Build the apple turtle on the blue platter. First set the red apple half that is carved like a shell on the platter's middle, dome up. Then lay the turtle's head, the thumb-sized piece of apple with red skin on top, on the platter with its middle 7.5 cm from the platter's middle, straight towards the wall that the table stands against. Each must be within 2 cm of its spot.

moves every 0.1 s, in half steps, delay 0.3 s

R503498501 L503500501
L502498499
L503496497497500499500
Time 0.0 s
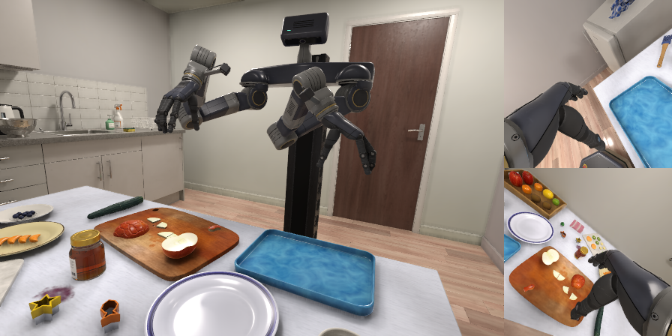C512 R453512433500600500454500411096t515488623i521606624m504606625r487607622l472604602e438505516 L561532407499600500412499548096t515512623i521394624m504394625r487393622l472396602e531519488

L507490491495502498500
L510486483490502498500e507508486
L511480474488502498500e510512478
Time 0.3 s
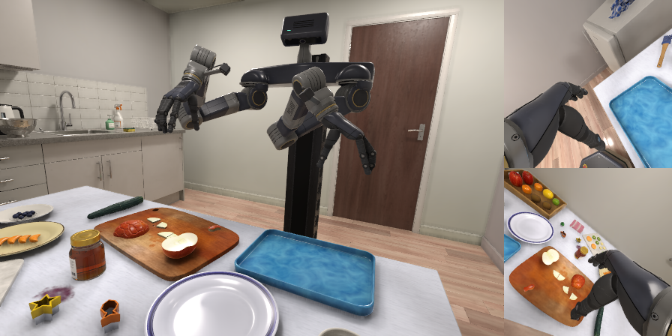C512 R453512433500600500454500411096t515488623i521606624m504606625r487607622l472604602e438505516 L561532406499600500412499548096t515512623i521394624m504394625r487393622l472396602e531519487

L513474469485504495500e513514475
L515468463482506493500e516516476
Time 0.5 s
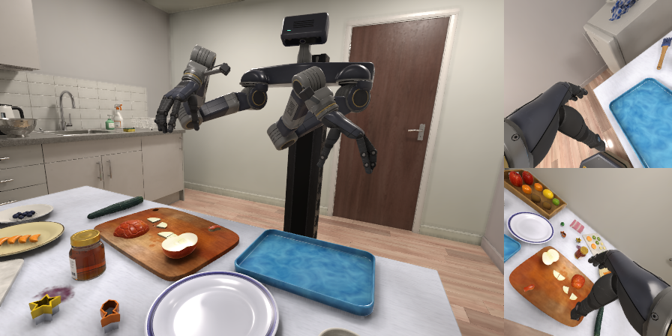C512 R453512433500600500454500411096t515488623i521606624m504606625r487607622l472604602e438505516 L562530405500600497413502549096t515512623i521394624m504394625r487393622l472396602e532520486

L515462459479508492500e519518473
L515456454476508490500e523522466
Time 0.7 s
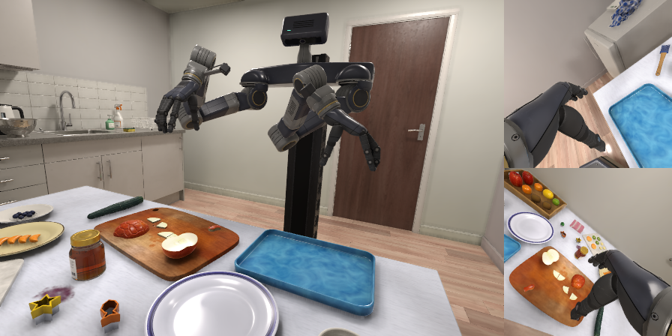C512 R453512433500600500454500411096t515488623i521606624m504606625r487607622l472604602e438505516 L563529402501600494413504549096t515512623i521394624m504394625r487393622l472396602e533521485

L517450452473510488500e528524464
L514448451472512486500e533526464
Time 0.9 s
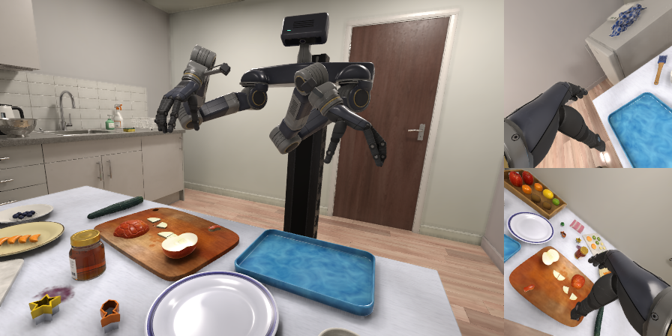C512 R453512433500600500454500411096t515488623i521606624m504606625r487607622l472604602e438505516 L564525398503599487414510550096t515512623i521394624m504394625r487393622l472396602e534522482

L510446452471514484500e536528463
L507444454472516479500e541530463
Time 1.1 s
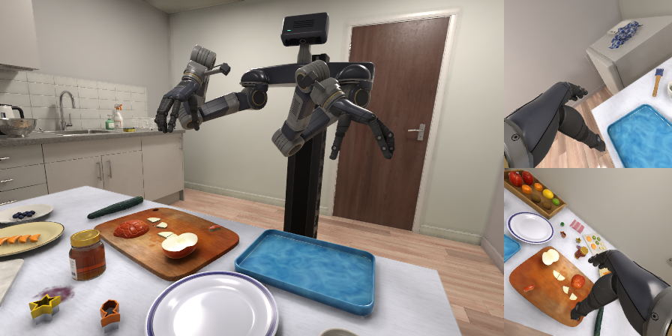C512 R453512433500600500454500411096t515488623i521606624m504606625r487607622l472604602e438505516 L566520392507597478416517552096t515512623i521394624m504394625r487393622l472396602e537524479

L503444455471516478500e547530463
L495448457473518477500e552530463
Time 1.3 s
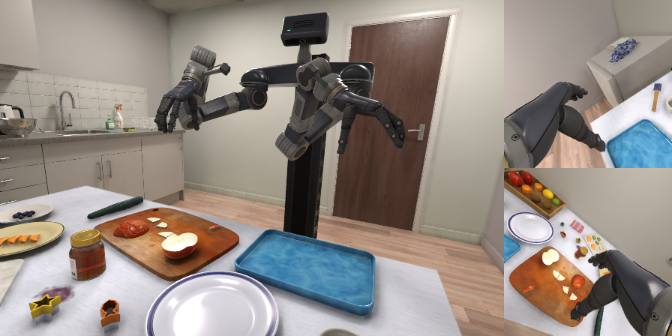C512 R453512433500600500454500411096t515488623i521606624m504606625r487607622l472604602e438505516 L567515386511594468420527553096t515512623i521394624m504394625r487393622l472396602e540527475

L487454460476522473500e556530468
L478462464477524471500e559532471
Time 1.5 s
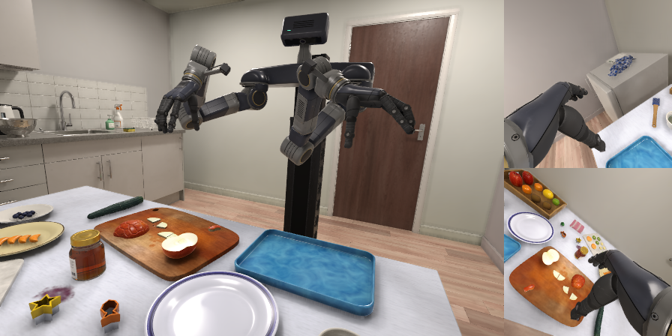C512 R453512433500600500454500411096t515488623i521606624m504606625r487607622l472604602e438505516 L568508381516589458426539555096t515512623i521394624m504394625r487393622l472396602e544530471

L471474467479526470500e563532475
L463488470482528468500e568532480
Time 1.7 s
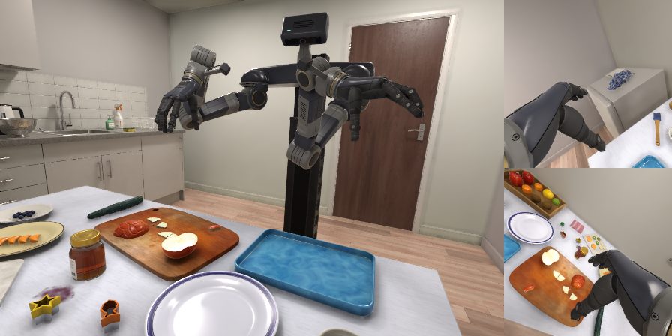C512 R453512433500600500454500411096t515488623i521606624m504606625r487607622l472604602e438505516 L567502375520583448433551555096t515512623i521394624m504394625r487393622l472396602e550534467

L457502475485530469500e569530484
L454518483488532472500e571528489
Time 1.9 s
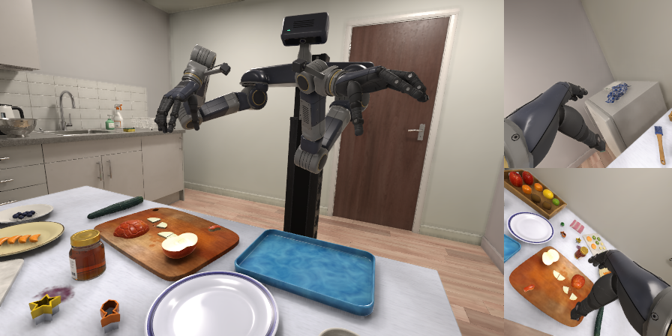C512 R453512433500600500454500411096t515488623i521606624m504606625r487607622l472604602e438505516 L565498371524575439445563555096t515512623i521394624m504394625r487393622l472396602e556537463

L454528489492532475500e572524491
L458532494493532483500e572520491
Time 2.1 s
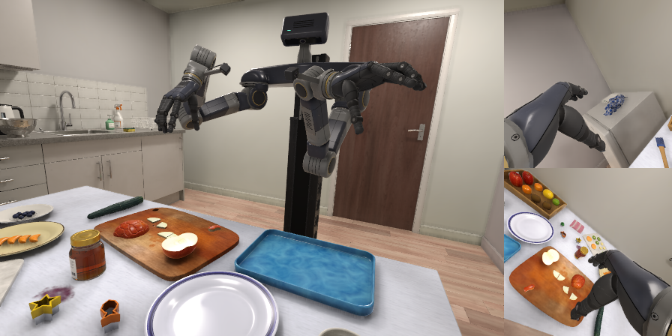C512 R453512433500600500454500411096t515488623i521606624m504606625r487607622l472604602e438505516 L561496367526568431459572556096t515512623i521394624m504394625r487393622l472396602e563540461

L469532498496530495500e570516492
L484524503499528507500e570508490
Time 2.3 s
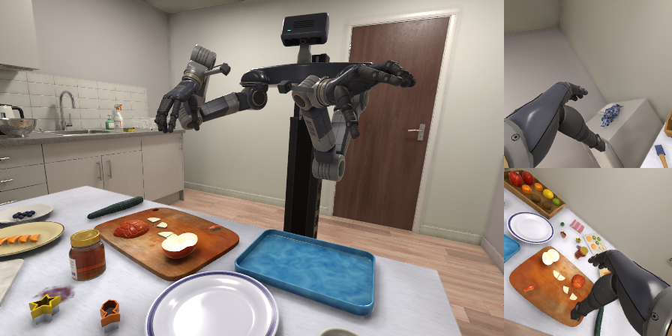C512 R453512433500600500454500411096t515488623i521606624m504606625r487607622l472604602e438505516 L556498364525562426474578556096t515512623i521394624m504394625r487393622l472396602e571543460

L500514504500524520500e571502487
L512510503501518528500e569498488
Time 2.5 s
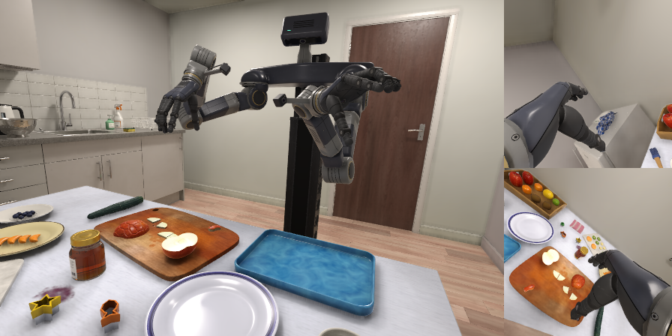C512 R453512433500600500454500411096t515488623i521606624m504606625r487607622l472604602e438505516 L550501363521558421487581557096t515512623i521394624m504394625r487393622l472396602e579546459

L522510501505514533500e568496491
L529514501509512535500e569494493
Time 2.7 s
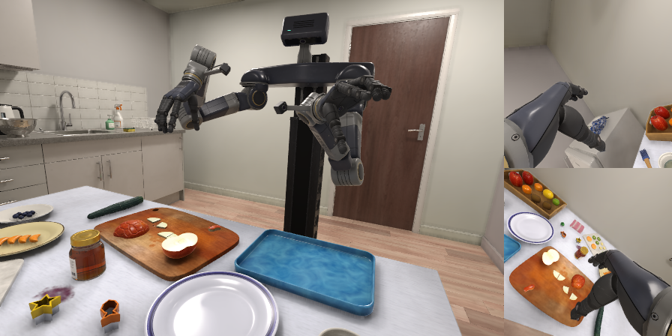C512 R453512433500600500454500411096t515488623i521606624m504606625r487607622l472604602e438505516 L548505363508558419491581558096t515512623i521394624m504394625r487393622l472396602e591547458

L535520500510510535500e568492497
L539528499512506534500e566492502
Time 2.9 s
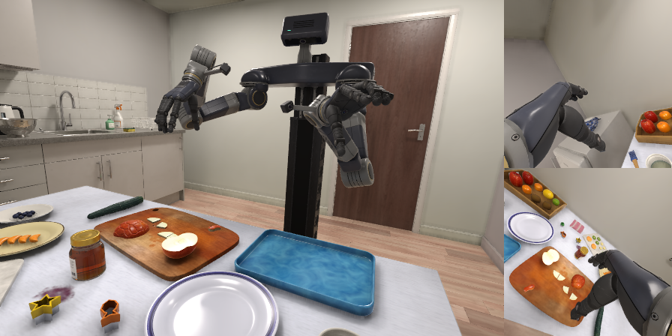C512 R453512433500600500454500411096t515488623i521606624m504606625r487607622l472604602e438505516 L549506363497559419486580559096t515512623i521394624m504394625r487393622l472396602e598547457

L539532501514504533500e564492508
L539536505516502532500e562492513
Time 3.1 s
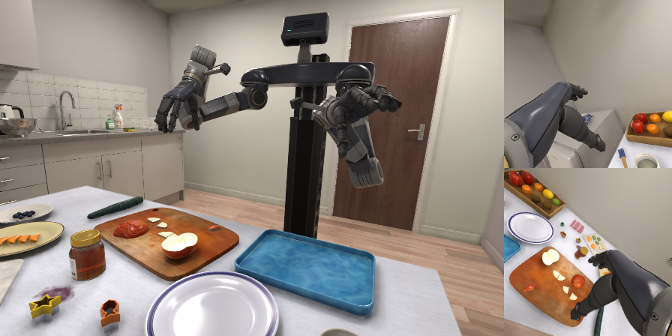C512 R453512433500600500454500411096t515488623i521606624m504606625r487607622l472604602e438505516 L551507363488560421480576561096t515512623i521394624m504394625r487393622l472396602e602546456

L540538507518500532500e559492516
L541542511518500532500e554492520
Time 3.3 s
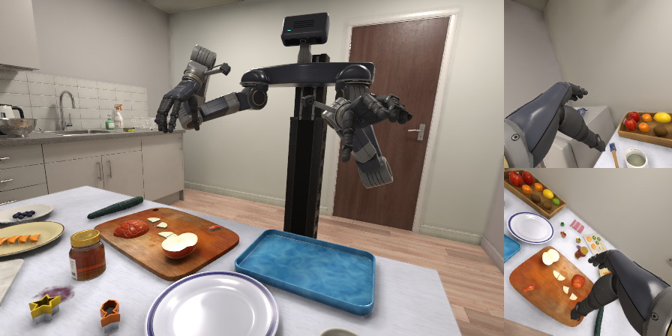C512 R453512433500600500454500411096t515488623i521606624m504606625r487607622l472604602e438505516 L555512363476562425470568566096t515512623i521394624m504394625r487393622l472396602e613545458

L539542514520498531500e551492524
L537542515519496529500e547492524
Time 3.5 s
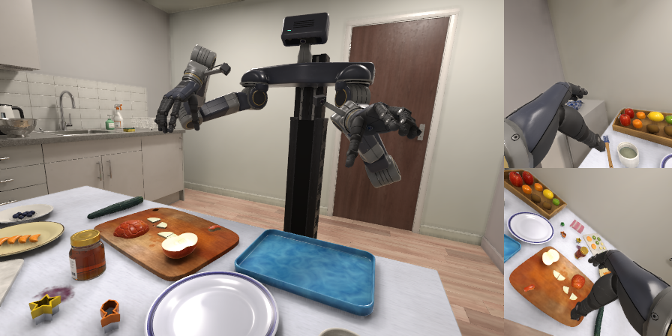C512 R453512433500600500454500411096t515488623i521606624m504606625r487607622l472604602e438505516 L558515364469562428464562570096t515512623i521394624m504394625r487393622l472396602e616545459

L536540517518496527500e542492523
L534540518520496526500e539492525
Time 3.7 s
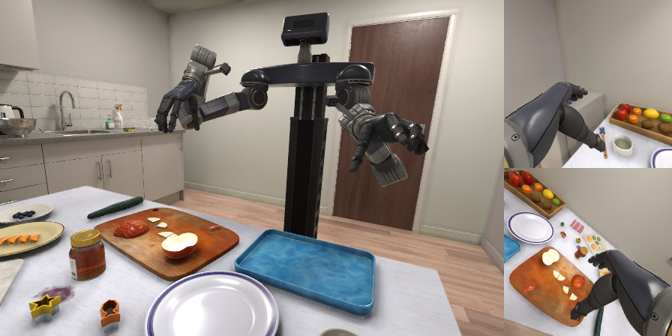C512 R453512433500600500454500411096t515488623i521606624m504606625r487607622l472604602e438505516 L562519365462563432457553573096t515512623i521394624m504394625r487393622l472396602e622544461

L530538520519494525500e534492525
L528536521517494521500e530492524
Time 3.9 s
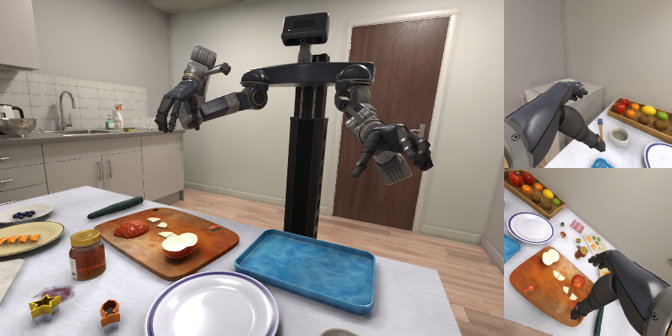C512 R453512433500600500454500411096t515488623i521606624m504606625r487607622l472604602e438505516 L566524367455563436450542576096t515512623i521394624m504394625r487393622l472396602e627543464

L524532520515494520500e526494521
L521528519514494518500e522494521
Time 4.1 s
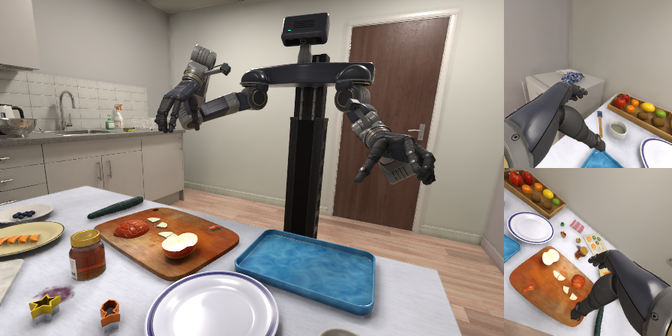C512 R453512433500600500454500411096t515488623i521606624m504606625r487607622l472604602e438505516 L569529369450562440445531578096t515512623i521394624m504394625r487393622l472396602e632543467

L519524518513496516500e519494518
L515520515510496513500e515496515
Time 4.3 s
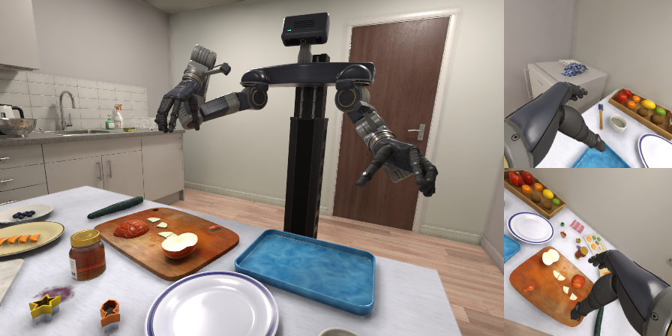C512 R453512433500600500454500411096t515488623i521606624m504606625r487607622l472604602e438505516 L572533371446562443441521578096t515512623i521394624m504394625r487393622l472396602e635542471

L512516512509496511500e511498511
L509510511508496508500e508498508
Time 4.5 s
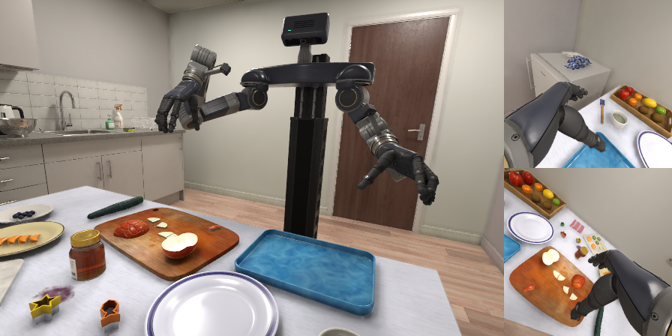C512 R453512433500600500454500411096t515488623i521606624m504606625r487607622l472604602e438505516 L575536373443561445438512578096t515512623i521394624m504394625r487393622l472396602e638542473

L508506508504498505500e506496504
Le504498500
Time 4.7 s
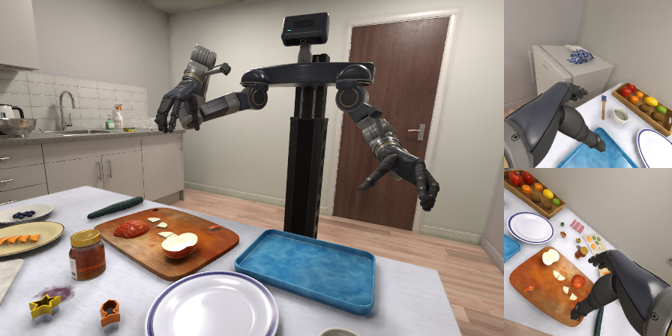C512 R453512433500600500454500411096t515488623i521606624m504606625r487607622l472604602e438505516 L576539374440560446436506577096t515512623i521394624m504394625r487393622l472396602e639542475

L501500502
L501500502500500500500
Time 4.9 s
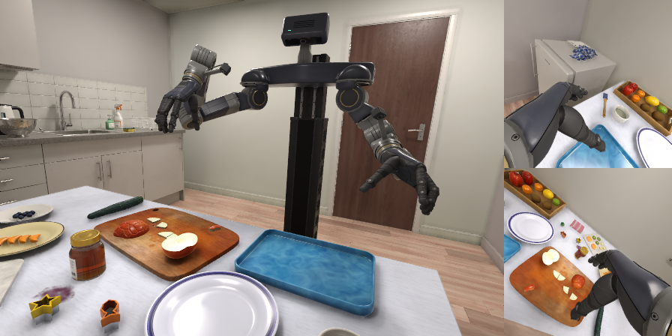C512 R453512433500600500454500411096t515488623i521606624m504606625r487607622l472604602e438505516 L577540375439559447435501576096t515512623i521394624m504394625r487393622l472396602e640541477

hold
hold
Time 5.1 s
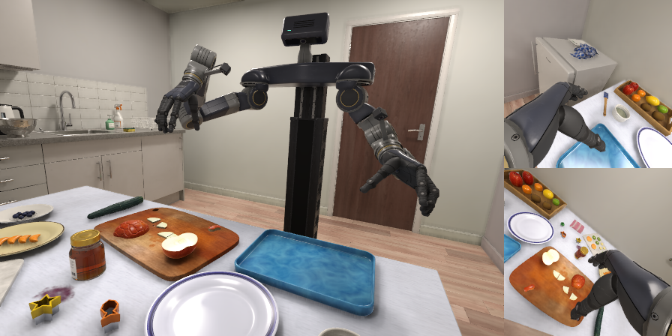C512 R453512433500600500454500411096t515488623i521606624m504606625r487607622l472604602e438505516 L578541376439559447435500576096t515512623i521394624m504394625r487393622l472396602e641541477

hold
hold
L500496504
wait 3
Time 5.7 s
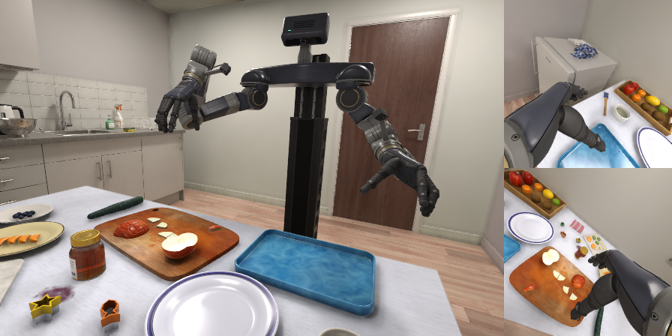C512 R453512433500600500454500411096t515488623i521606624m504606625r487607622l472604602e438505516 L578541376439559447435500576096t515512623i521394624m504394625r487393622l472396602e641541477

hold
Li499500500m500513500r500505501
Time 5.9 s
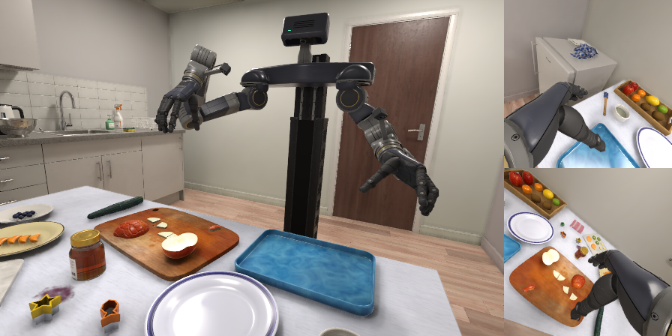C512 R453512433500600500454500411096t515488623i521606624m504606625r487607622l472604602e438505516 L578540376439559447435500576096t515512623i521394624m504394625r487393622l472396602e641541477

Li496500500m500539491r500528499l501515506
Li495500500m501556468r501560477l505546502
Li496500500m502545454r502558452l507563477
Lm502522461r505532448l506546454
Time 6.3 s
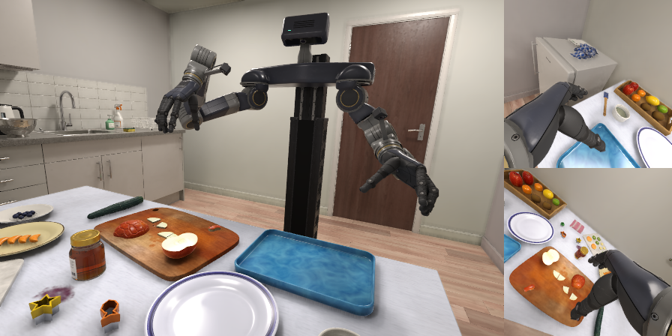C512 R453512433500600500454500411096t515488623i521606624m504606625r487607622l472604602e438505516 L578540376439559447435500576096t515512623i521394624m504397625r487394622l472396602e641541477

Lm501505480r502507472l504517458
Ll501500481
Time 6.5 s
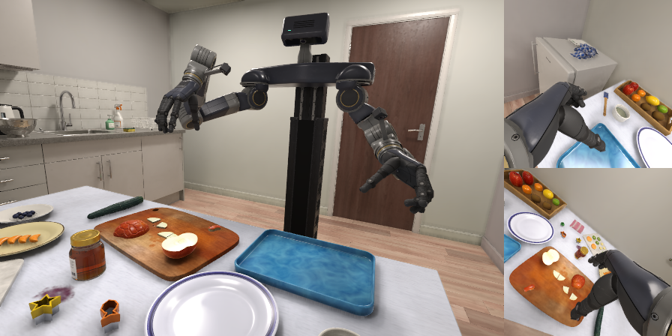C512 R453512433500600500454500411096t515488623i521606624m504606625r487607622l472604602e438505516 L578540376439559447435500576077t515512623i517395624m505445604r486443610l473430608e641541477

Lr500500498l500498495
Lr500500496l500499497
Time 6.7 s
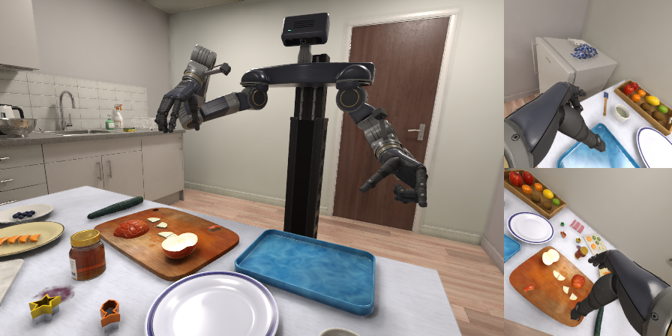C512 R453512433500600500454500411096t515488623i521606624m504606625r487607622l472604602e438505516 L578540376439559447435500576072t515512623i516395624m506456581r490460578l478461582e641541477

Ri498500500m500487500r500495501
Ri496500500m500461491r500472499l501485506
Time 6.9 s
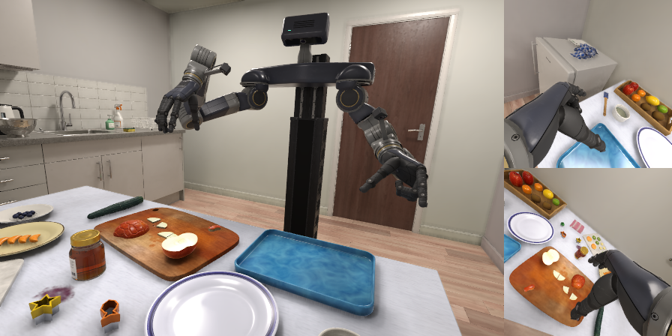C512 R453512433500600500454500411096t515488623i521606624m504606625r487607622l472604602e438505516 L578540376439559447435500576072t515512623i516395624m506456575r490460570l479462562e641541477

Ri495500500m501444468r501440477l505454502
Rm502455454r502442452l507437477
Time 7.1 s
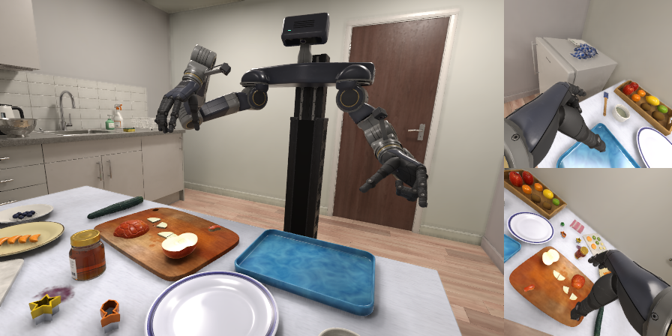C512 R453512433500600500454500411096t515488623i521606624m504606625r487607622l472604602e438505516 L578540376439559447435500576072t515512623i516395624m506456575r490460567l478461560e641541477

Ri498500500m502478461r505468448l506454454
Rm501495480r502494469l504483458
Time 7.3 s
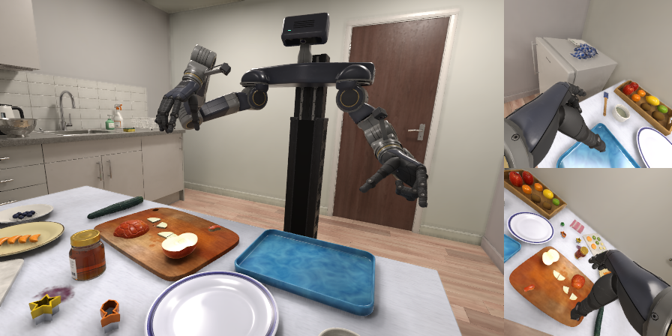C512 R453512433500600500454500411094t515488623i519605624m504589624r487597623l472601604e438505516 L578540376439559447435500576072t515512623i516395624m506456575r490460566l478461559e641541477

Rr500500490l500500480
Rm500500498r500500498l500502495
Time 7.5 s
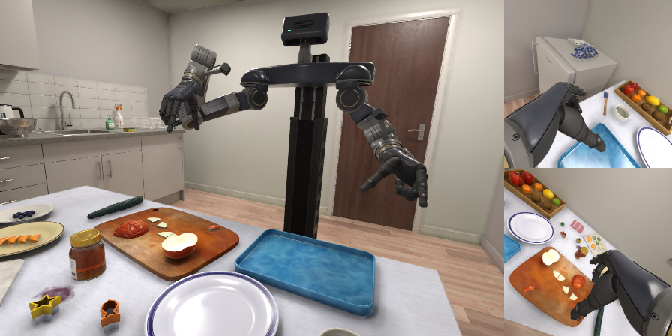C512 R453512433500600500454500411074t515488623i516604624m505549595r489547598l474556603e438505516 L578540376439559447435500576072t515512623i516395624m506456575r490460566l478461559e641541477

R501502502r500500498l501501498 L501502502
R501514502e500514500 L501512502e501512497
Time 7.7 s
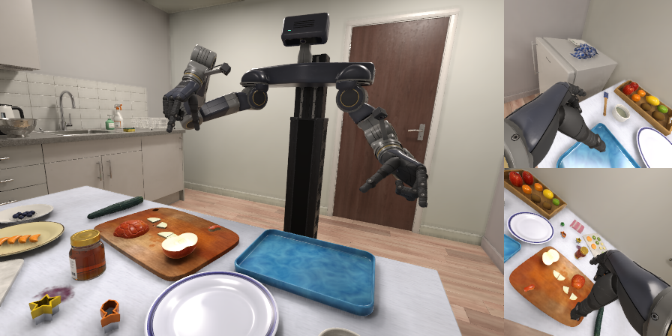C512 R453512433500600500454500411072t515488623i515605624m506544575r490540568l478538563e438505516 L578540376439559447435500576072t515512623i516395624m506456575r490460566l478461559e641541477

R499530503r500500499e500532500 L501528502e501530497
R499544503e500544500 L501544502e499542498
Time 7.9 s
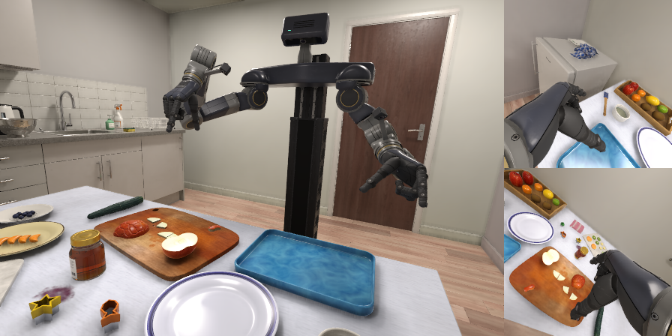C512 R453512433500600500454500411072t515488623i515605624m506544575r490540567l478539562e438505516 L578540376439559447435500576072t515512623i516395624m506456575r490460566l478461559e641541477

R501550502e501548502 L501550502e497546503
R501548502e503546501 L501548502e497544503
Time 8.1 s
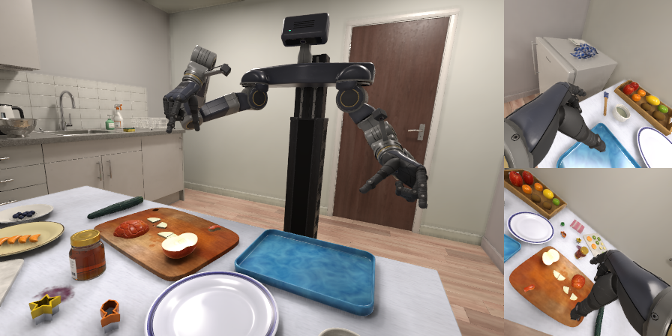C512 R453514433500600500454500411072t515488623i515606624m506544574r490540566l479539560e438506516 L578542376439559447435500576072t515512623i516395624m506456575r490460566l478461559e641542477

R502542504e502544499 L499542503e498542501
R502536504e499538498 L499536503e498540496
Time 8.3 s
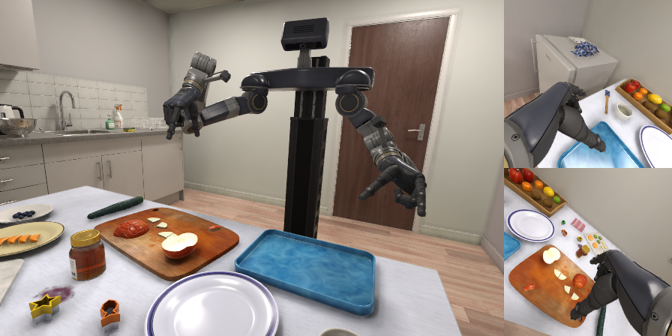C512 R453520433500600500454500411072t515488623i515606624m506544574r490540566l479539560e438514516 L578548376439559447435500576072t515512623i516395624m506456575r490460566l478461559e640550478

R501524502e498530494 L501524502e504534490
L501508502
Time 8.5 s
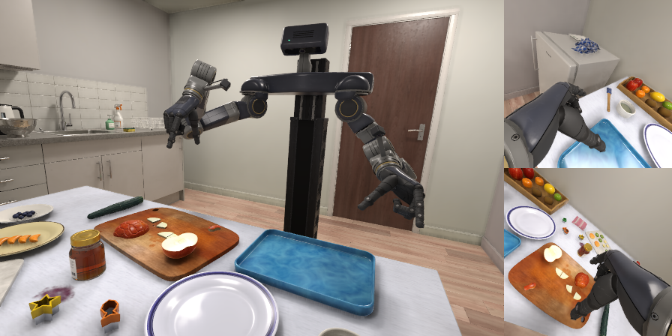C512 R453524433500600500454500411072t515488623i515606624m506544574r490540566l479539560e438516516 L578552376439559447435500576072t515512623i516395624m506456575r490460566l478461559e640552478

hold
hold
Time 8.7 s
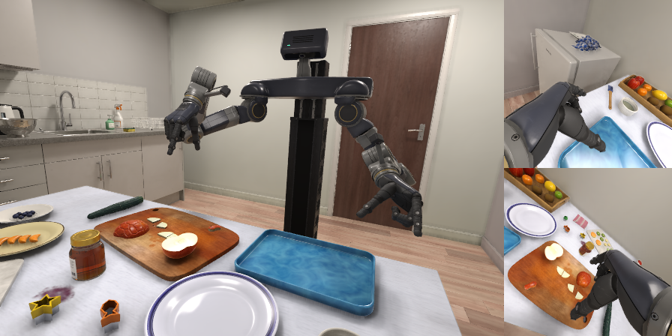C512 R453529433500600500454500411072t515488623i515606624m506544574r490540566l479539560e438521517 L578557376439559447435500576072t515512623i516395624m506456575r490460566l478461559e640557478

hold
hold
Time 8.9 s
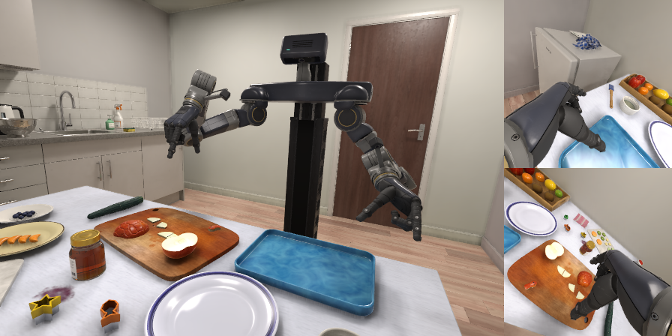C512 R453530433500600500454500411072t515488623i515606624m506544574r490540566l479539560e438522516 L578558376439559447435500576072t515512623i516395624m506456575r490460566l478461559e641559477

R489508500495500493500
R478518500492500486500
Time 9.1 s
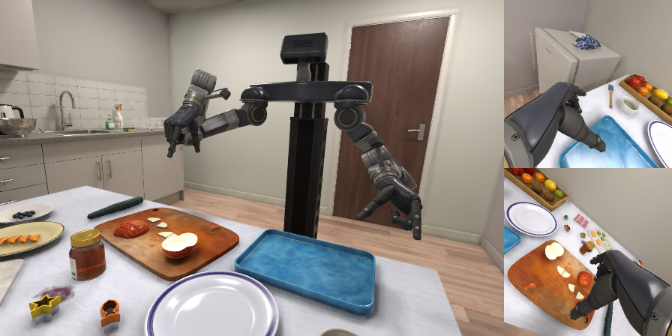C512 R453530433500600500454500411072t515488623i515606624m506544574r490540566l479539560e438522516 L578558376439559447435500576072t515512623i516395624m506456575r490460566l478461559e641559477

R463528500487502479500
R456534499482502473500
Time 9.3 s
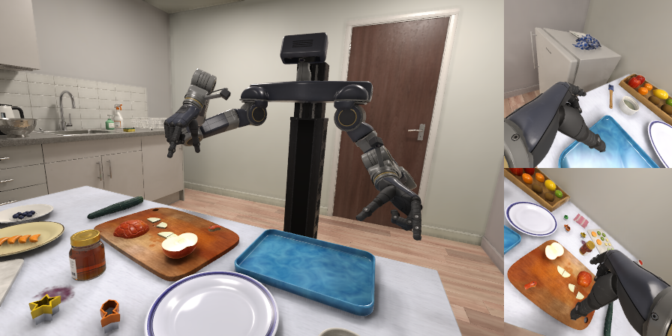C512 R453530433501600500454500411072t515488623i515606624m506544574r490540566l479539560e438523517 L578558376439559447435500576072t515512623i516395624m506456575r490460566l478461559e641559477

R452538499480502469500
R451538497482502468500
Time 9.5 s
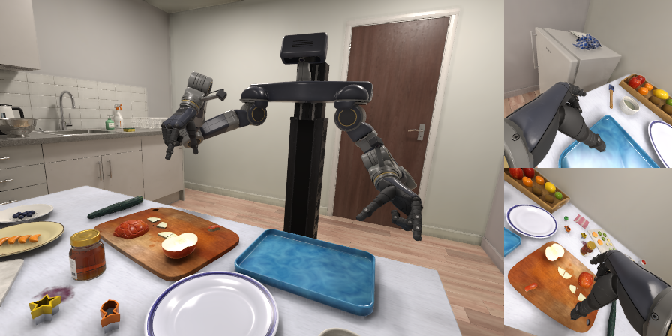C512 R451532433505600497454500411072t515488623i515606624m506544574r490540566l479539560e438525518 L578558376439559447435500576072t515512623i516395624m506456575r490460566l478461559e641559477

R451540497483502470500
R451540497481502471500
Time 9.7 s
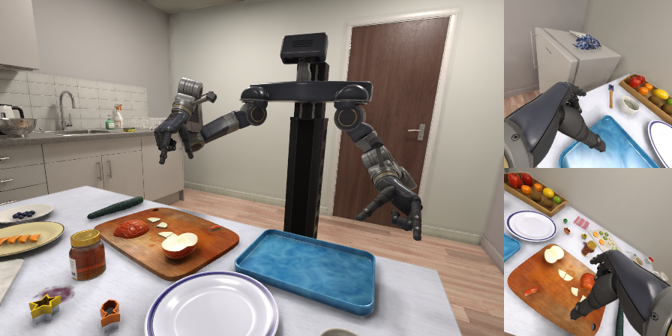C512 R447535432515598491453499412072t515488623i515606624m506544574r490540566l479539560e439531523 L578558376439559447435500576072t515512623i516395624m506456575r490460566l478461559e641559477

R451540497480502469500
R451542497480502469500
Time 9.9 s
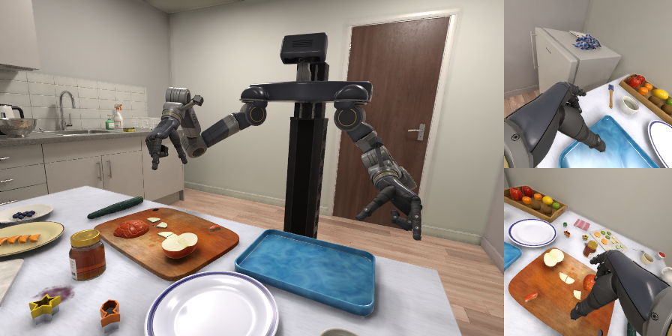C512 R442539431527595484453499412072t515488623i515606624m506544574r490540566l479539560e441537527 L578558376439559447435500576072t515512623i516395624m506456575r490460566l478461559e641559477

R446546497482502468500
R441550494482502468500
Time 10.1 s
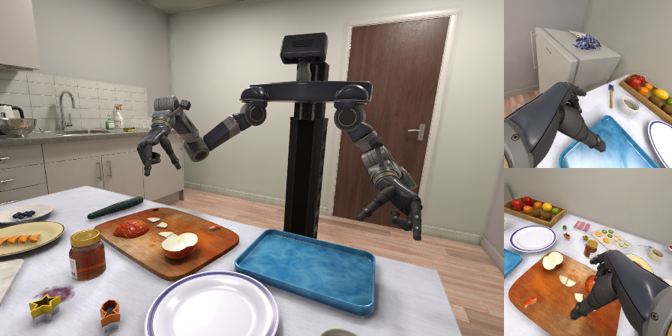C512 R435545430540588476452498412072t515488623i515606624m506544574r490540566l479539560e444544530 L578558376439559447435500576072t515512623i516395624m506456575r490460566l478461559e641559477

R433558491484502472500
R426564490487504475500
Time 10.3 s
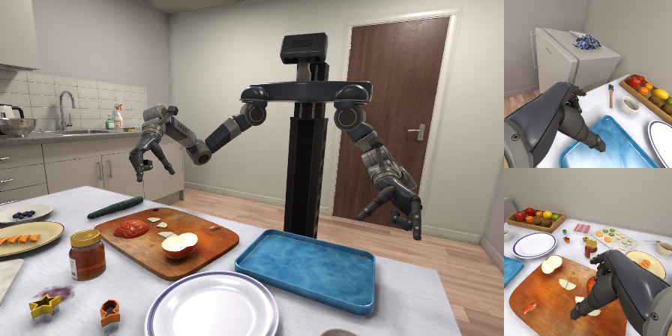C512 R432548430548583471451498413072t515488623i515606624m506544574r490540566l479539560e445546531 L578558376439559447435500576072t515512623i516395624m506456575r490460566l478461559e641559477

R426564490493504483500
R431560490
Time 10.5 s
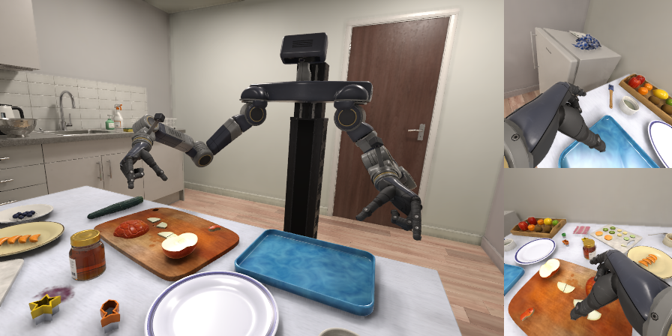C512 R425553429557574466450498413072t515488623i515606624m506544574r490540566l479539560e447547530 L578558376439559447435500576072t515512623i516395624m506456575r490460566l478461559e641559477

R448546494
R466532497503502503500
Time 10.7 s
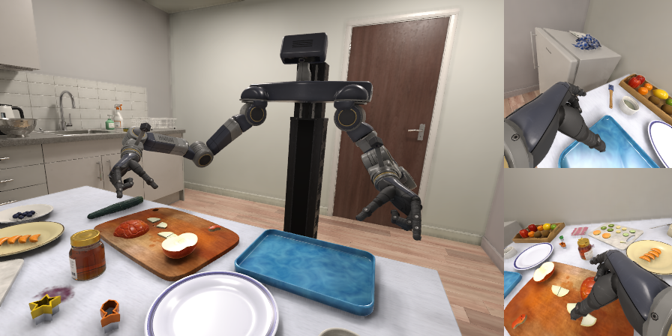C512 R417560427564567462449499414072t515488623i515606624m506544574r490540566l479539560e447546527 L578558376439559447435500576072t515512623i516395624m506456575r490460566l478461559e641559477

R482516499
R494506500
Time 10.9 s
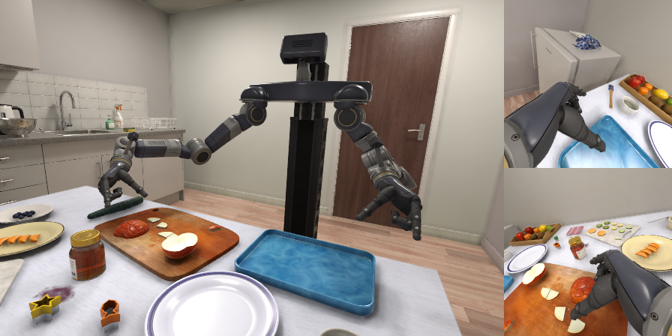C512 R410567426566564460449499414072t515488623i515606624m506544574r490540566l479539560e445541522 L578558376439559447435500576072t515512623i516395624m506456575r490460566l478461559e641559477

hold
hold
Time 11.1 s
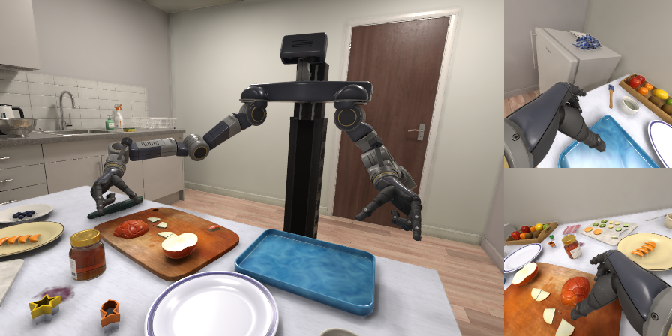C512 R406571425565565461449500414072t515488623i515606624m506544574r490540566l479539560e444537518 L578558376439559447435500576072t515512623i516395624m506456575r490460566l478461559e641559477

hold
R501500502
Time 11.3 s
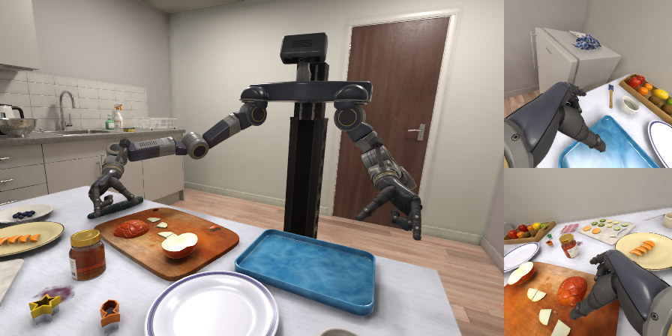C512 R405572425565565461448500414072t515488623i515606624m506544574r490540566l479539560e443536517 L578558376439559447435500576072t515512623i516395624m506456575r490460566l478461559e641559477

hold
R508500499501500502500
R518508492502500504500
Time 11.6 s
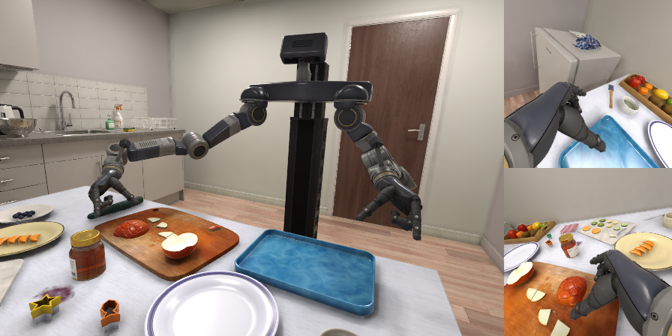C512 R405572425565565461448500414072t515488623i515606624m506544574r490540566l479539560e443536517 L578558376439559447435500576072t515512623i516395624m506456575r490460566l478461559e641559477

R531520487502502506500
R545530479502502506500e517534510
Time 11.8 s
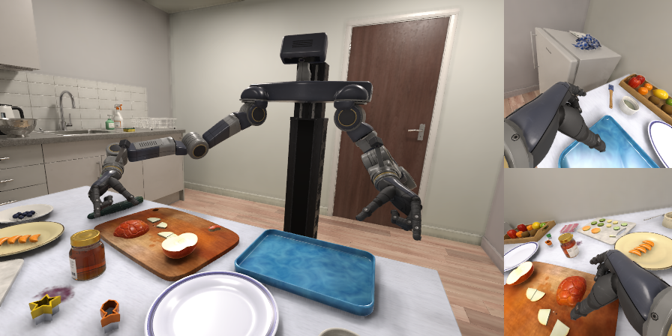C512 R404572425565565461448500414072t515488623i515606624m506544574r490540566l479539560e443536517 L578558376439559447435500576072t515512623i516395624m506456575r490460566l478461559e641559477

R545536479502500506500e518528506
R532534484
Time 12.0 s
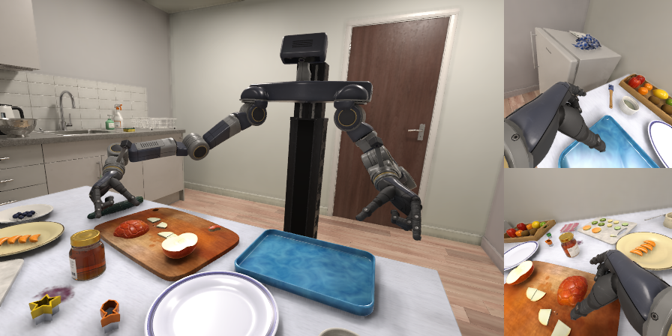C512 R407573424563567461448500415072t515488623i515606624m506544574r490540566l479539560e445540518 L578558376439559447435500576072t515512623i516395624m506456575r490460566l478461559e641559477

R520530491501500502500
R512524497
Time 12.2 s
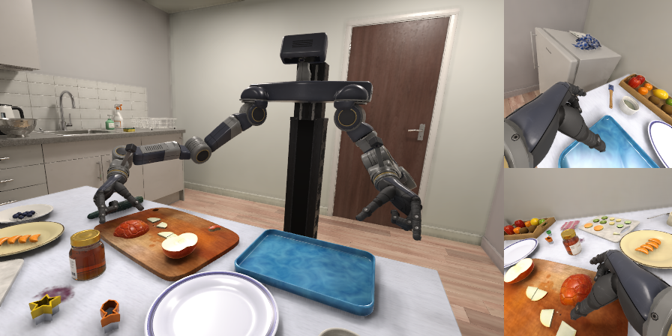C512 R411576422562568462448500415072t515488623i515606624m506544574r490540566l479539560e446542519 L578558376439559447435500576072t515512623i516395624m506456575r490460566l478461559e641559477

R506516500
hold
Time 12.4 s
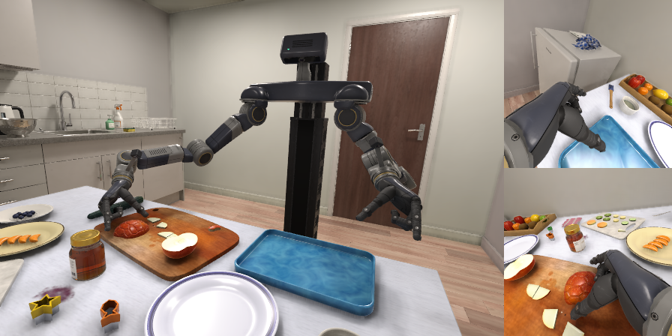C512 R414580420561569462448500415072t515488623i515606624m506544574r490540566l479539560e448544519 L578558376439559447435500576072t515512623i516395624m506456575r490460566l478461559e641559477

R501502502
R501500502t500503501i500497501
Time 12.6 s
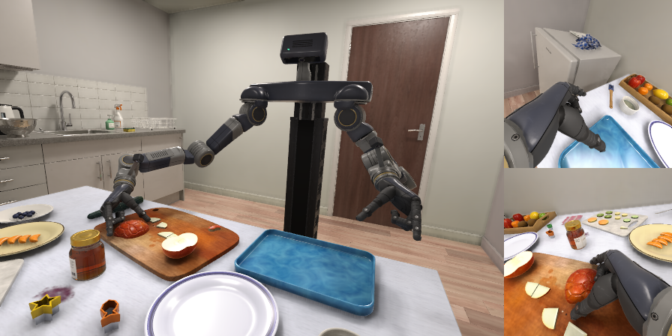C512 R416583419561570463448500415072t515488623i515606624m506544574r490540566l479539560e449545519 L578558376439559447435500576072t515512623i516395624m506456575r490460566l478461559e641559477

Rt500505501i500496501
Ri500496501
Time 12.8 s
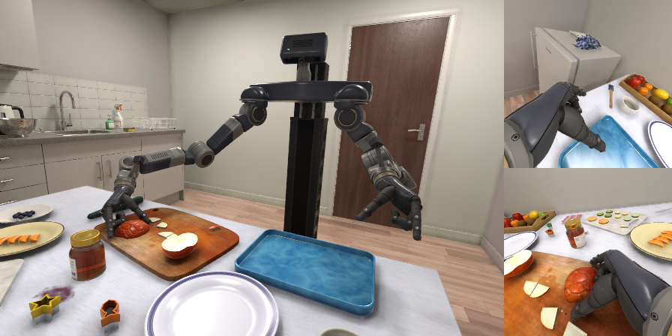C512 R416584419561570462448500415072t515488623i515606624m506544574r490540566l479539560e449545519 L578558376439559447435500576072t515512623i516395624m506456575r490460566l478461559e641559477

Rt500506501i500493501
Rt500506500i500493500
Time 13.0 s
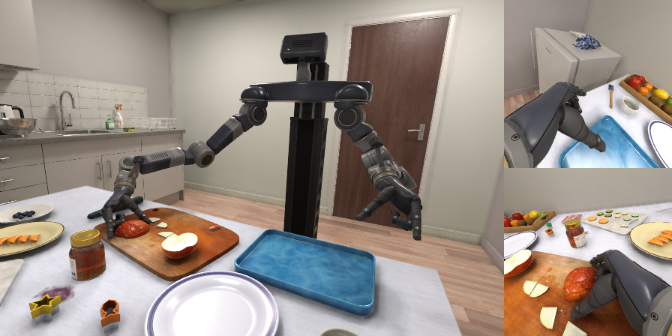C512 R416584419561570462448500415070t515489623i515604624m506544574r490540566l479539560e449545518 L578558376439559447435500576072t515512623i516395624m506456575r490460566l478461559e641559477

Rt500506500
Rt499505500i499495500
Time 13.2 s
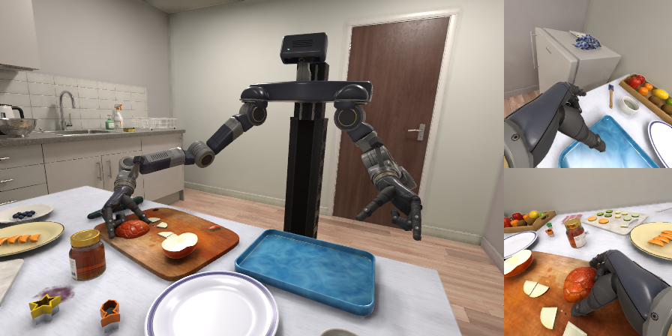C512 R416584419561570462448500415065t515492624i515601625m506544574r490540566l479539560e449545518 L578558376439559447435500576072t515512623i516395624m506456575r490460566l478461559e641559477

Rt499505500i499494500
Rt499506500i500494500
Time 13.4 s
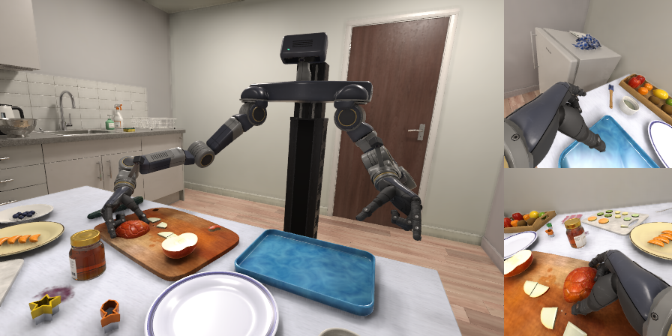C512 R416584419561570462448500415059t516495625i516596626m506544574r490540566l479539560e449545518 L578558376439559447435500576072t515512623i516395624m506456575r490460566l478461559e641559477

Rt499501500i500499500
Rt500509501i501492501m500500499r500500499l500500499
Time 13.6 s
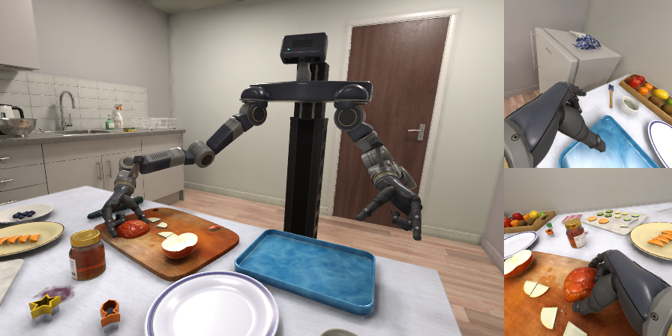C512 R416584419561570462448500415054t516499624i515593625m506544574r490540566l479539560e449545518 L578558376439559447435500576072t515512623i516395624m506456575r490460566l478461559e641559477

Rt500517501i501484501m500500497r500500497l500500497
Rt500524500i501477500
Rm500500497r500500497l501500497
Rt500524499i501478499m500500497r500500497
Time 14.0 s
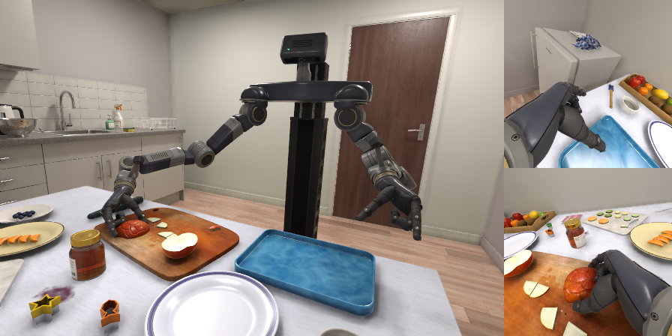C512 R416584419561570462448500415051t516501625i515590626m506544573r490540565l479539559e449545518 L578558376439559447435500576072t515512623i516395624m506456575r490460566l478461559e641559477

Rm500500497r500500497l501501498
Rm500500497r500500497l500500498
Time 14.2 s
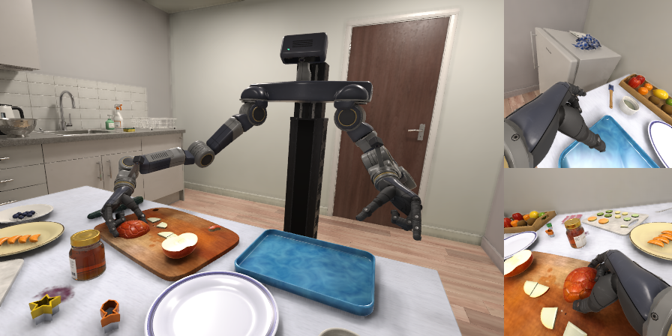C512 R416584419561570462448500415050t516502625i515589626m506544571r490540563l479539557e449545518 L578558376439559447435500576072t515512623i516395624m506456575r490460566l478461559e641559477

R501498502
R501482502499500498500t500523499m500500497r500501497l500500498
R503462501
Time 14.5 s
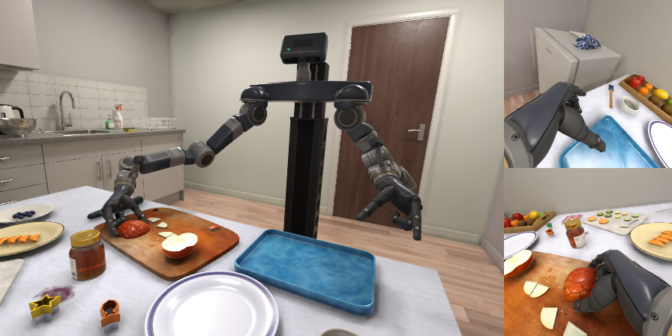C512 R416584419561570462448500415050t516502625i515589626m506544568r490540561l479540555e449545518 L578558376439559447435500576072t515512623i516395624m506456575r490460566l478461559e641559477

R513434499497502497500m500500497l500501498
R528418495496502495500
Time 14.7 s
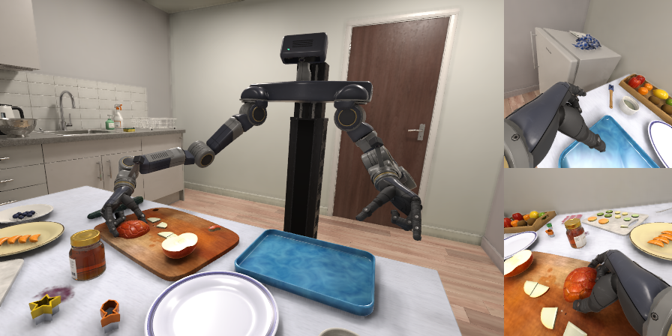C512 R416584419561570463448500415050t516502625i515589626m506544567r490540559l479540554e449545518 L578558376439559447435500576072t515512623i516395624m506456575r490460566l478461559e641559477

R557428487496500495500m500501498r499501499l500501498
R583450480498500496500e514524518
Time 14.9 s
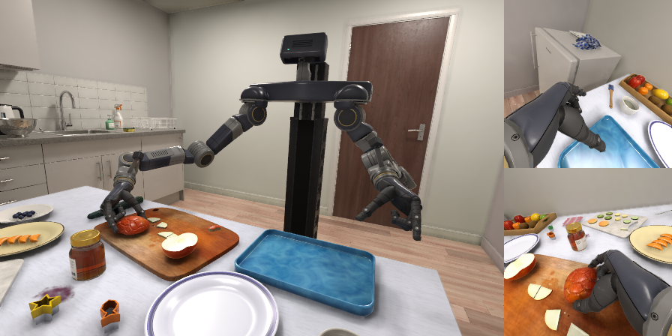C512 R417577419562568461447500415050t515502625i515589626m506544565r491541557l479540553e449546520 L578558376439559447435500576072t515512623i516395624m506456575r490460566l478461559e641559477

R599476478498502496500e521532515
R603490476r500502499l500501500
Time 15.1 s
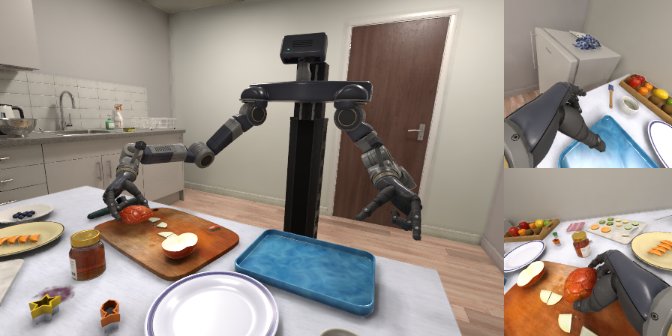C512 R420570418562567460447499415050t515502625i515589626m506544564r490541557l478541552e449546521 L578558376439559447435500576072t515512623i516395624m506456575r490460566l478461559e641559477

R606496474
R606498473500500500500
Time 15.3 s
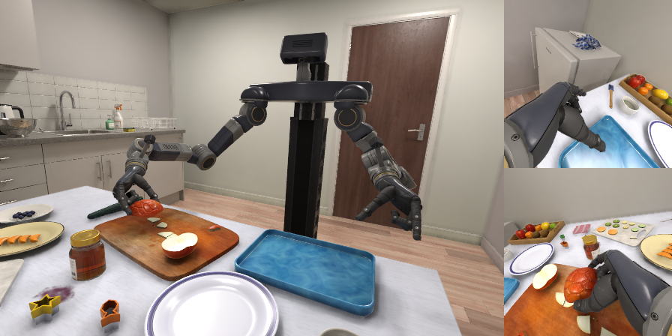C512 R433566415563566460446500416050t515502625i515589626m506545563r490542557l478541551e452551524 L578558376439559447435500576072t515512623i516395624m506456575r490460566l478461559e641559477

R604498473
R605498475e525516492
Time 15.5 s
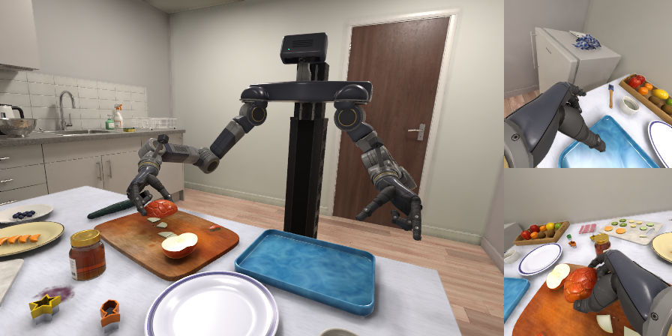C512 R441566413563566459446500416050t515502625i515589626m506545563r490543556l478542551e453553525 L578558376439559447435500576072t515512623i516395624m506456575r490460566l478461559e641559477

R605498475499502498500e521512489
R603498476
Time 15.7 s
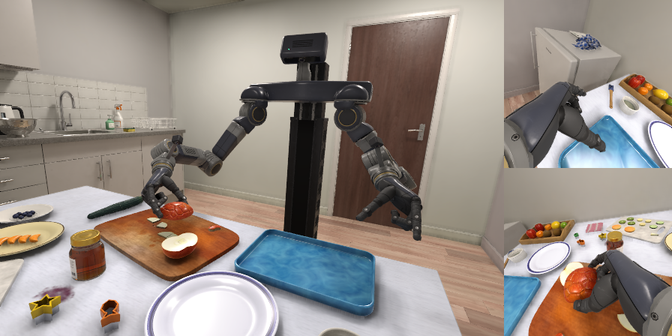C512 R453566409563566459446500416050t515502625i515589626m506545563r490543556l478542551e457556524 L578558376439559447435500576072t515512623i516395624m506456575r490460566l478461559e641559477

R603498476
R605498475t502523500
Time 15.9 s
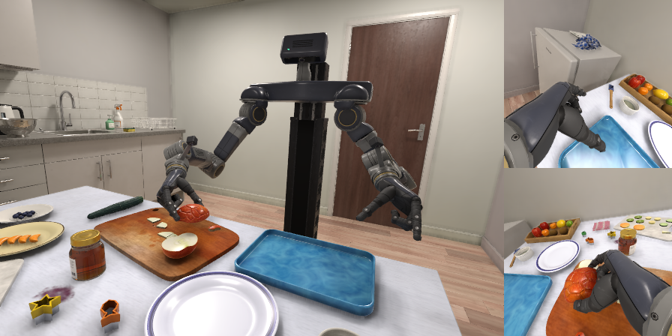C512 R467566406563566459445500416050t515502625i515589626m506545563r490543556l478542551e461559523 L578558376439559447435500576072t515512623i516395624m506456575r490460566l478461559e641559477

R605498475500502500500
R603498476
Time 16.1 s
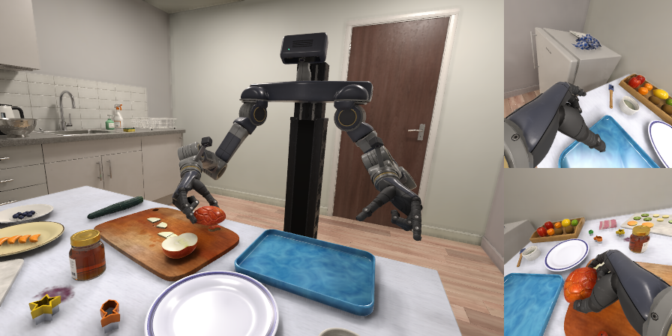C512 R479566403563566458445500417050t515502625i515589626m506545563r490543556l478542551e464560520 L578558376439559447435500576072t515512623i516395624m506456575r490460566l478461559e641559477

R603498476500502500500e526496463
R603498476
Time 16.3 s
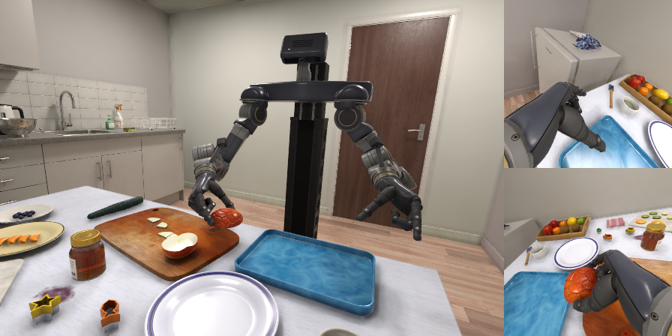C512 R490566400563566458444500417050t515502625i515589626m506545563r490543556l478542551e468561517 L578558376439559447435500576072t515512623i516395624m506456575r490460566l478461559e641559477

R602498474
R602498474500502500500
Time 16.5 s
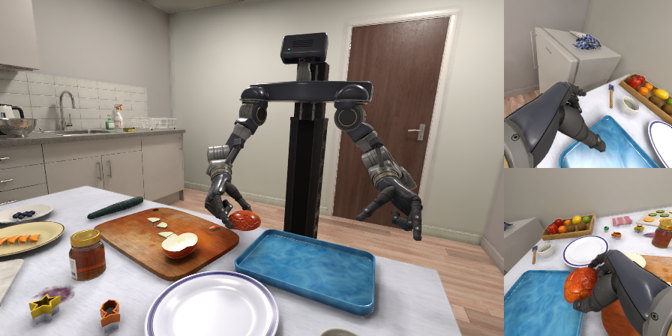C512 R499566398562566458444500417050t515502625i515589626m506545563r490543556l478542551e469561515 L578558376439559447435500576072t515512623i516395624m506456575r490460566l478461559e641559477

R601508477
R595520479501502502500e542488461
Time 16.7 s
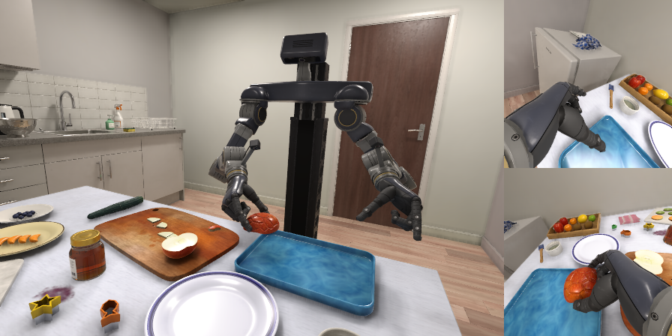C512 R513566394562566458444500417050t515502625i515589626m506545563r490543556l478542551e474560509 L578558376439559447435500576072t515512623i516395624m506456575r490460566l478461559e641559477

R575546483502502504500e537492474
R549568488502502504500e531500487
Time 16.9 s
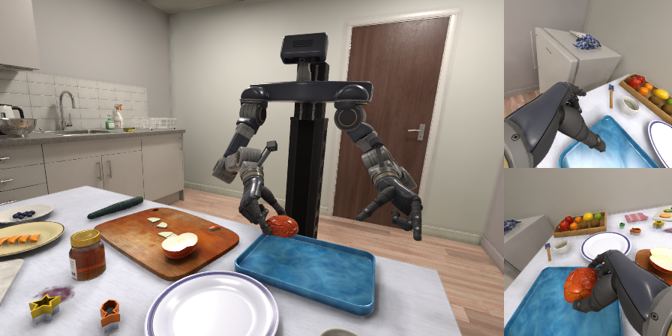C512 R522566392562566458443500418050t516502625i515589626m506545563r490543556l478542551e477559506 L578558376439559447435500576072t515512623i516395624m506456575r490460566l478461559e641559477

R523564497502502504500
R505546502502502504500
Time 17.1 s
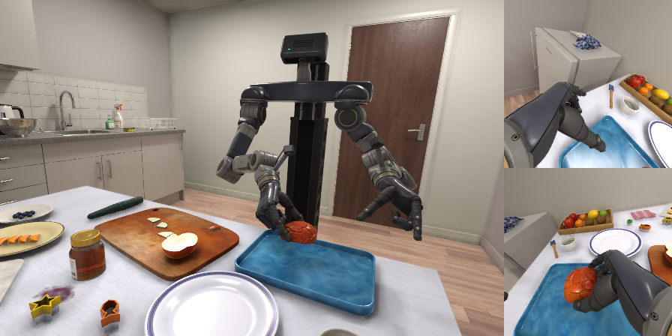C512 R532569389561567458443500418050t516502625i515589626m506545563r490543556l478542551e482558502 L578558376439559447435500576072t515512623i516395624m506456575r490460566l478461559e641559477

R499524503
R499510503
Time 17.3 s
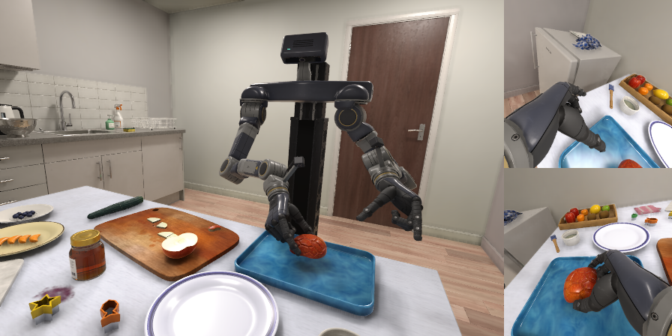C512 R536578388560569458442500418050t516502625i515589626m506545563r490543556l478542551e485558500 L578558376439559447435500576072t515512623i516395624m506456575r490460566l478461559e641559477

R499500503500500500500
hold
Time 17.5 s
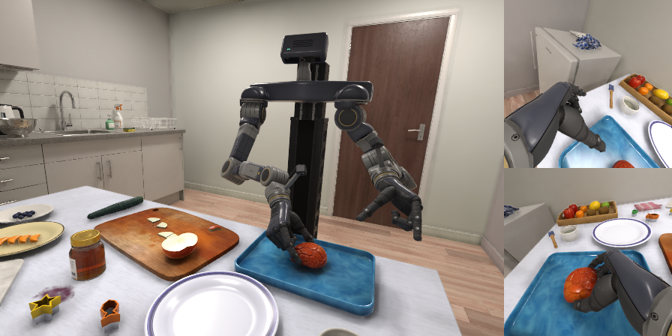C512 R536582388558570458442500419050t516502625i515589626m506545563r490543556l478542551e487559501 L578558376439559447435500576072t515512623i516395624m506456575r490460566l478461559e641559477

hold
hold
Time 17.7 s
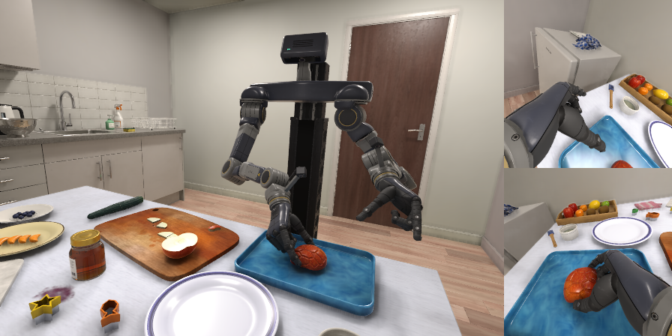C512 R536583388558570458442500419050t516502625i515589626m506545563r490543556l478542551e487559501 L578558376439559447435500576072t515512623i516395624m506456575r490460566l478461559e641559477

hold
R497496503
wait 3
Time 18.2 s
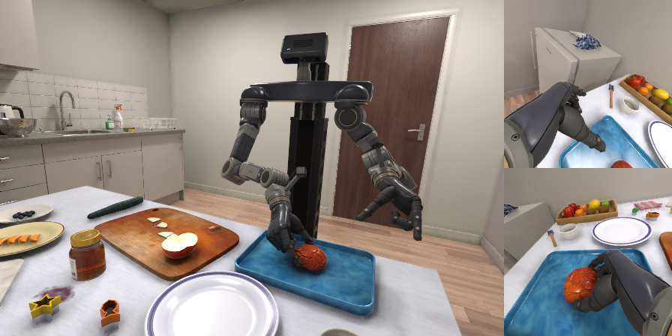C512 R536583388558570458442500419050t516502625i515589626m506545563r490543556l478542551e487559501 L578558376439559447435500576072t515512623i516395624m506456575r490460566l478461559e641559477

R499504503
R499512503500498500500
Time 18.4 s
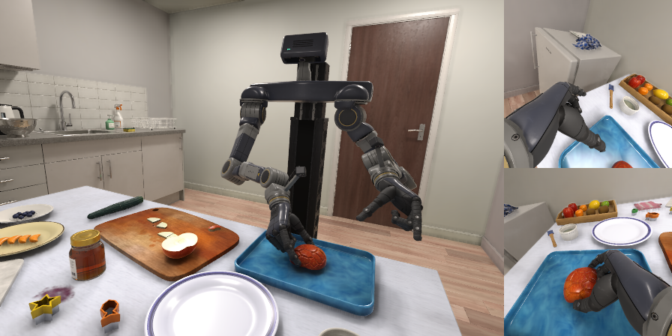C512 R536583388558570458442500419050t516502625i515589626m506545563r490543556l478542551e487559501 L578558376439559447435500576072t515512623i516395624m506456575r490460566l478461559e641559477

R496514502
R496512502t502517500i501483500
Rt500506500i500494500
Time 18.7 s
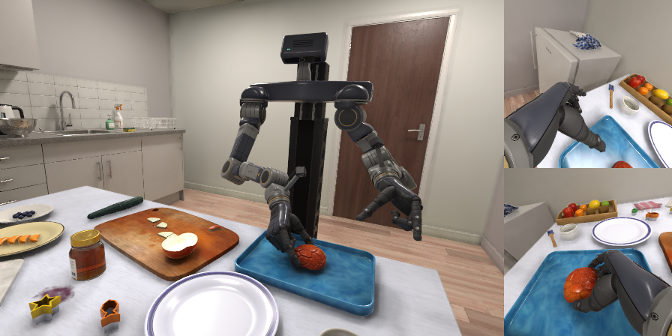C512 R536584388558570458442500419050t516502625i515589626m506545563r490543556l478542551e487559501 L578558376439559447435500576072t515512623i516395624m506456575r490460566l478461559e641559477

Rt500499500i500501500
Rt500498500i500502500
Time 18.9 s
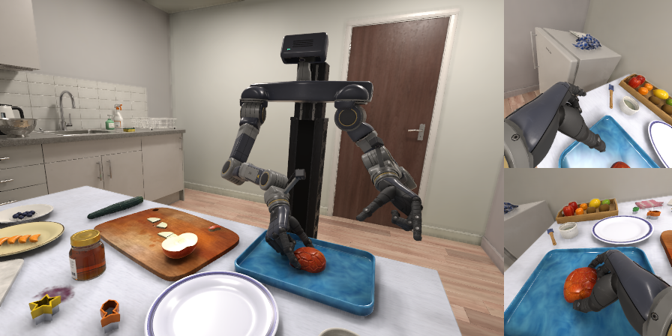C512 R536585388559570459442500418050t516502625i515589626m506545563r490543556l478542551e487559502 L578558376439559447435500576072t515512623i516395624m506456575r490460566l478461559e641559477

Rt500497500i500503500
Rt500497500i500504500
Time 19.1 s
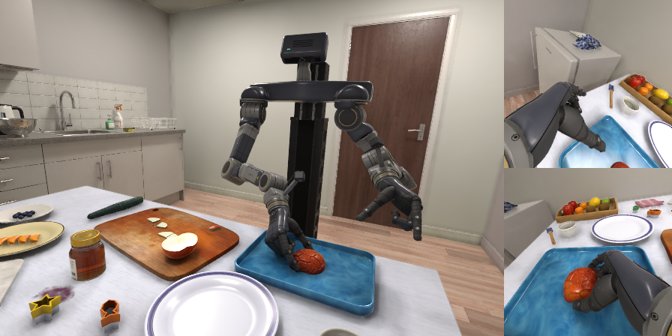C512 R536586388559570459442500418051t516501625i515590626m506545563r490543556l478542551e487559502 L578558376439559447435500576072t515512623i516395624m506456575r490460566l478461559e641559477

Rt499493500i500508500m500499505r500498503l501498503
Ri500507500m500498507l500499503
Ri501504500m500498508r500498507l500499504
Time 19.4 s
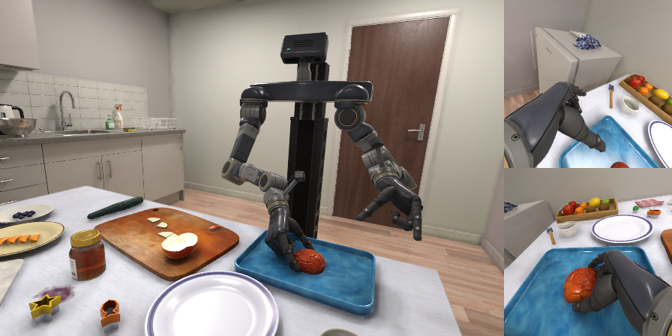C512 R536586388559570459442500418055t516499625i515592626m506545563r490543556l478542551e487559502 L578558376439559447435500576072t515512623i516395624m506456575r490460566l478461559e641559477

Rm500500506r500500504l500499502
Ri500501500m500501504r500500503l500500502
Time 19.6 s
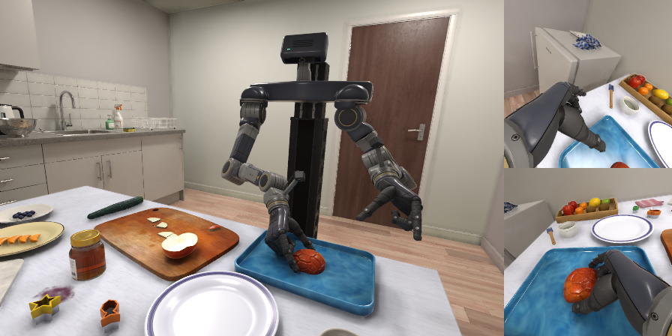C512 R536586388559570459442500418060t515496625i515597626m506544564r490543557l478542552e487559502 L578558376439559447435500576072t515512623i516395624m506456575r490460566l478461559e641559477

Rr500500502l501498503
Rr500500502l501499504
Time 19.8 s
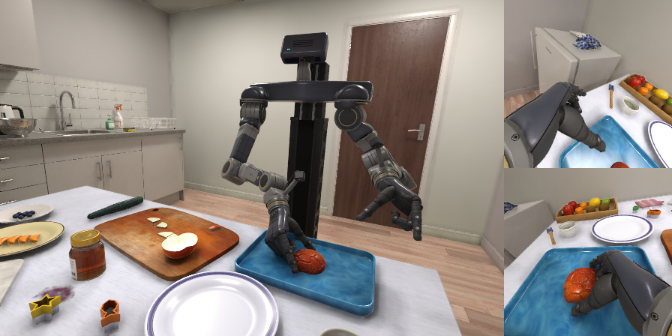C512 R536586388559570459442500418065t515492624i515601625m506543570r490541560l478541554e487559502 L578558376439559447435500576072t515512623i516395624m506456575r490460566l478461559e641559477

Rm500500501r500500502
Rr500500502
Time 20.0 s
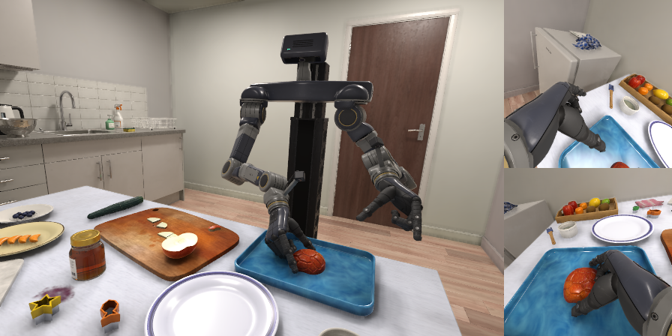C512 R536586388559570459442500418065t515492624i515601625m506543573r490541562l478540555e487559502 L578558376439559447435500576072t515512623i516395624m506456575r490460566l478461559e641559477

R499496503t500496499i500505498
R495478504499502498500r500499501
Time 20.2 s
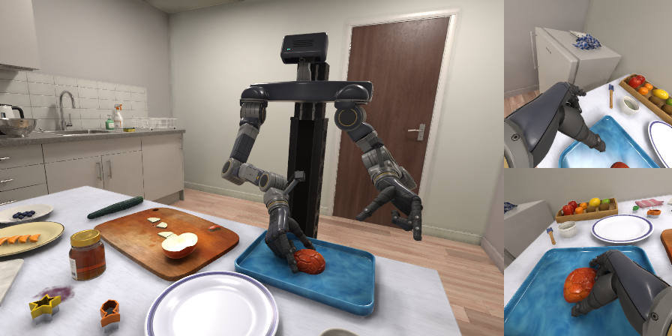C512 R536586388559570459442500418065t515492624i515600625m506544574r490541564l479539559e487559502 L578558376439559447435500576072t515512623i516395624m506456575r490460566l478461559e641559477

R492456508498504496500
R489432511496504495500
R483416516495506493500e484498503 L495498504t500496501i499509501
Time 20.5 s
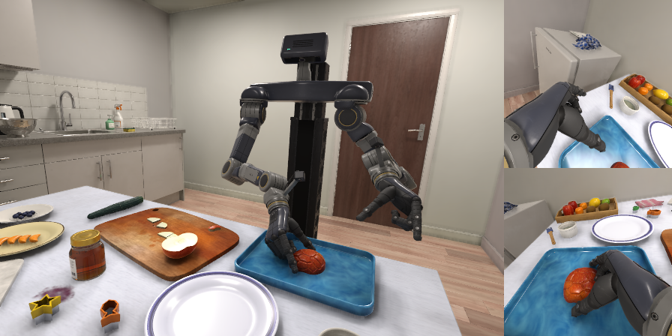C512 R536586388559570459442500418066t515491624i515601625m506544574r490541566l479539559e487559502 L578558376439559447435500576072t515512623i516395624m506456575r490460566l478461559e641559477

R464418528494510492500e478504516 L481500512500502500500t500488501i499517499
R446432542495512493500e478514531 L462500523502504499500i500515496
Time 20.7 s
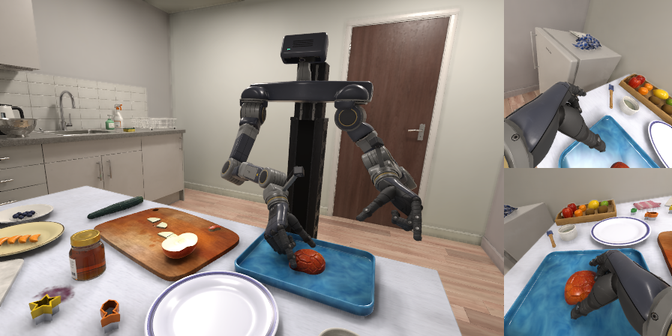C512 R535581388559569458441500419069t515488623i515601625m506544574r490540566l479539559e486560502 L578558376439559447435500576072t515512623i516395624m506456575r490460566l478461559e641559477

R429456554497512497500e481524547 L439502536501506497500t500489499i500514487
R421476560498512501500e483528557 L420504547501508497500t500490494i501512485
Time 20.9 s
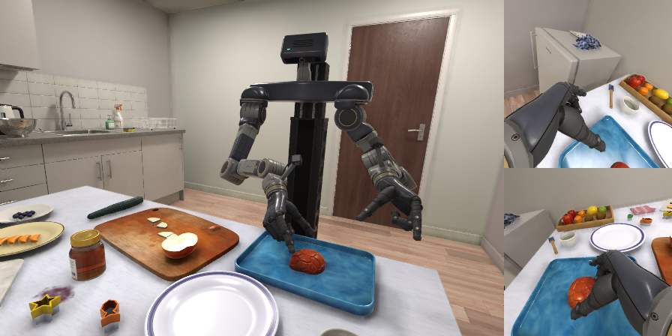C512 R533572390559567455439500420069t515488623i515601625m506544574r490540566l479539559e485560503 L578558376439559447435500576069t515511623i515397624m506456575r490460566l478461559e641559477

R418486563500512500500 L413504550501510497500t500487486i501511488
R419488565500512500500 L411504551501510497500t500489484i501508495e462512473
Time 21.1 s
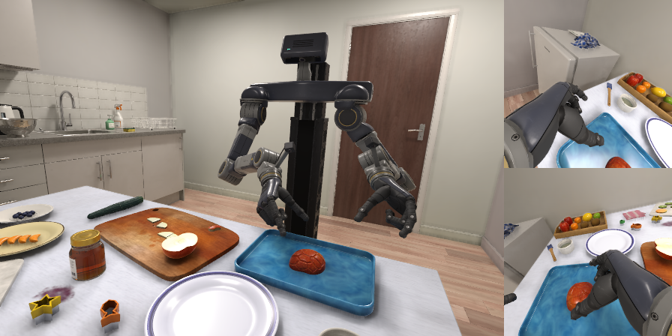C512 R526563395559564450435500424069t515488623i515601625m506544574r490540566l479539559e481563509 L572558379438560449437500577051t515501624i515413622m506456575r490460566l478461559e638560476

R421488564500512500500 L411504551503510497500t501489488i501502499e462508466
R420488562500512500500 L411502551503510497500t500497499i501503499m500500499e457506464
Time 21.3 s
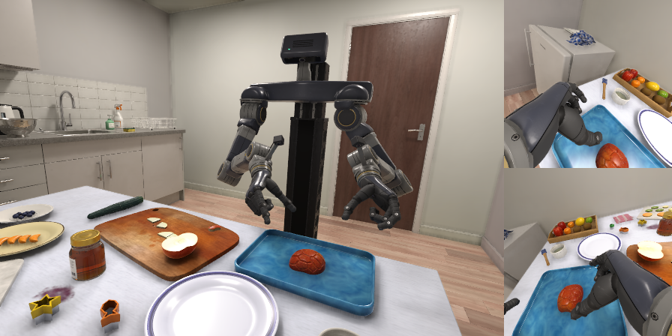C512 R517561402556564447431500427069t515488623i515601625m506544574r490540566l479539559e480566516 L563559384437560451439500579039t516493621i516422610m506456575r490460566l478461559e634562474

R418488563498512501500 L411504551501510497500t500491500i502511497m500500497r500499498l501500499e452506464
R419488565497512499500 L411506551501510497500t501496498i500502500m500501500r500499500l501500500e449504463
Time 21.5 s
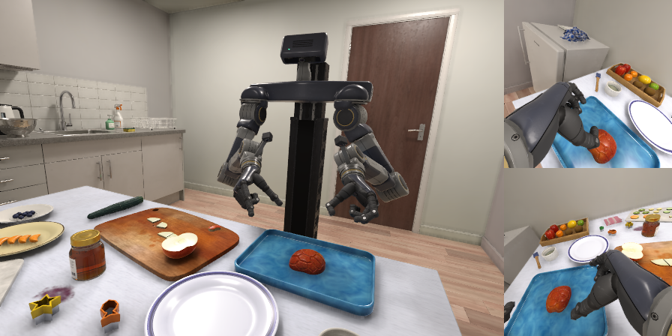C512 R510560407554564445429500430069t515488623i515601625m506544574r490540566l479539559e480567519 L555560389436561453441500581030t516487612i516426608m506456575r490460566l478461559e632563473

R421488564499512498500 L411504551501510497500t500494497i500505499m500500499r500500499l500500499e444500461
R420486562500512500500 L413504550501510497500t500505499i499495502m500500501r500500501l500500501e442496460
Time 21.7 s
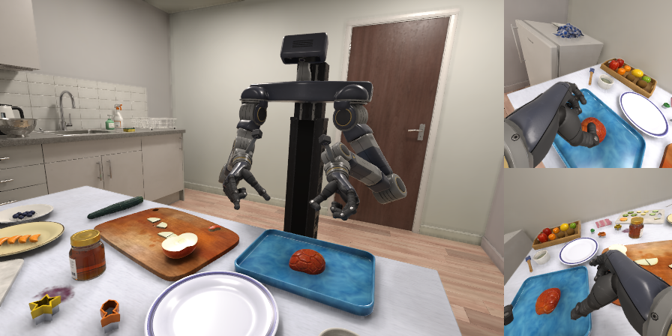C512 R499558415551563442425500434069t515488623i515601625m506544574r490540566l479539559e482571529 L543560395435563457445500584025t516482609i517428607m506456574r490460566l478461559e624564467

R420486562497512499500 L413506550503510497500t500501499i500499500e437492459
R420488562497512499500 L411506551503510497500t501500500i499496501m500500501e431488460
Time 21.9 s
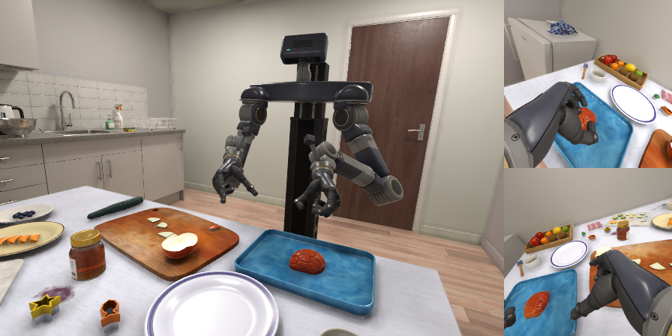C512 R492557420549563439422499437069t515488623i515601625m506544574r490540566l479539559e483572533 L536561400434563459448500585018t516478608i518433606m506456573r490460565l479461559e622564465

R420488562497512499500 L411510551502510495500e428486463
R420486562497512499500 L413516550503510492500t500499500e423484467
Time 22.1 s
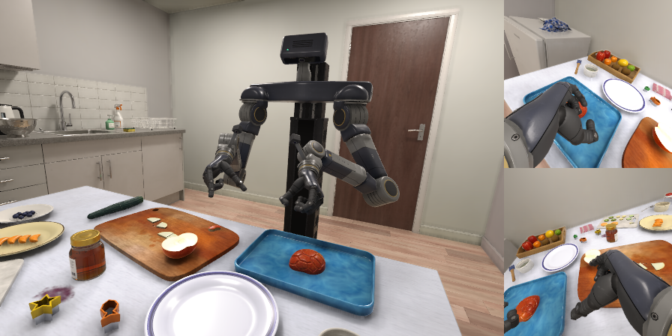C512 R483556427546562437420499441069t515488623i515601625m506544574r490540566l479539559e485574537 L526561405434564462451500587018t516477607i517432607m506457573r490460565l479461559e615564461

R420486562499512498500 L413524550505510491500e421482473
R422488561499512498500 L416530548506510489500e420480480
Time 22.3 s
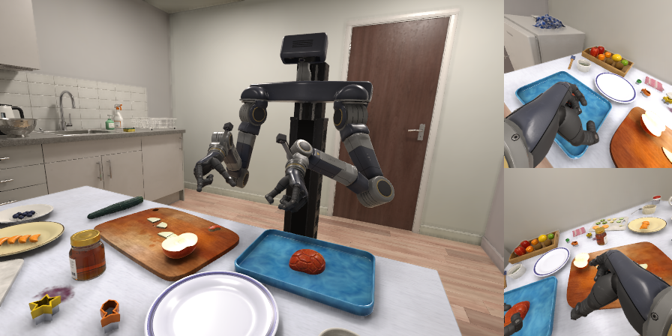C512 R474555434543561434417499444069t515488623i515601625m506544574r490540566l479539559e488575541 L516562411433566465454500589020t517479606i517430607m506457574r490460566l479461560e608563456

R425488558497512497500 L421534544505508487500e423480487
R430488556497510497500 L428536541507508486500e426480494
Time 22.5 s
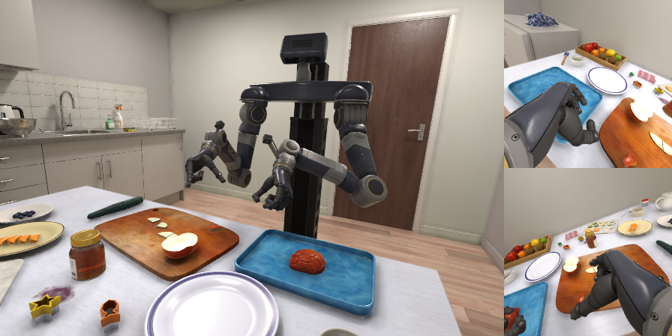C512 R463553442540560431414499449069t515488623i515601625m506544574r490540566l479539559e491575544 L504565417435569469458500591020t517477606i517429608m506457574r490460566l479461560e595560451

R447490544497508499500 L446530532505506487500
R464494528497506499500 L467520520503504492500
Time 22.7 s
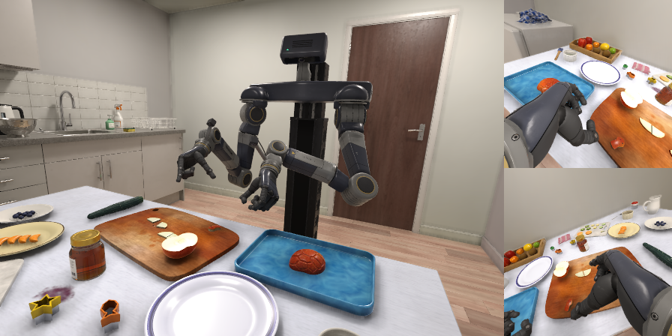C512 R456552447538560430412500452069t515488623i515601625m506544574r490540566l479539559e491575545 L497568421436572472460500592020t517477606i517428608m506457574r490460566l479461560e591559450

R484496513 L485510511
L495502504500502500500
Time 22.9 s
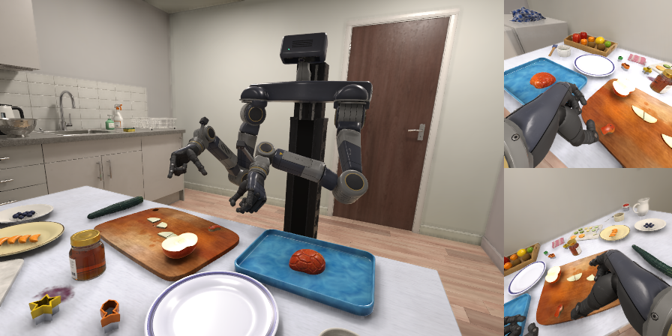C512 R448551453536558427410500456069t515488623i515601625m506544574r490540566l479539559e491575546 L489572426440576476463500593020t517477606i517428608m506457574r490460566l479461560e582557449

R503498501
hold
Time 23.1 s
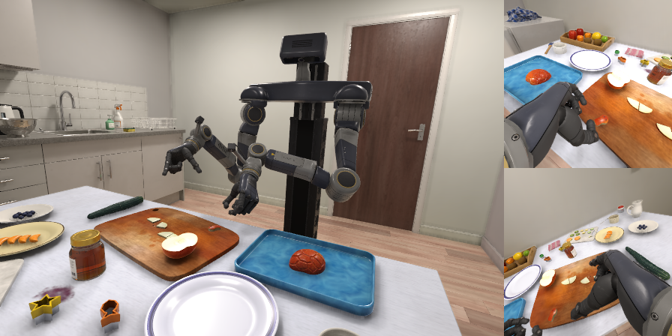C512 R443550457534557426409500458069t515488623i515601625m506544574r490540566l479539559e490575546 L484575428442579478464500593020t517477606i517428608m506457574r490460566l479461560e577556450

hold
hold
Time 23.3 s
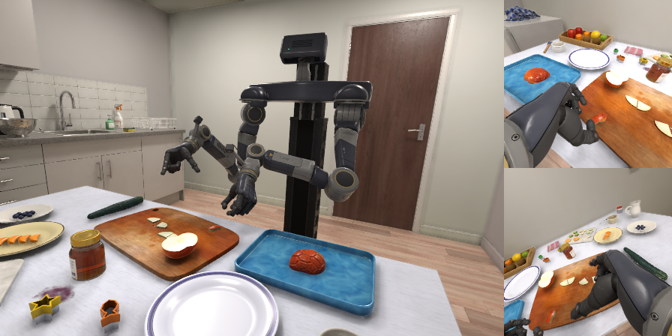C512 R443550457534557426409500458069t515488623i515601625m506544574r490540566l479539559e490575546 L484575429442579478464500593020t517477606i517428608m506457574r490460566l479461560e577556450

hold
R504500498 L504500498
hold
R504500500
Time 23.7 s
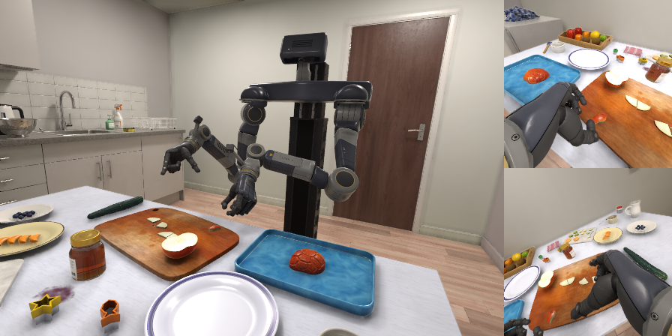C512 R443550457534557426409500458069t515488623i515601625m506544574r490540566l479539559e490575546 L484575429442578478465500594020t517477606i517428608m506457574r490460566l479461560e577556450

hold
hold
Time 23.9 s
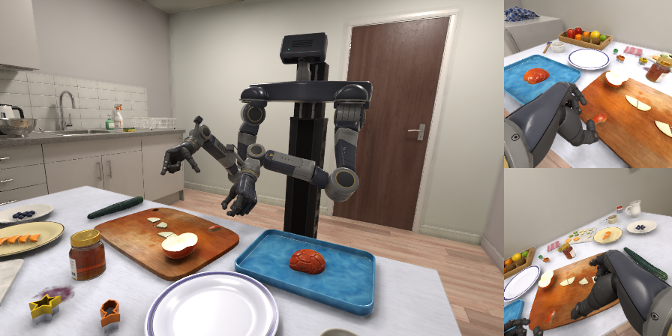C512 R443550457534557426409500458069t515488623i515601625m506544574r490540566l479539559e490575546 L484575428442578478465500594020t517477606i517428608m506457574r490460566l479461560e578556450

L485512495502500495500
L470528491504500490500
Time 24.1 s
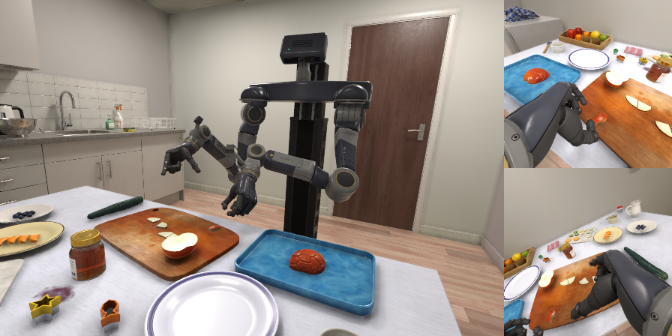C512 R443550457534557426409500458069t515488623i515601625m506544574r490540566l479539559e491575546 L484575428442578478465500594020t517477606i517428608m506457574r490460566l479461560e578556450

L465540489505500487500
L469546489504500490500
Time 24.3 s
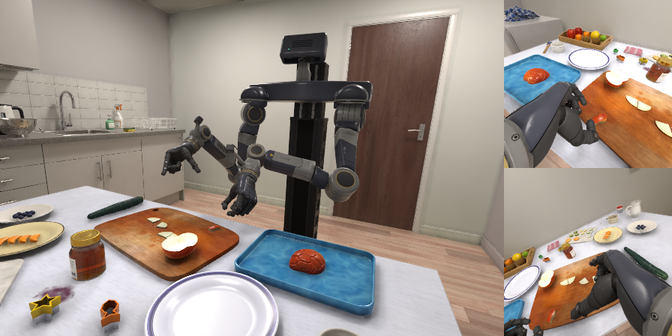C512 R443550457534557426409500458069t515488623i515601625m506544574r490540566l479539559e491575546 L484576428442579478465500594020t517477606i517428608m506457574r490460566l479461560e578556450

L480538493e481492501
L492526497
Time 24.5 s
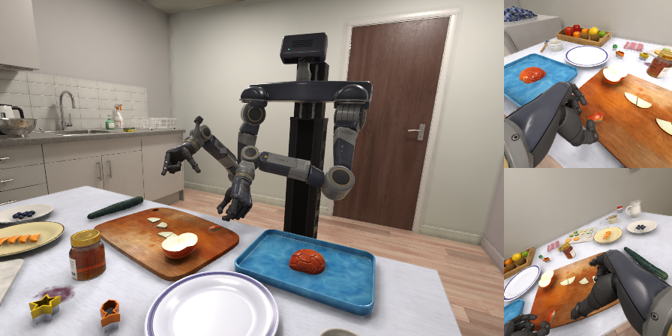C512 R443550457534557426409500458069t515488623i515601625m506544574r490540566l479539559e491575546 L480580427446582480465500593020t517477606i517428608m506457574r490460566l479461560e574554450

L499512498500500500500
hold
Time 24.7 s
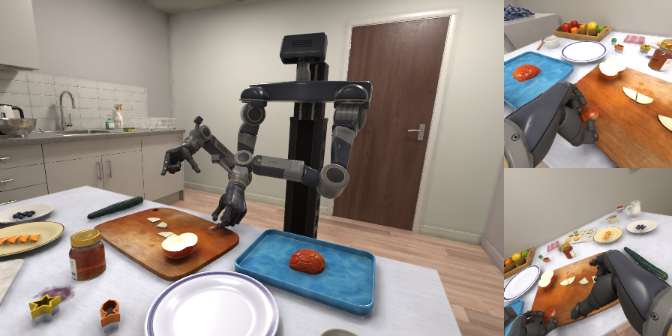C512 R443550457534557426409500458069t515488623i515601625m506544574r490540566l479539559e491575546 L477585426449584481465500594020t517477606i517428608m506457574r490460566l479461560e570553451

L503498501
Lt500496500i500504500
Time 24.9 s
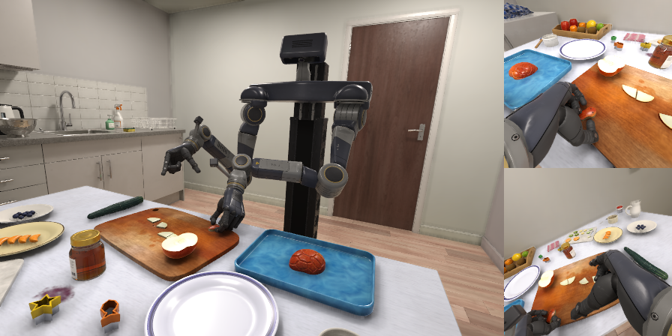C512 R443550457534557426409500458069t515488623i515601625m506544574r490540566l479539559e491575546 L476588426449584481465500594020t517477606i517428608m506457574r490460566l479461560e569553451

Lt501495500i501505500
Li501505500
Li500505500
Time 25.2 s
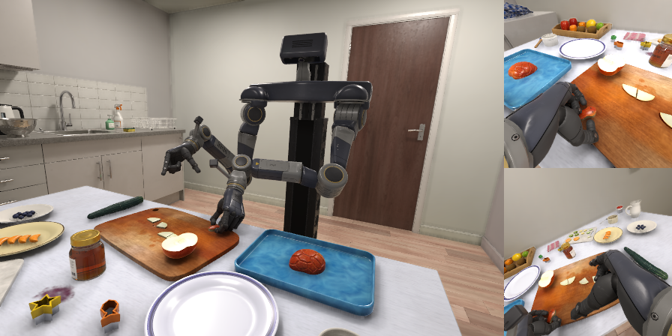C512 R443550457534557426409500458069t515488623i515601625m506544574r490540566l479539559e491575546 L476588426449584481465500594020t517477606i517429608m506457574r490460566l479461560e569553451

Lt500499500i500505500
Lt500498500i501505500
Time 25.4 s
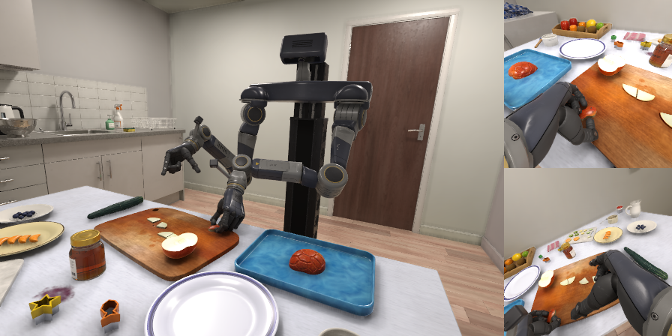C512 R443550457534557426409500458069t515488623i515601625m506544574r490540566l479539559e491575546 L476588426449584481465500594014t517474606i517432608m506457574r490460566l479461560e569553451

Lt500497500i501505500
Lt500496500i501505500
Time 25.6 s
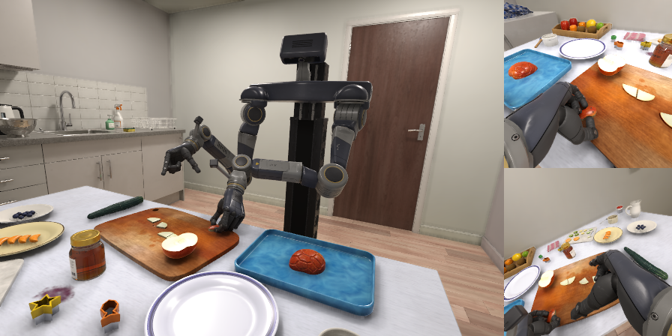C512 R443550457534557426409500458069t515488623i515601625m506544574r490540566l479539559e491575546 L476588426449584481465500594011t518472606i517435608m506457574r490460566l479461560e569553451

Lt500500499i500501499
Lt500498498i500503497m500500499r500500499l500500499
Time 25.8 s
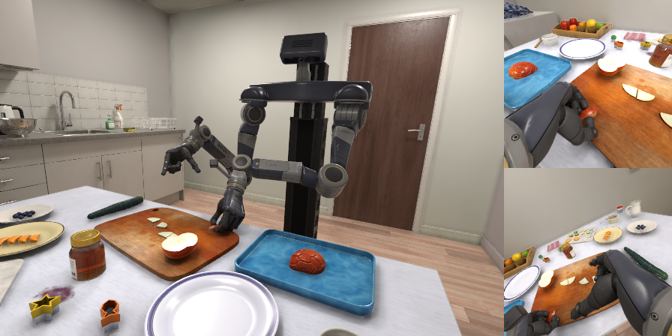C512 R443550457534557426409500458069t515488623i515601625m506544574r490540566l479539559e491575546 L476588426449584481465500594009t518471606i518438608m506457574r490460566l479461560e569553451

Lt501495497i501505496m500500497r500500497l500500497
Lt501494498i501506497
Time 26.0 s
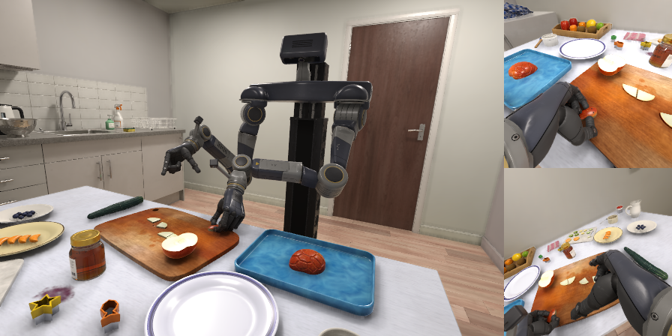C512 R443550457534557426409500458069t515488623i515601625m506544574r490540566l479539559e491575546 L476588426449584481465500594007t517470607i518439609m506457574r490460566l479461560e569553451

Lt500494498i501507497m500500497r500500497l501500497
Li501508497m500500497r500500497l501499498
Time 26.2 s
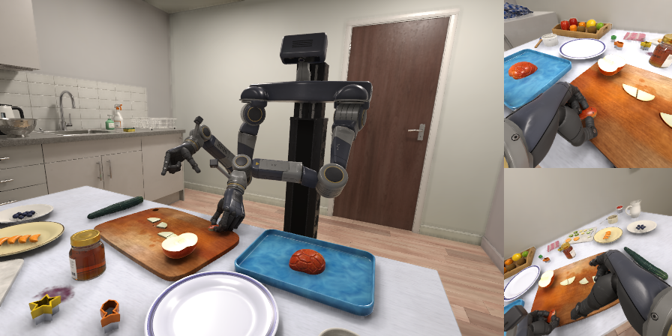C512 R443550457534557426409500458069t515488623i515601625m506544574r490540566l479539559e491575546 L476588426449584481465500594007t517470606i518439607m506457573r490460565l479460559e569553451

Lm500500497l501499498
Lm500500497r499500497l500500498
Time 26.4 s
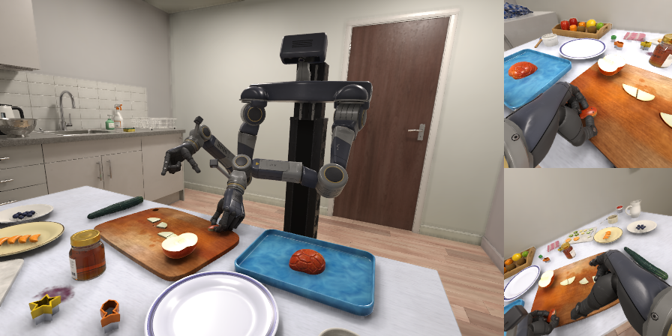C512 R443550457534557426409500458069t515488623i515601625m506544574r490540566l479539559e491575546 L476588426449584481465500594006t518469606i518439607m506456571r491460563l479460557e569553451

hold
L503496501m500500497r500499497l500500498
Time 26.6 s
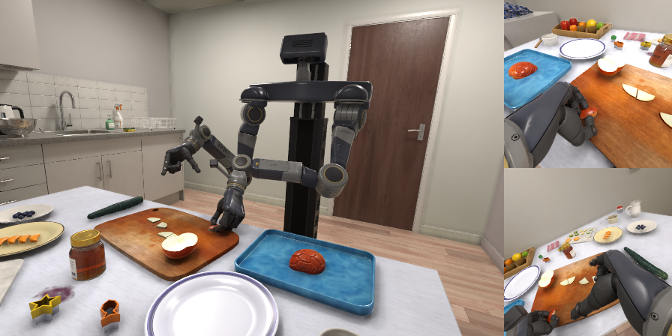C512 R443550457534557426409500458069t515488623i515601625m506544574r490540566l479539559e491575546 L476588426449584481465500594006t518469606i518439608m506456569r491460561l479460555e569553451

L503480501499500503500
L502460499497500508500m500500497r500499498l500499498
L506436498495498515500
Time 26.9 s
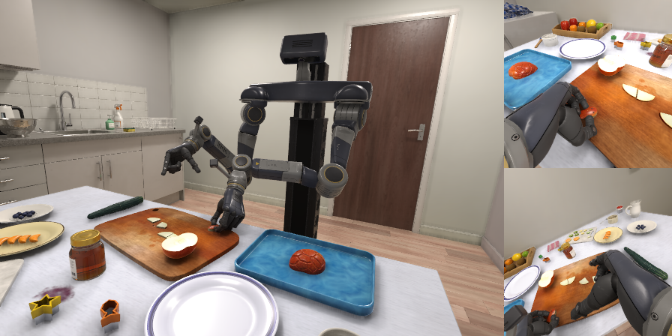C512 R443550457534557426409500458069t515488623i515601625m506544574r490540566l479539559e491575546 L476588426449584481465500594006t518469607i518439608m506456567r490460560l479460554e569553451

L516418491493496518500e517492484
L532420473493496518500m500499499r500499499l500499499e535496479
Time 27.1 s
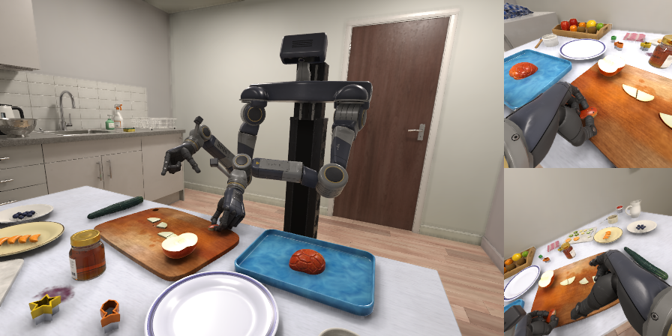C512 R443550457534557426409500458069t515488623i515601625m506544574r490540566l479539559e491575546 L476586426449584481465500594006t518469607i518439608m506456565r490459558l479460553e569553451

L550434453493496518500e555506481
L564460436493496518500e574516490
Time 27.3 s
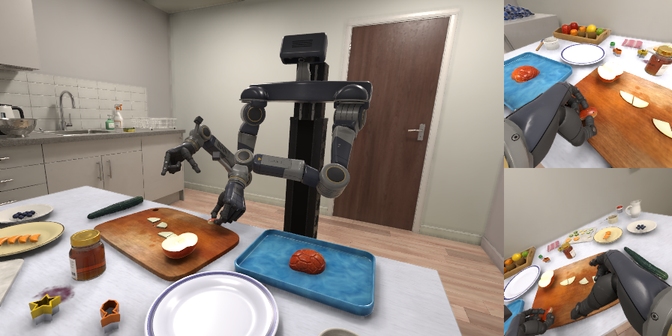C512 R443550457534557426409500458069t515488623i515601625m506544574r490540566l479539559e491575546 L476580425445581479464500593006t518469607i518439608m506456564r490459557l478459552e570553450

L572482428493496514500r499499499e582520498
L575494427496496510500e580520505
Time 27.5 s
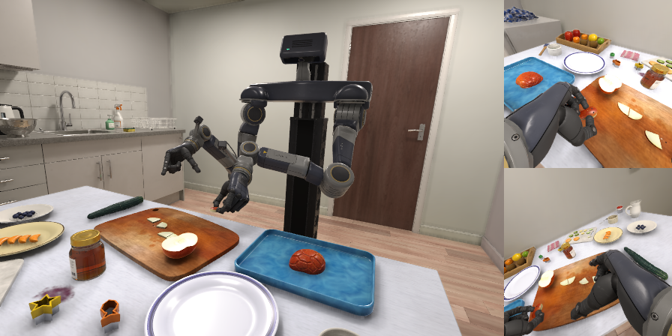C512 R443550457534557426409500458069t515488623i515601625m506544574r490540566l479539559e491575546 L479570423440576476463500593006t518469607i518439608m506456563r490459557l478459551e574552447

L575498427498494510500e574518510
L573498426496494506500e567512511
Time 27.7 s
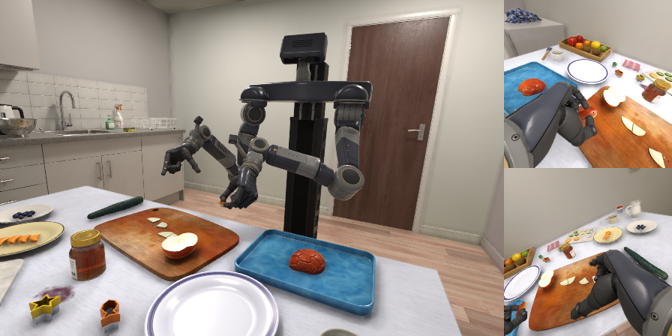C512 R443550457534557426409500458069t515488623i515601625m506544574r490540566l479539559e491575546 L486565415435571473461500592006t518469607i518439608m506455563r490458556l478458551e582554446

L573498426498496501500e557504506
L573500426501496497500e550498500
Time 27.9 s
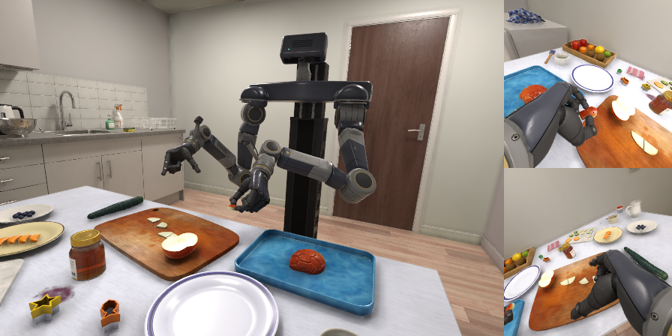C512 R443550457534557426409500458069t515488623i515601625m506544574r490540566l479539559e491575546 L494564407433568471460500592006t518469607i518439608m506455563r490457556l478458551e591556447

L574500423502494495500e543492495
L572502424504494490500e537484491
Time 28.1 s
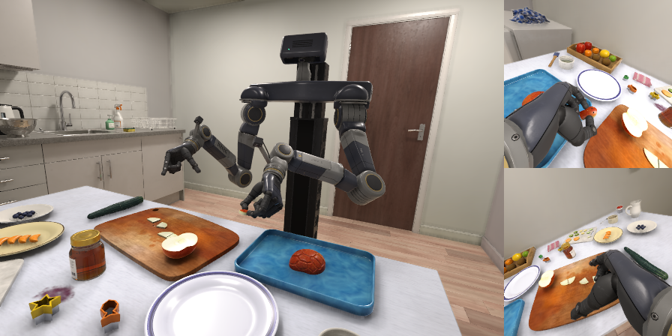C512 R443550457534557426409500458069t515488623i515601625m506544574r490540566l479539559e491575546 L502564399432566468458500591006t518469607i518439608m506455563r490457556l478458551e598557448

L571506427505496487500e531480487
L566524431507496486500e525482487
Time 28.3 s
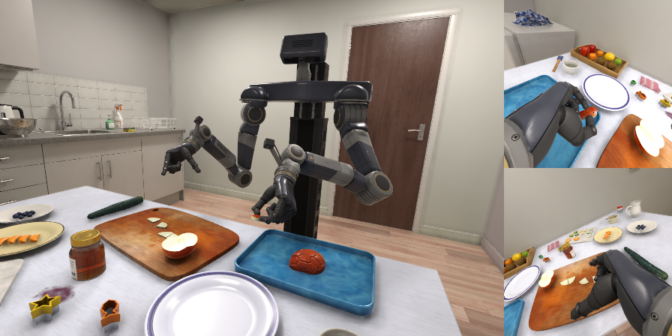C512 R443550457534557426409500458069t515488623i515601625m506544574r490540566l479539559e490575546 L511565388433567468456500590006t518469607i518439608m506455563r490457556l478458551e606557448

L557546439508494483500e515486489
L537566460509496481500e500492494
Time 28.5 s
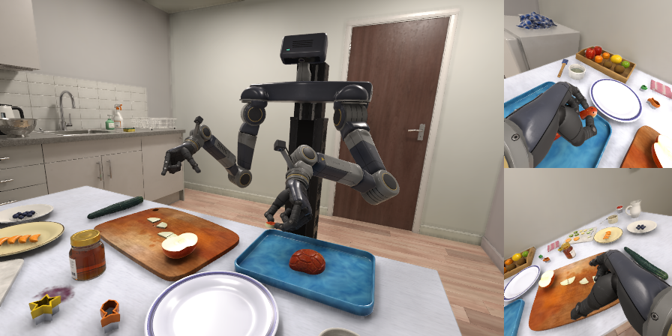C512 R443550457534557426409500458069t515488623i515601625m506544574r490540566l479539559e491575546 L517565382436569467455500589006t518469607i518439608m506455563r490457556l478458551e608556447

L517578480509496481500e488498497
L506566493507498486500
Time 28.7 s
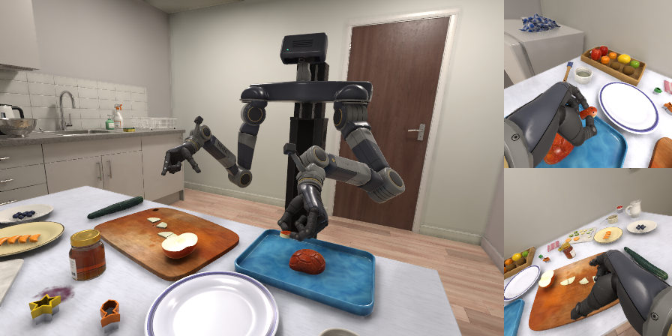C512 R443550457534557426409500458069t515488623i515601625m506544574r490540566l479539559e491575546 L525568374440574469454500589006t518469607i518439608m506455563r490457556l478458551e611554446

L502544499505498491500
R501498502 L499522503502498495500
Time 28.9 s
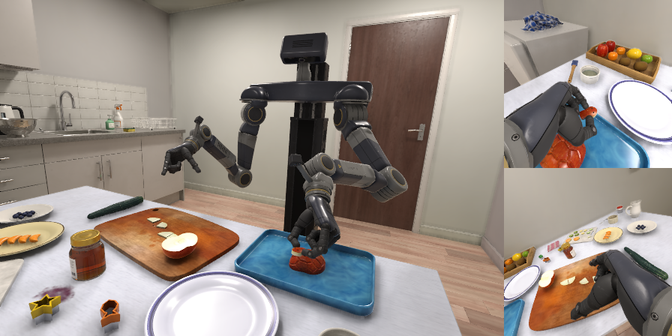C512 R443550457534558426409500458069t515488623i515601625m506544574r490540566l479539559e491575546 L530575369446579471452500588006t518469607i518439608m506455563r490457556l478458551e612553445

L499508503501500497500
hold
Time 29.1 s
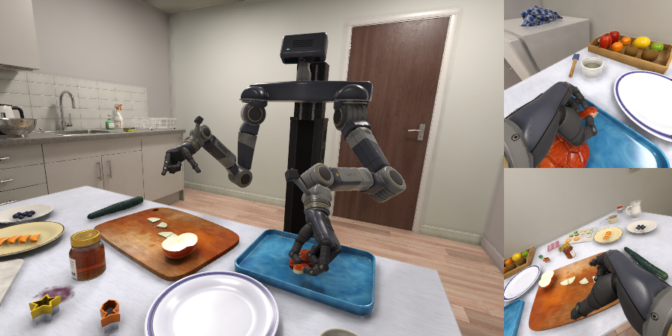C512 R443550457534558426409500458069t515488623i515601625m506544574r490540566l479539559e491575546 L531583368451582473451500587006t518469607i518439608m506455563r490457556l478458551e610553445

hold
hold
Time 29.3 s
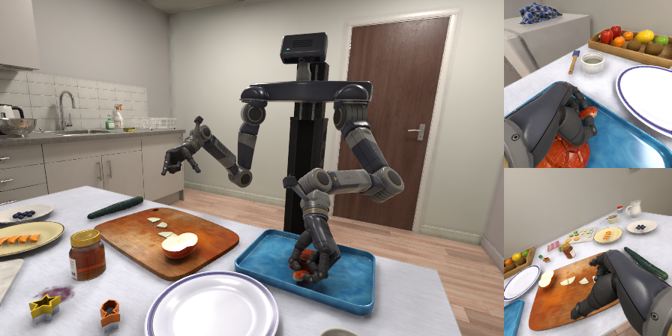C512 R443550457534557426409500458069t515488623i515601625m506544574r490540566l479539559e491575546 L531586368452584473451500587006t518469607i518439608m506455563r490457556l478458551e609553445

hold
hold
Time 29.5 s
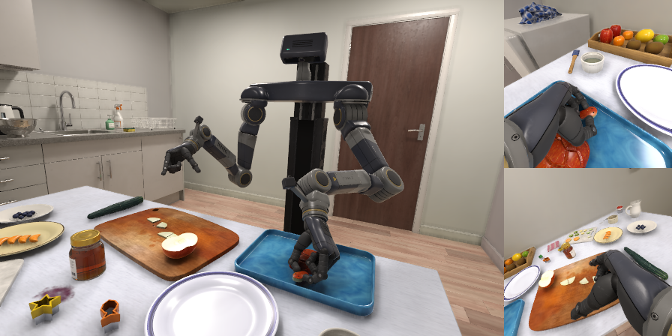C512 R443550457534557426409500458069t515488623i515601625m506544574r490540566l479539559e491575546 L531586368453584474451500587006t518469607i518439608m506455563r490457556l478458551e609553445

hold
L499498503
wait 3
L501506502500496500500
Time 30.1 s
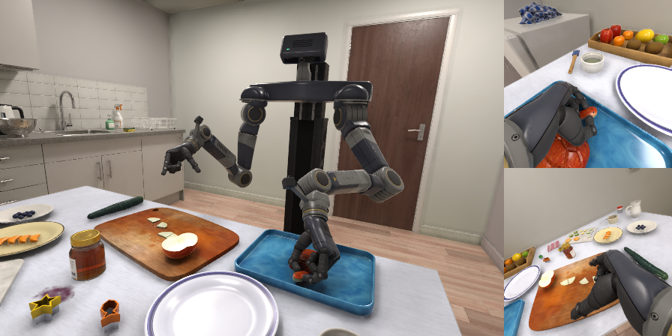C512 R443550457534557426409500458069t515488623i515601625m506544574r490540566l479539559e491575546 L530586368453584474451500587006t518469607i518439608m506455563r490457556l478458551e609553445

L500512500500494500500
L500514500500494500500
L500510500500494500500t500496498i501506498
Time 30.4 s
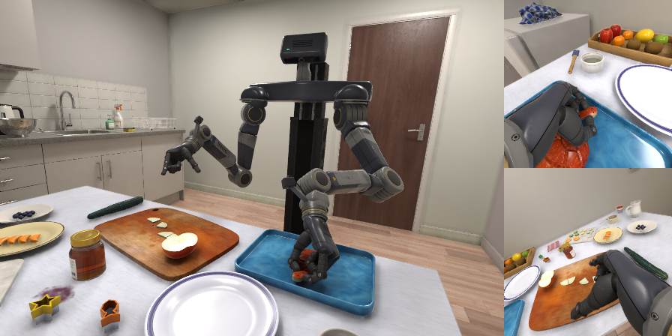C512 R443550457534557426409500458069t515488623i515601625m506544574r490540566l479539559e491575546 L530586368453584474451500587006t518469607i518439608m506455563r490457556l478458551e609553445

L503506501t500499499i500502499
Lt500501500i500499500
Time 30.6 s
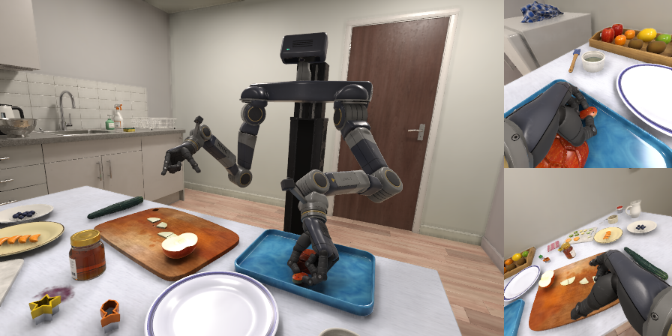C512 R443550457534557426409500458069t515488623i515601625m506544574r490540566l479539559e491575546 L530588368453584473449500586006t518469607i518439608m506455563r490457556l478458551e608554445

Lt500503500i500498500
Lt500504500i500497499
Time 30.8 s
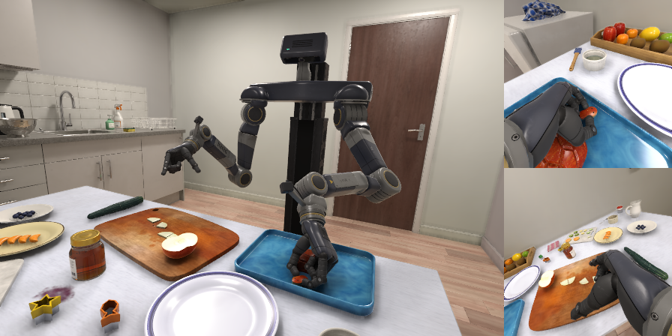C512 R443550457534557426409500458069t515488623i515601625m506544574r490540566l479539559e491575546 L530589368454584472447500585006t518469607i518439608m506455563r490457556l478458551e607554445

Lt500505501i500496499
Lt499503500i499495500m500501505r500500503l501502503
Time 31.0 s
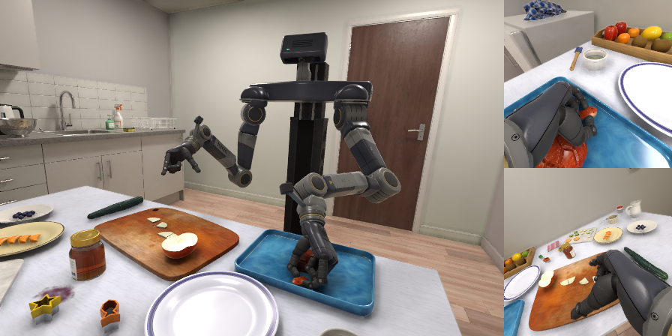C512 R443550457534557426409500458069t515488623i515601625m506544574r490540566l479539559e491575546 L530589368454584471447500585007t518469607i518438608m506455563r490457556l478458551e607554446

Lm500502507r500501503l500501502
Lt500500499m500501508r500502507l501502505
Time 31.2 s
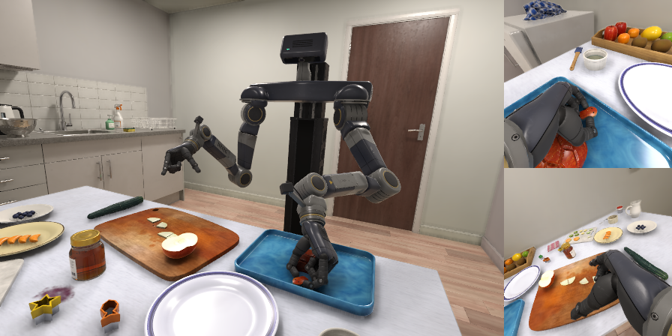C512 R443550457534557426409500458069t515488623i515601625m506544574r490540566l479539559e491575546 L530589368454584472447500585010t518472607i518437608m506455563r490457556l478458551e607554446

Lm500500506r500501503l500501503
Lm500499504r500500502
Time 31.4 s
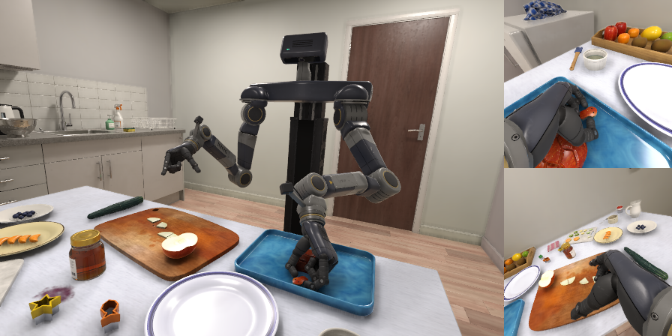C512 R443550457534557426409500458069t515488623i515601625m506544574r490540566l479539559e491575546 L530589368454584472447500585015t517475607i517433608m506456566r490458557l478459552e607554446

Lr500500502l500500502
hold
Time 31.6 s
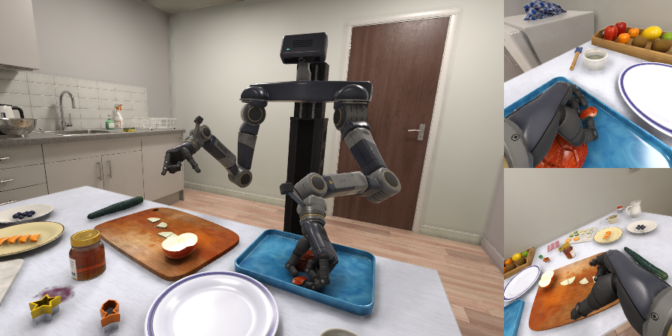C512 R443550457534557426409500458069t515488623i515601625m506544574r490540566l479539559e491575546 L530589368454584472447500585015t517475607i517432608m506457570r490459560l478460554e607554446

L501496502m500500501r500500502
L501480502r500500502l501500502
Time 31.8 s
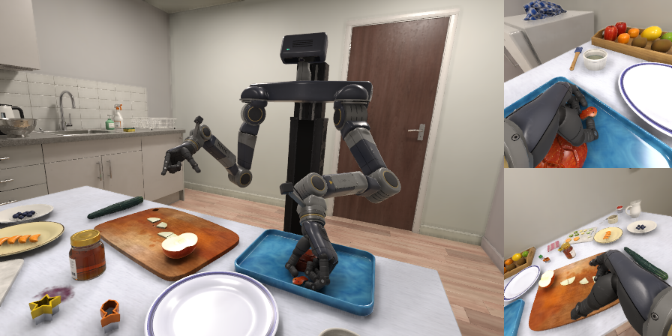C512 R443550457534557426409500458069t515488623i515601625m506544574r490540566l479539559e491575546 L530589368454584472447500585015t517475606i517432608m506456573r490459563l478460557e607554446

L503460501499500503500r500500502e506488489
L508436503496500506500e515486489
L518420506494500507500t499504500i499496499r500501501e522490495
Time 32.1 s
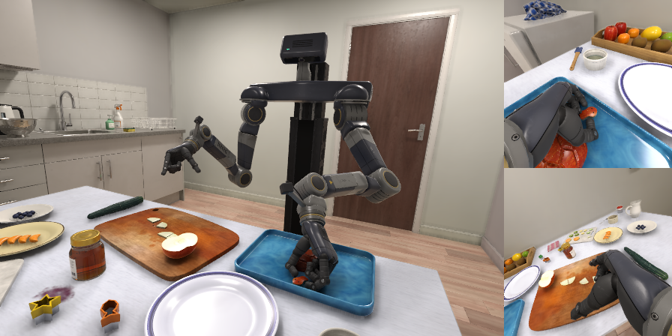C512 R443550457534557426409500458069t515488623i515601625m506544574r490540566l479539559e491575546 L530589368454584472447500585015t517475606i517432608m506456574r490459563l478460558e607554445

L539420510492500512500t498512503i498488502e538502512
L560430514490500517500t497515509i498486507e555516533
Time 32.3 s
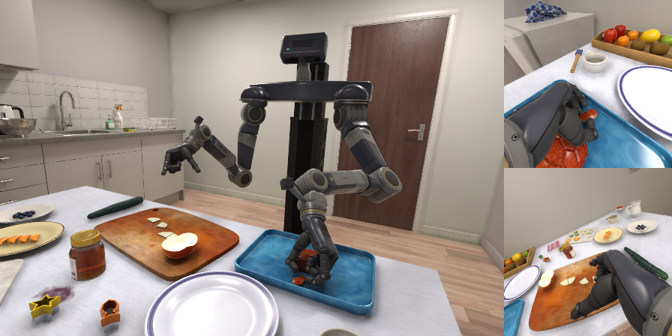C512 R443550457534557426409500458069t515488623i515601625m506544574r490540566l479539559e491575546 L530585368454584471447500585015t517475606i517432608m506457574r490459565l479461559e608553445

L576442516487500521500i499489507e565528555
L585452516486500523500i500495505e563534571
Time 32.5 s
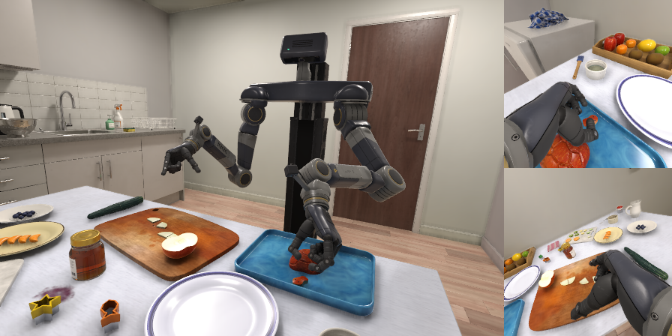C512 R443550457534557426409500458069t515488623i515601625m506544574r490540566l479539559e491575546 L532577368451582469447500585016t517475606i517431608m506457574r490459565l479461559e610552444

L584458519486500523500e555534579
L577462517487500521500e543528575
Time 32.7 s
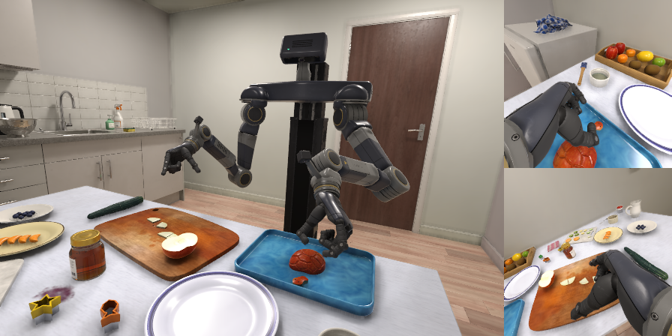C512 R443550457534557426409500458069t515488623i515601625m506544574r490540566l479539559e491575546 L538569369446577466447500585031t516485610i515421611m506456574r490460566l479461559e616554447

L557470513489502515500t501500500e528520560
L539480510494502511500e516512539
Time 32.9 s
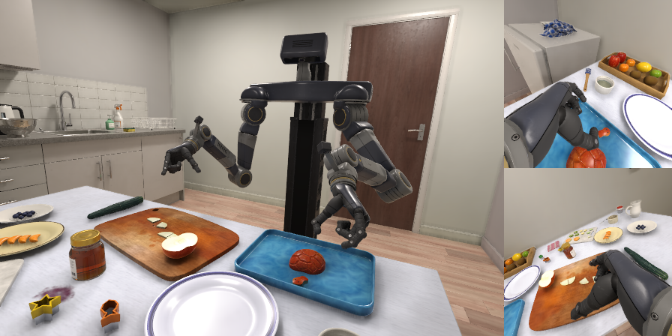C512 R443550457534557426409500458069t515488623i515601625m506544574r490540566l479539559e491575546 L547563371440571462447500585039t514490615i515416615m506456574r490460566l479461559e623557455

L519490505496500506500e508506518
L507498501
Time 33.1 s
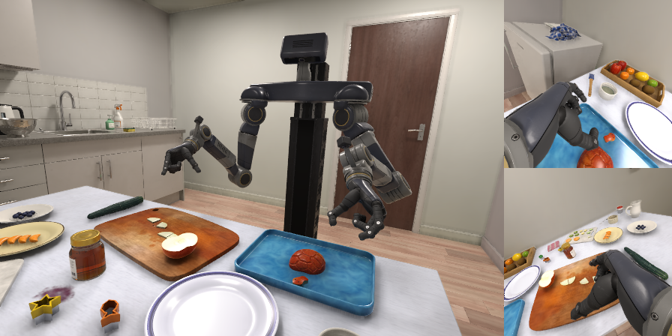C512 R443550457534557426409500458069t515488623i515601625m506544574r490540566l479539559e491575546 L557558373434562458447500585039t514490615i515416616m506456574r490460566l479461559e629561467

hold
hold
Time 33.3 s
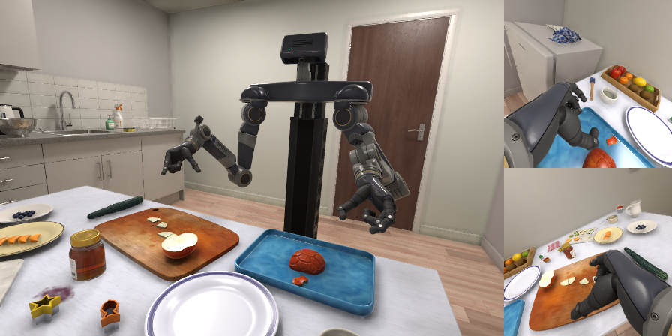C512 R443550457534557426409500458069t515488623i515601625m506544574r490540566l479539559e490575546 L560556374431559458447500585039t515490615i515416616m506456574r490460566l479461559e630562468

hold
L501498502
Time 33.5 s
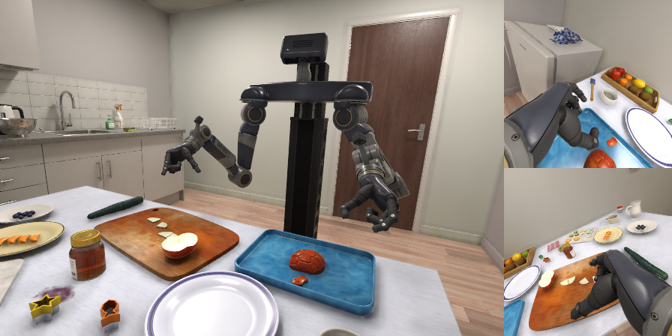C512 R443550457534557426409500458069t515488623i515601625m506544574r490540566l479539559e490575546 L561556373431558457447500585039t515490615i515416616m506456574r490460566l479461559e630562469

hold
hold
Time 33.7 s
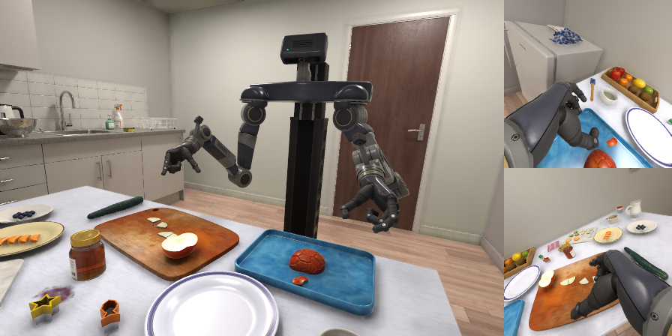C512 R443550456534557426409500458069t515488623i515601625m506544574r490540566l479539559e490575546 L561556373431558457447500585039t515490615i515416616m506456574r490460566l479461559e630562469

hold
hold
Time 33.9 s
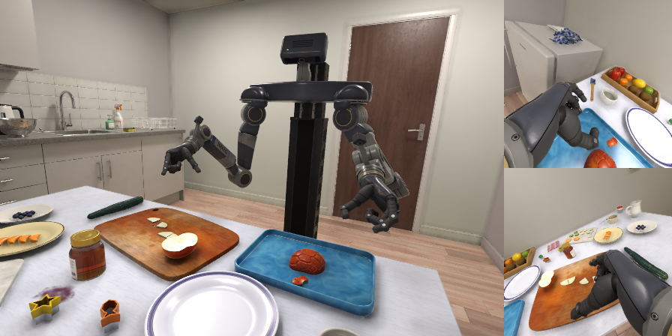C512 R443550457534557426409500458069t515488623i515601625m506544574r490540566l479539559e490575546 L561556373431558457447500585039t515490615i515416616m506456574r490460566l479461559e630562469

hold
hold
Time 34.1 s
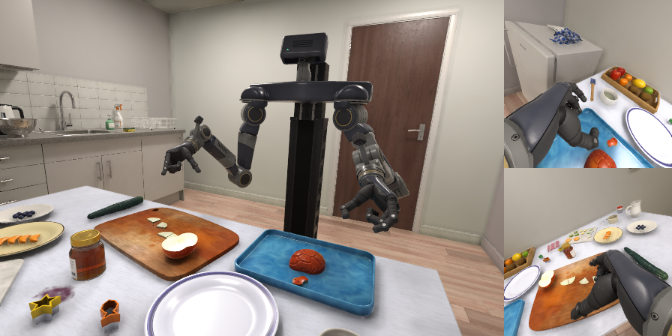C512 R443550457534557426409500458069t515488623i515601625m506544574r490540566l479539559e490575546 L561556373431558457447500585039t515490615i515416616m506456574r490460566l479461559e630562469

hold
hold
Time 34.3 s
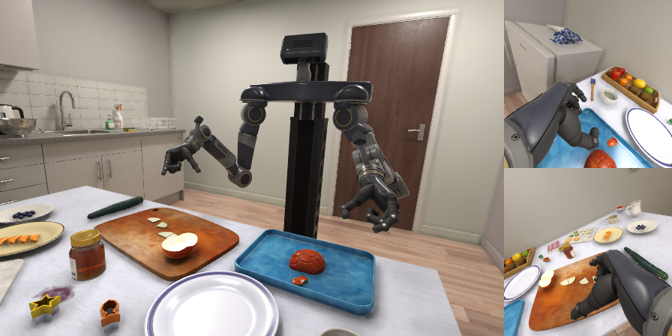C512 R443550457534557426409500458069t515488623i515601625m506544574r490540566l479539559e490575546 L561556373431558457447500585039t515490615i515416616m506456574r490460566l479461559e630562469

done
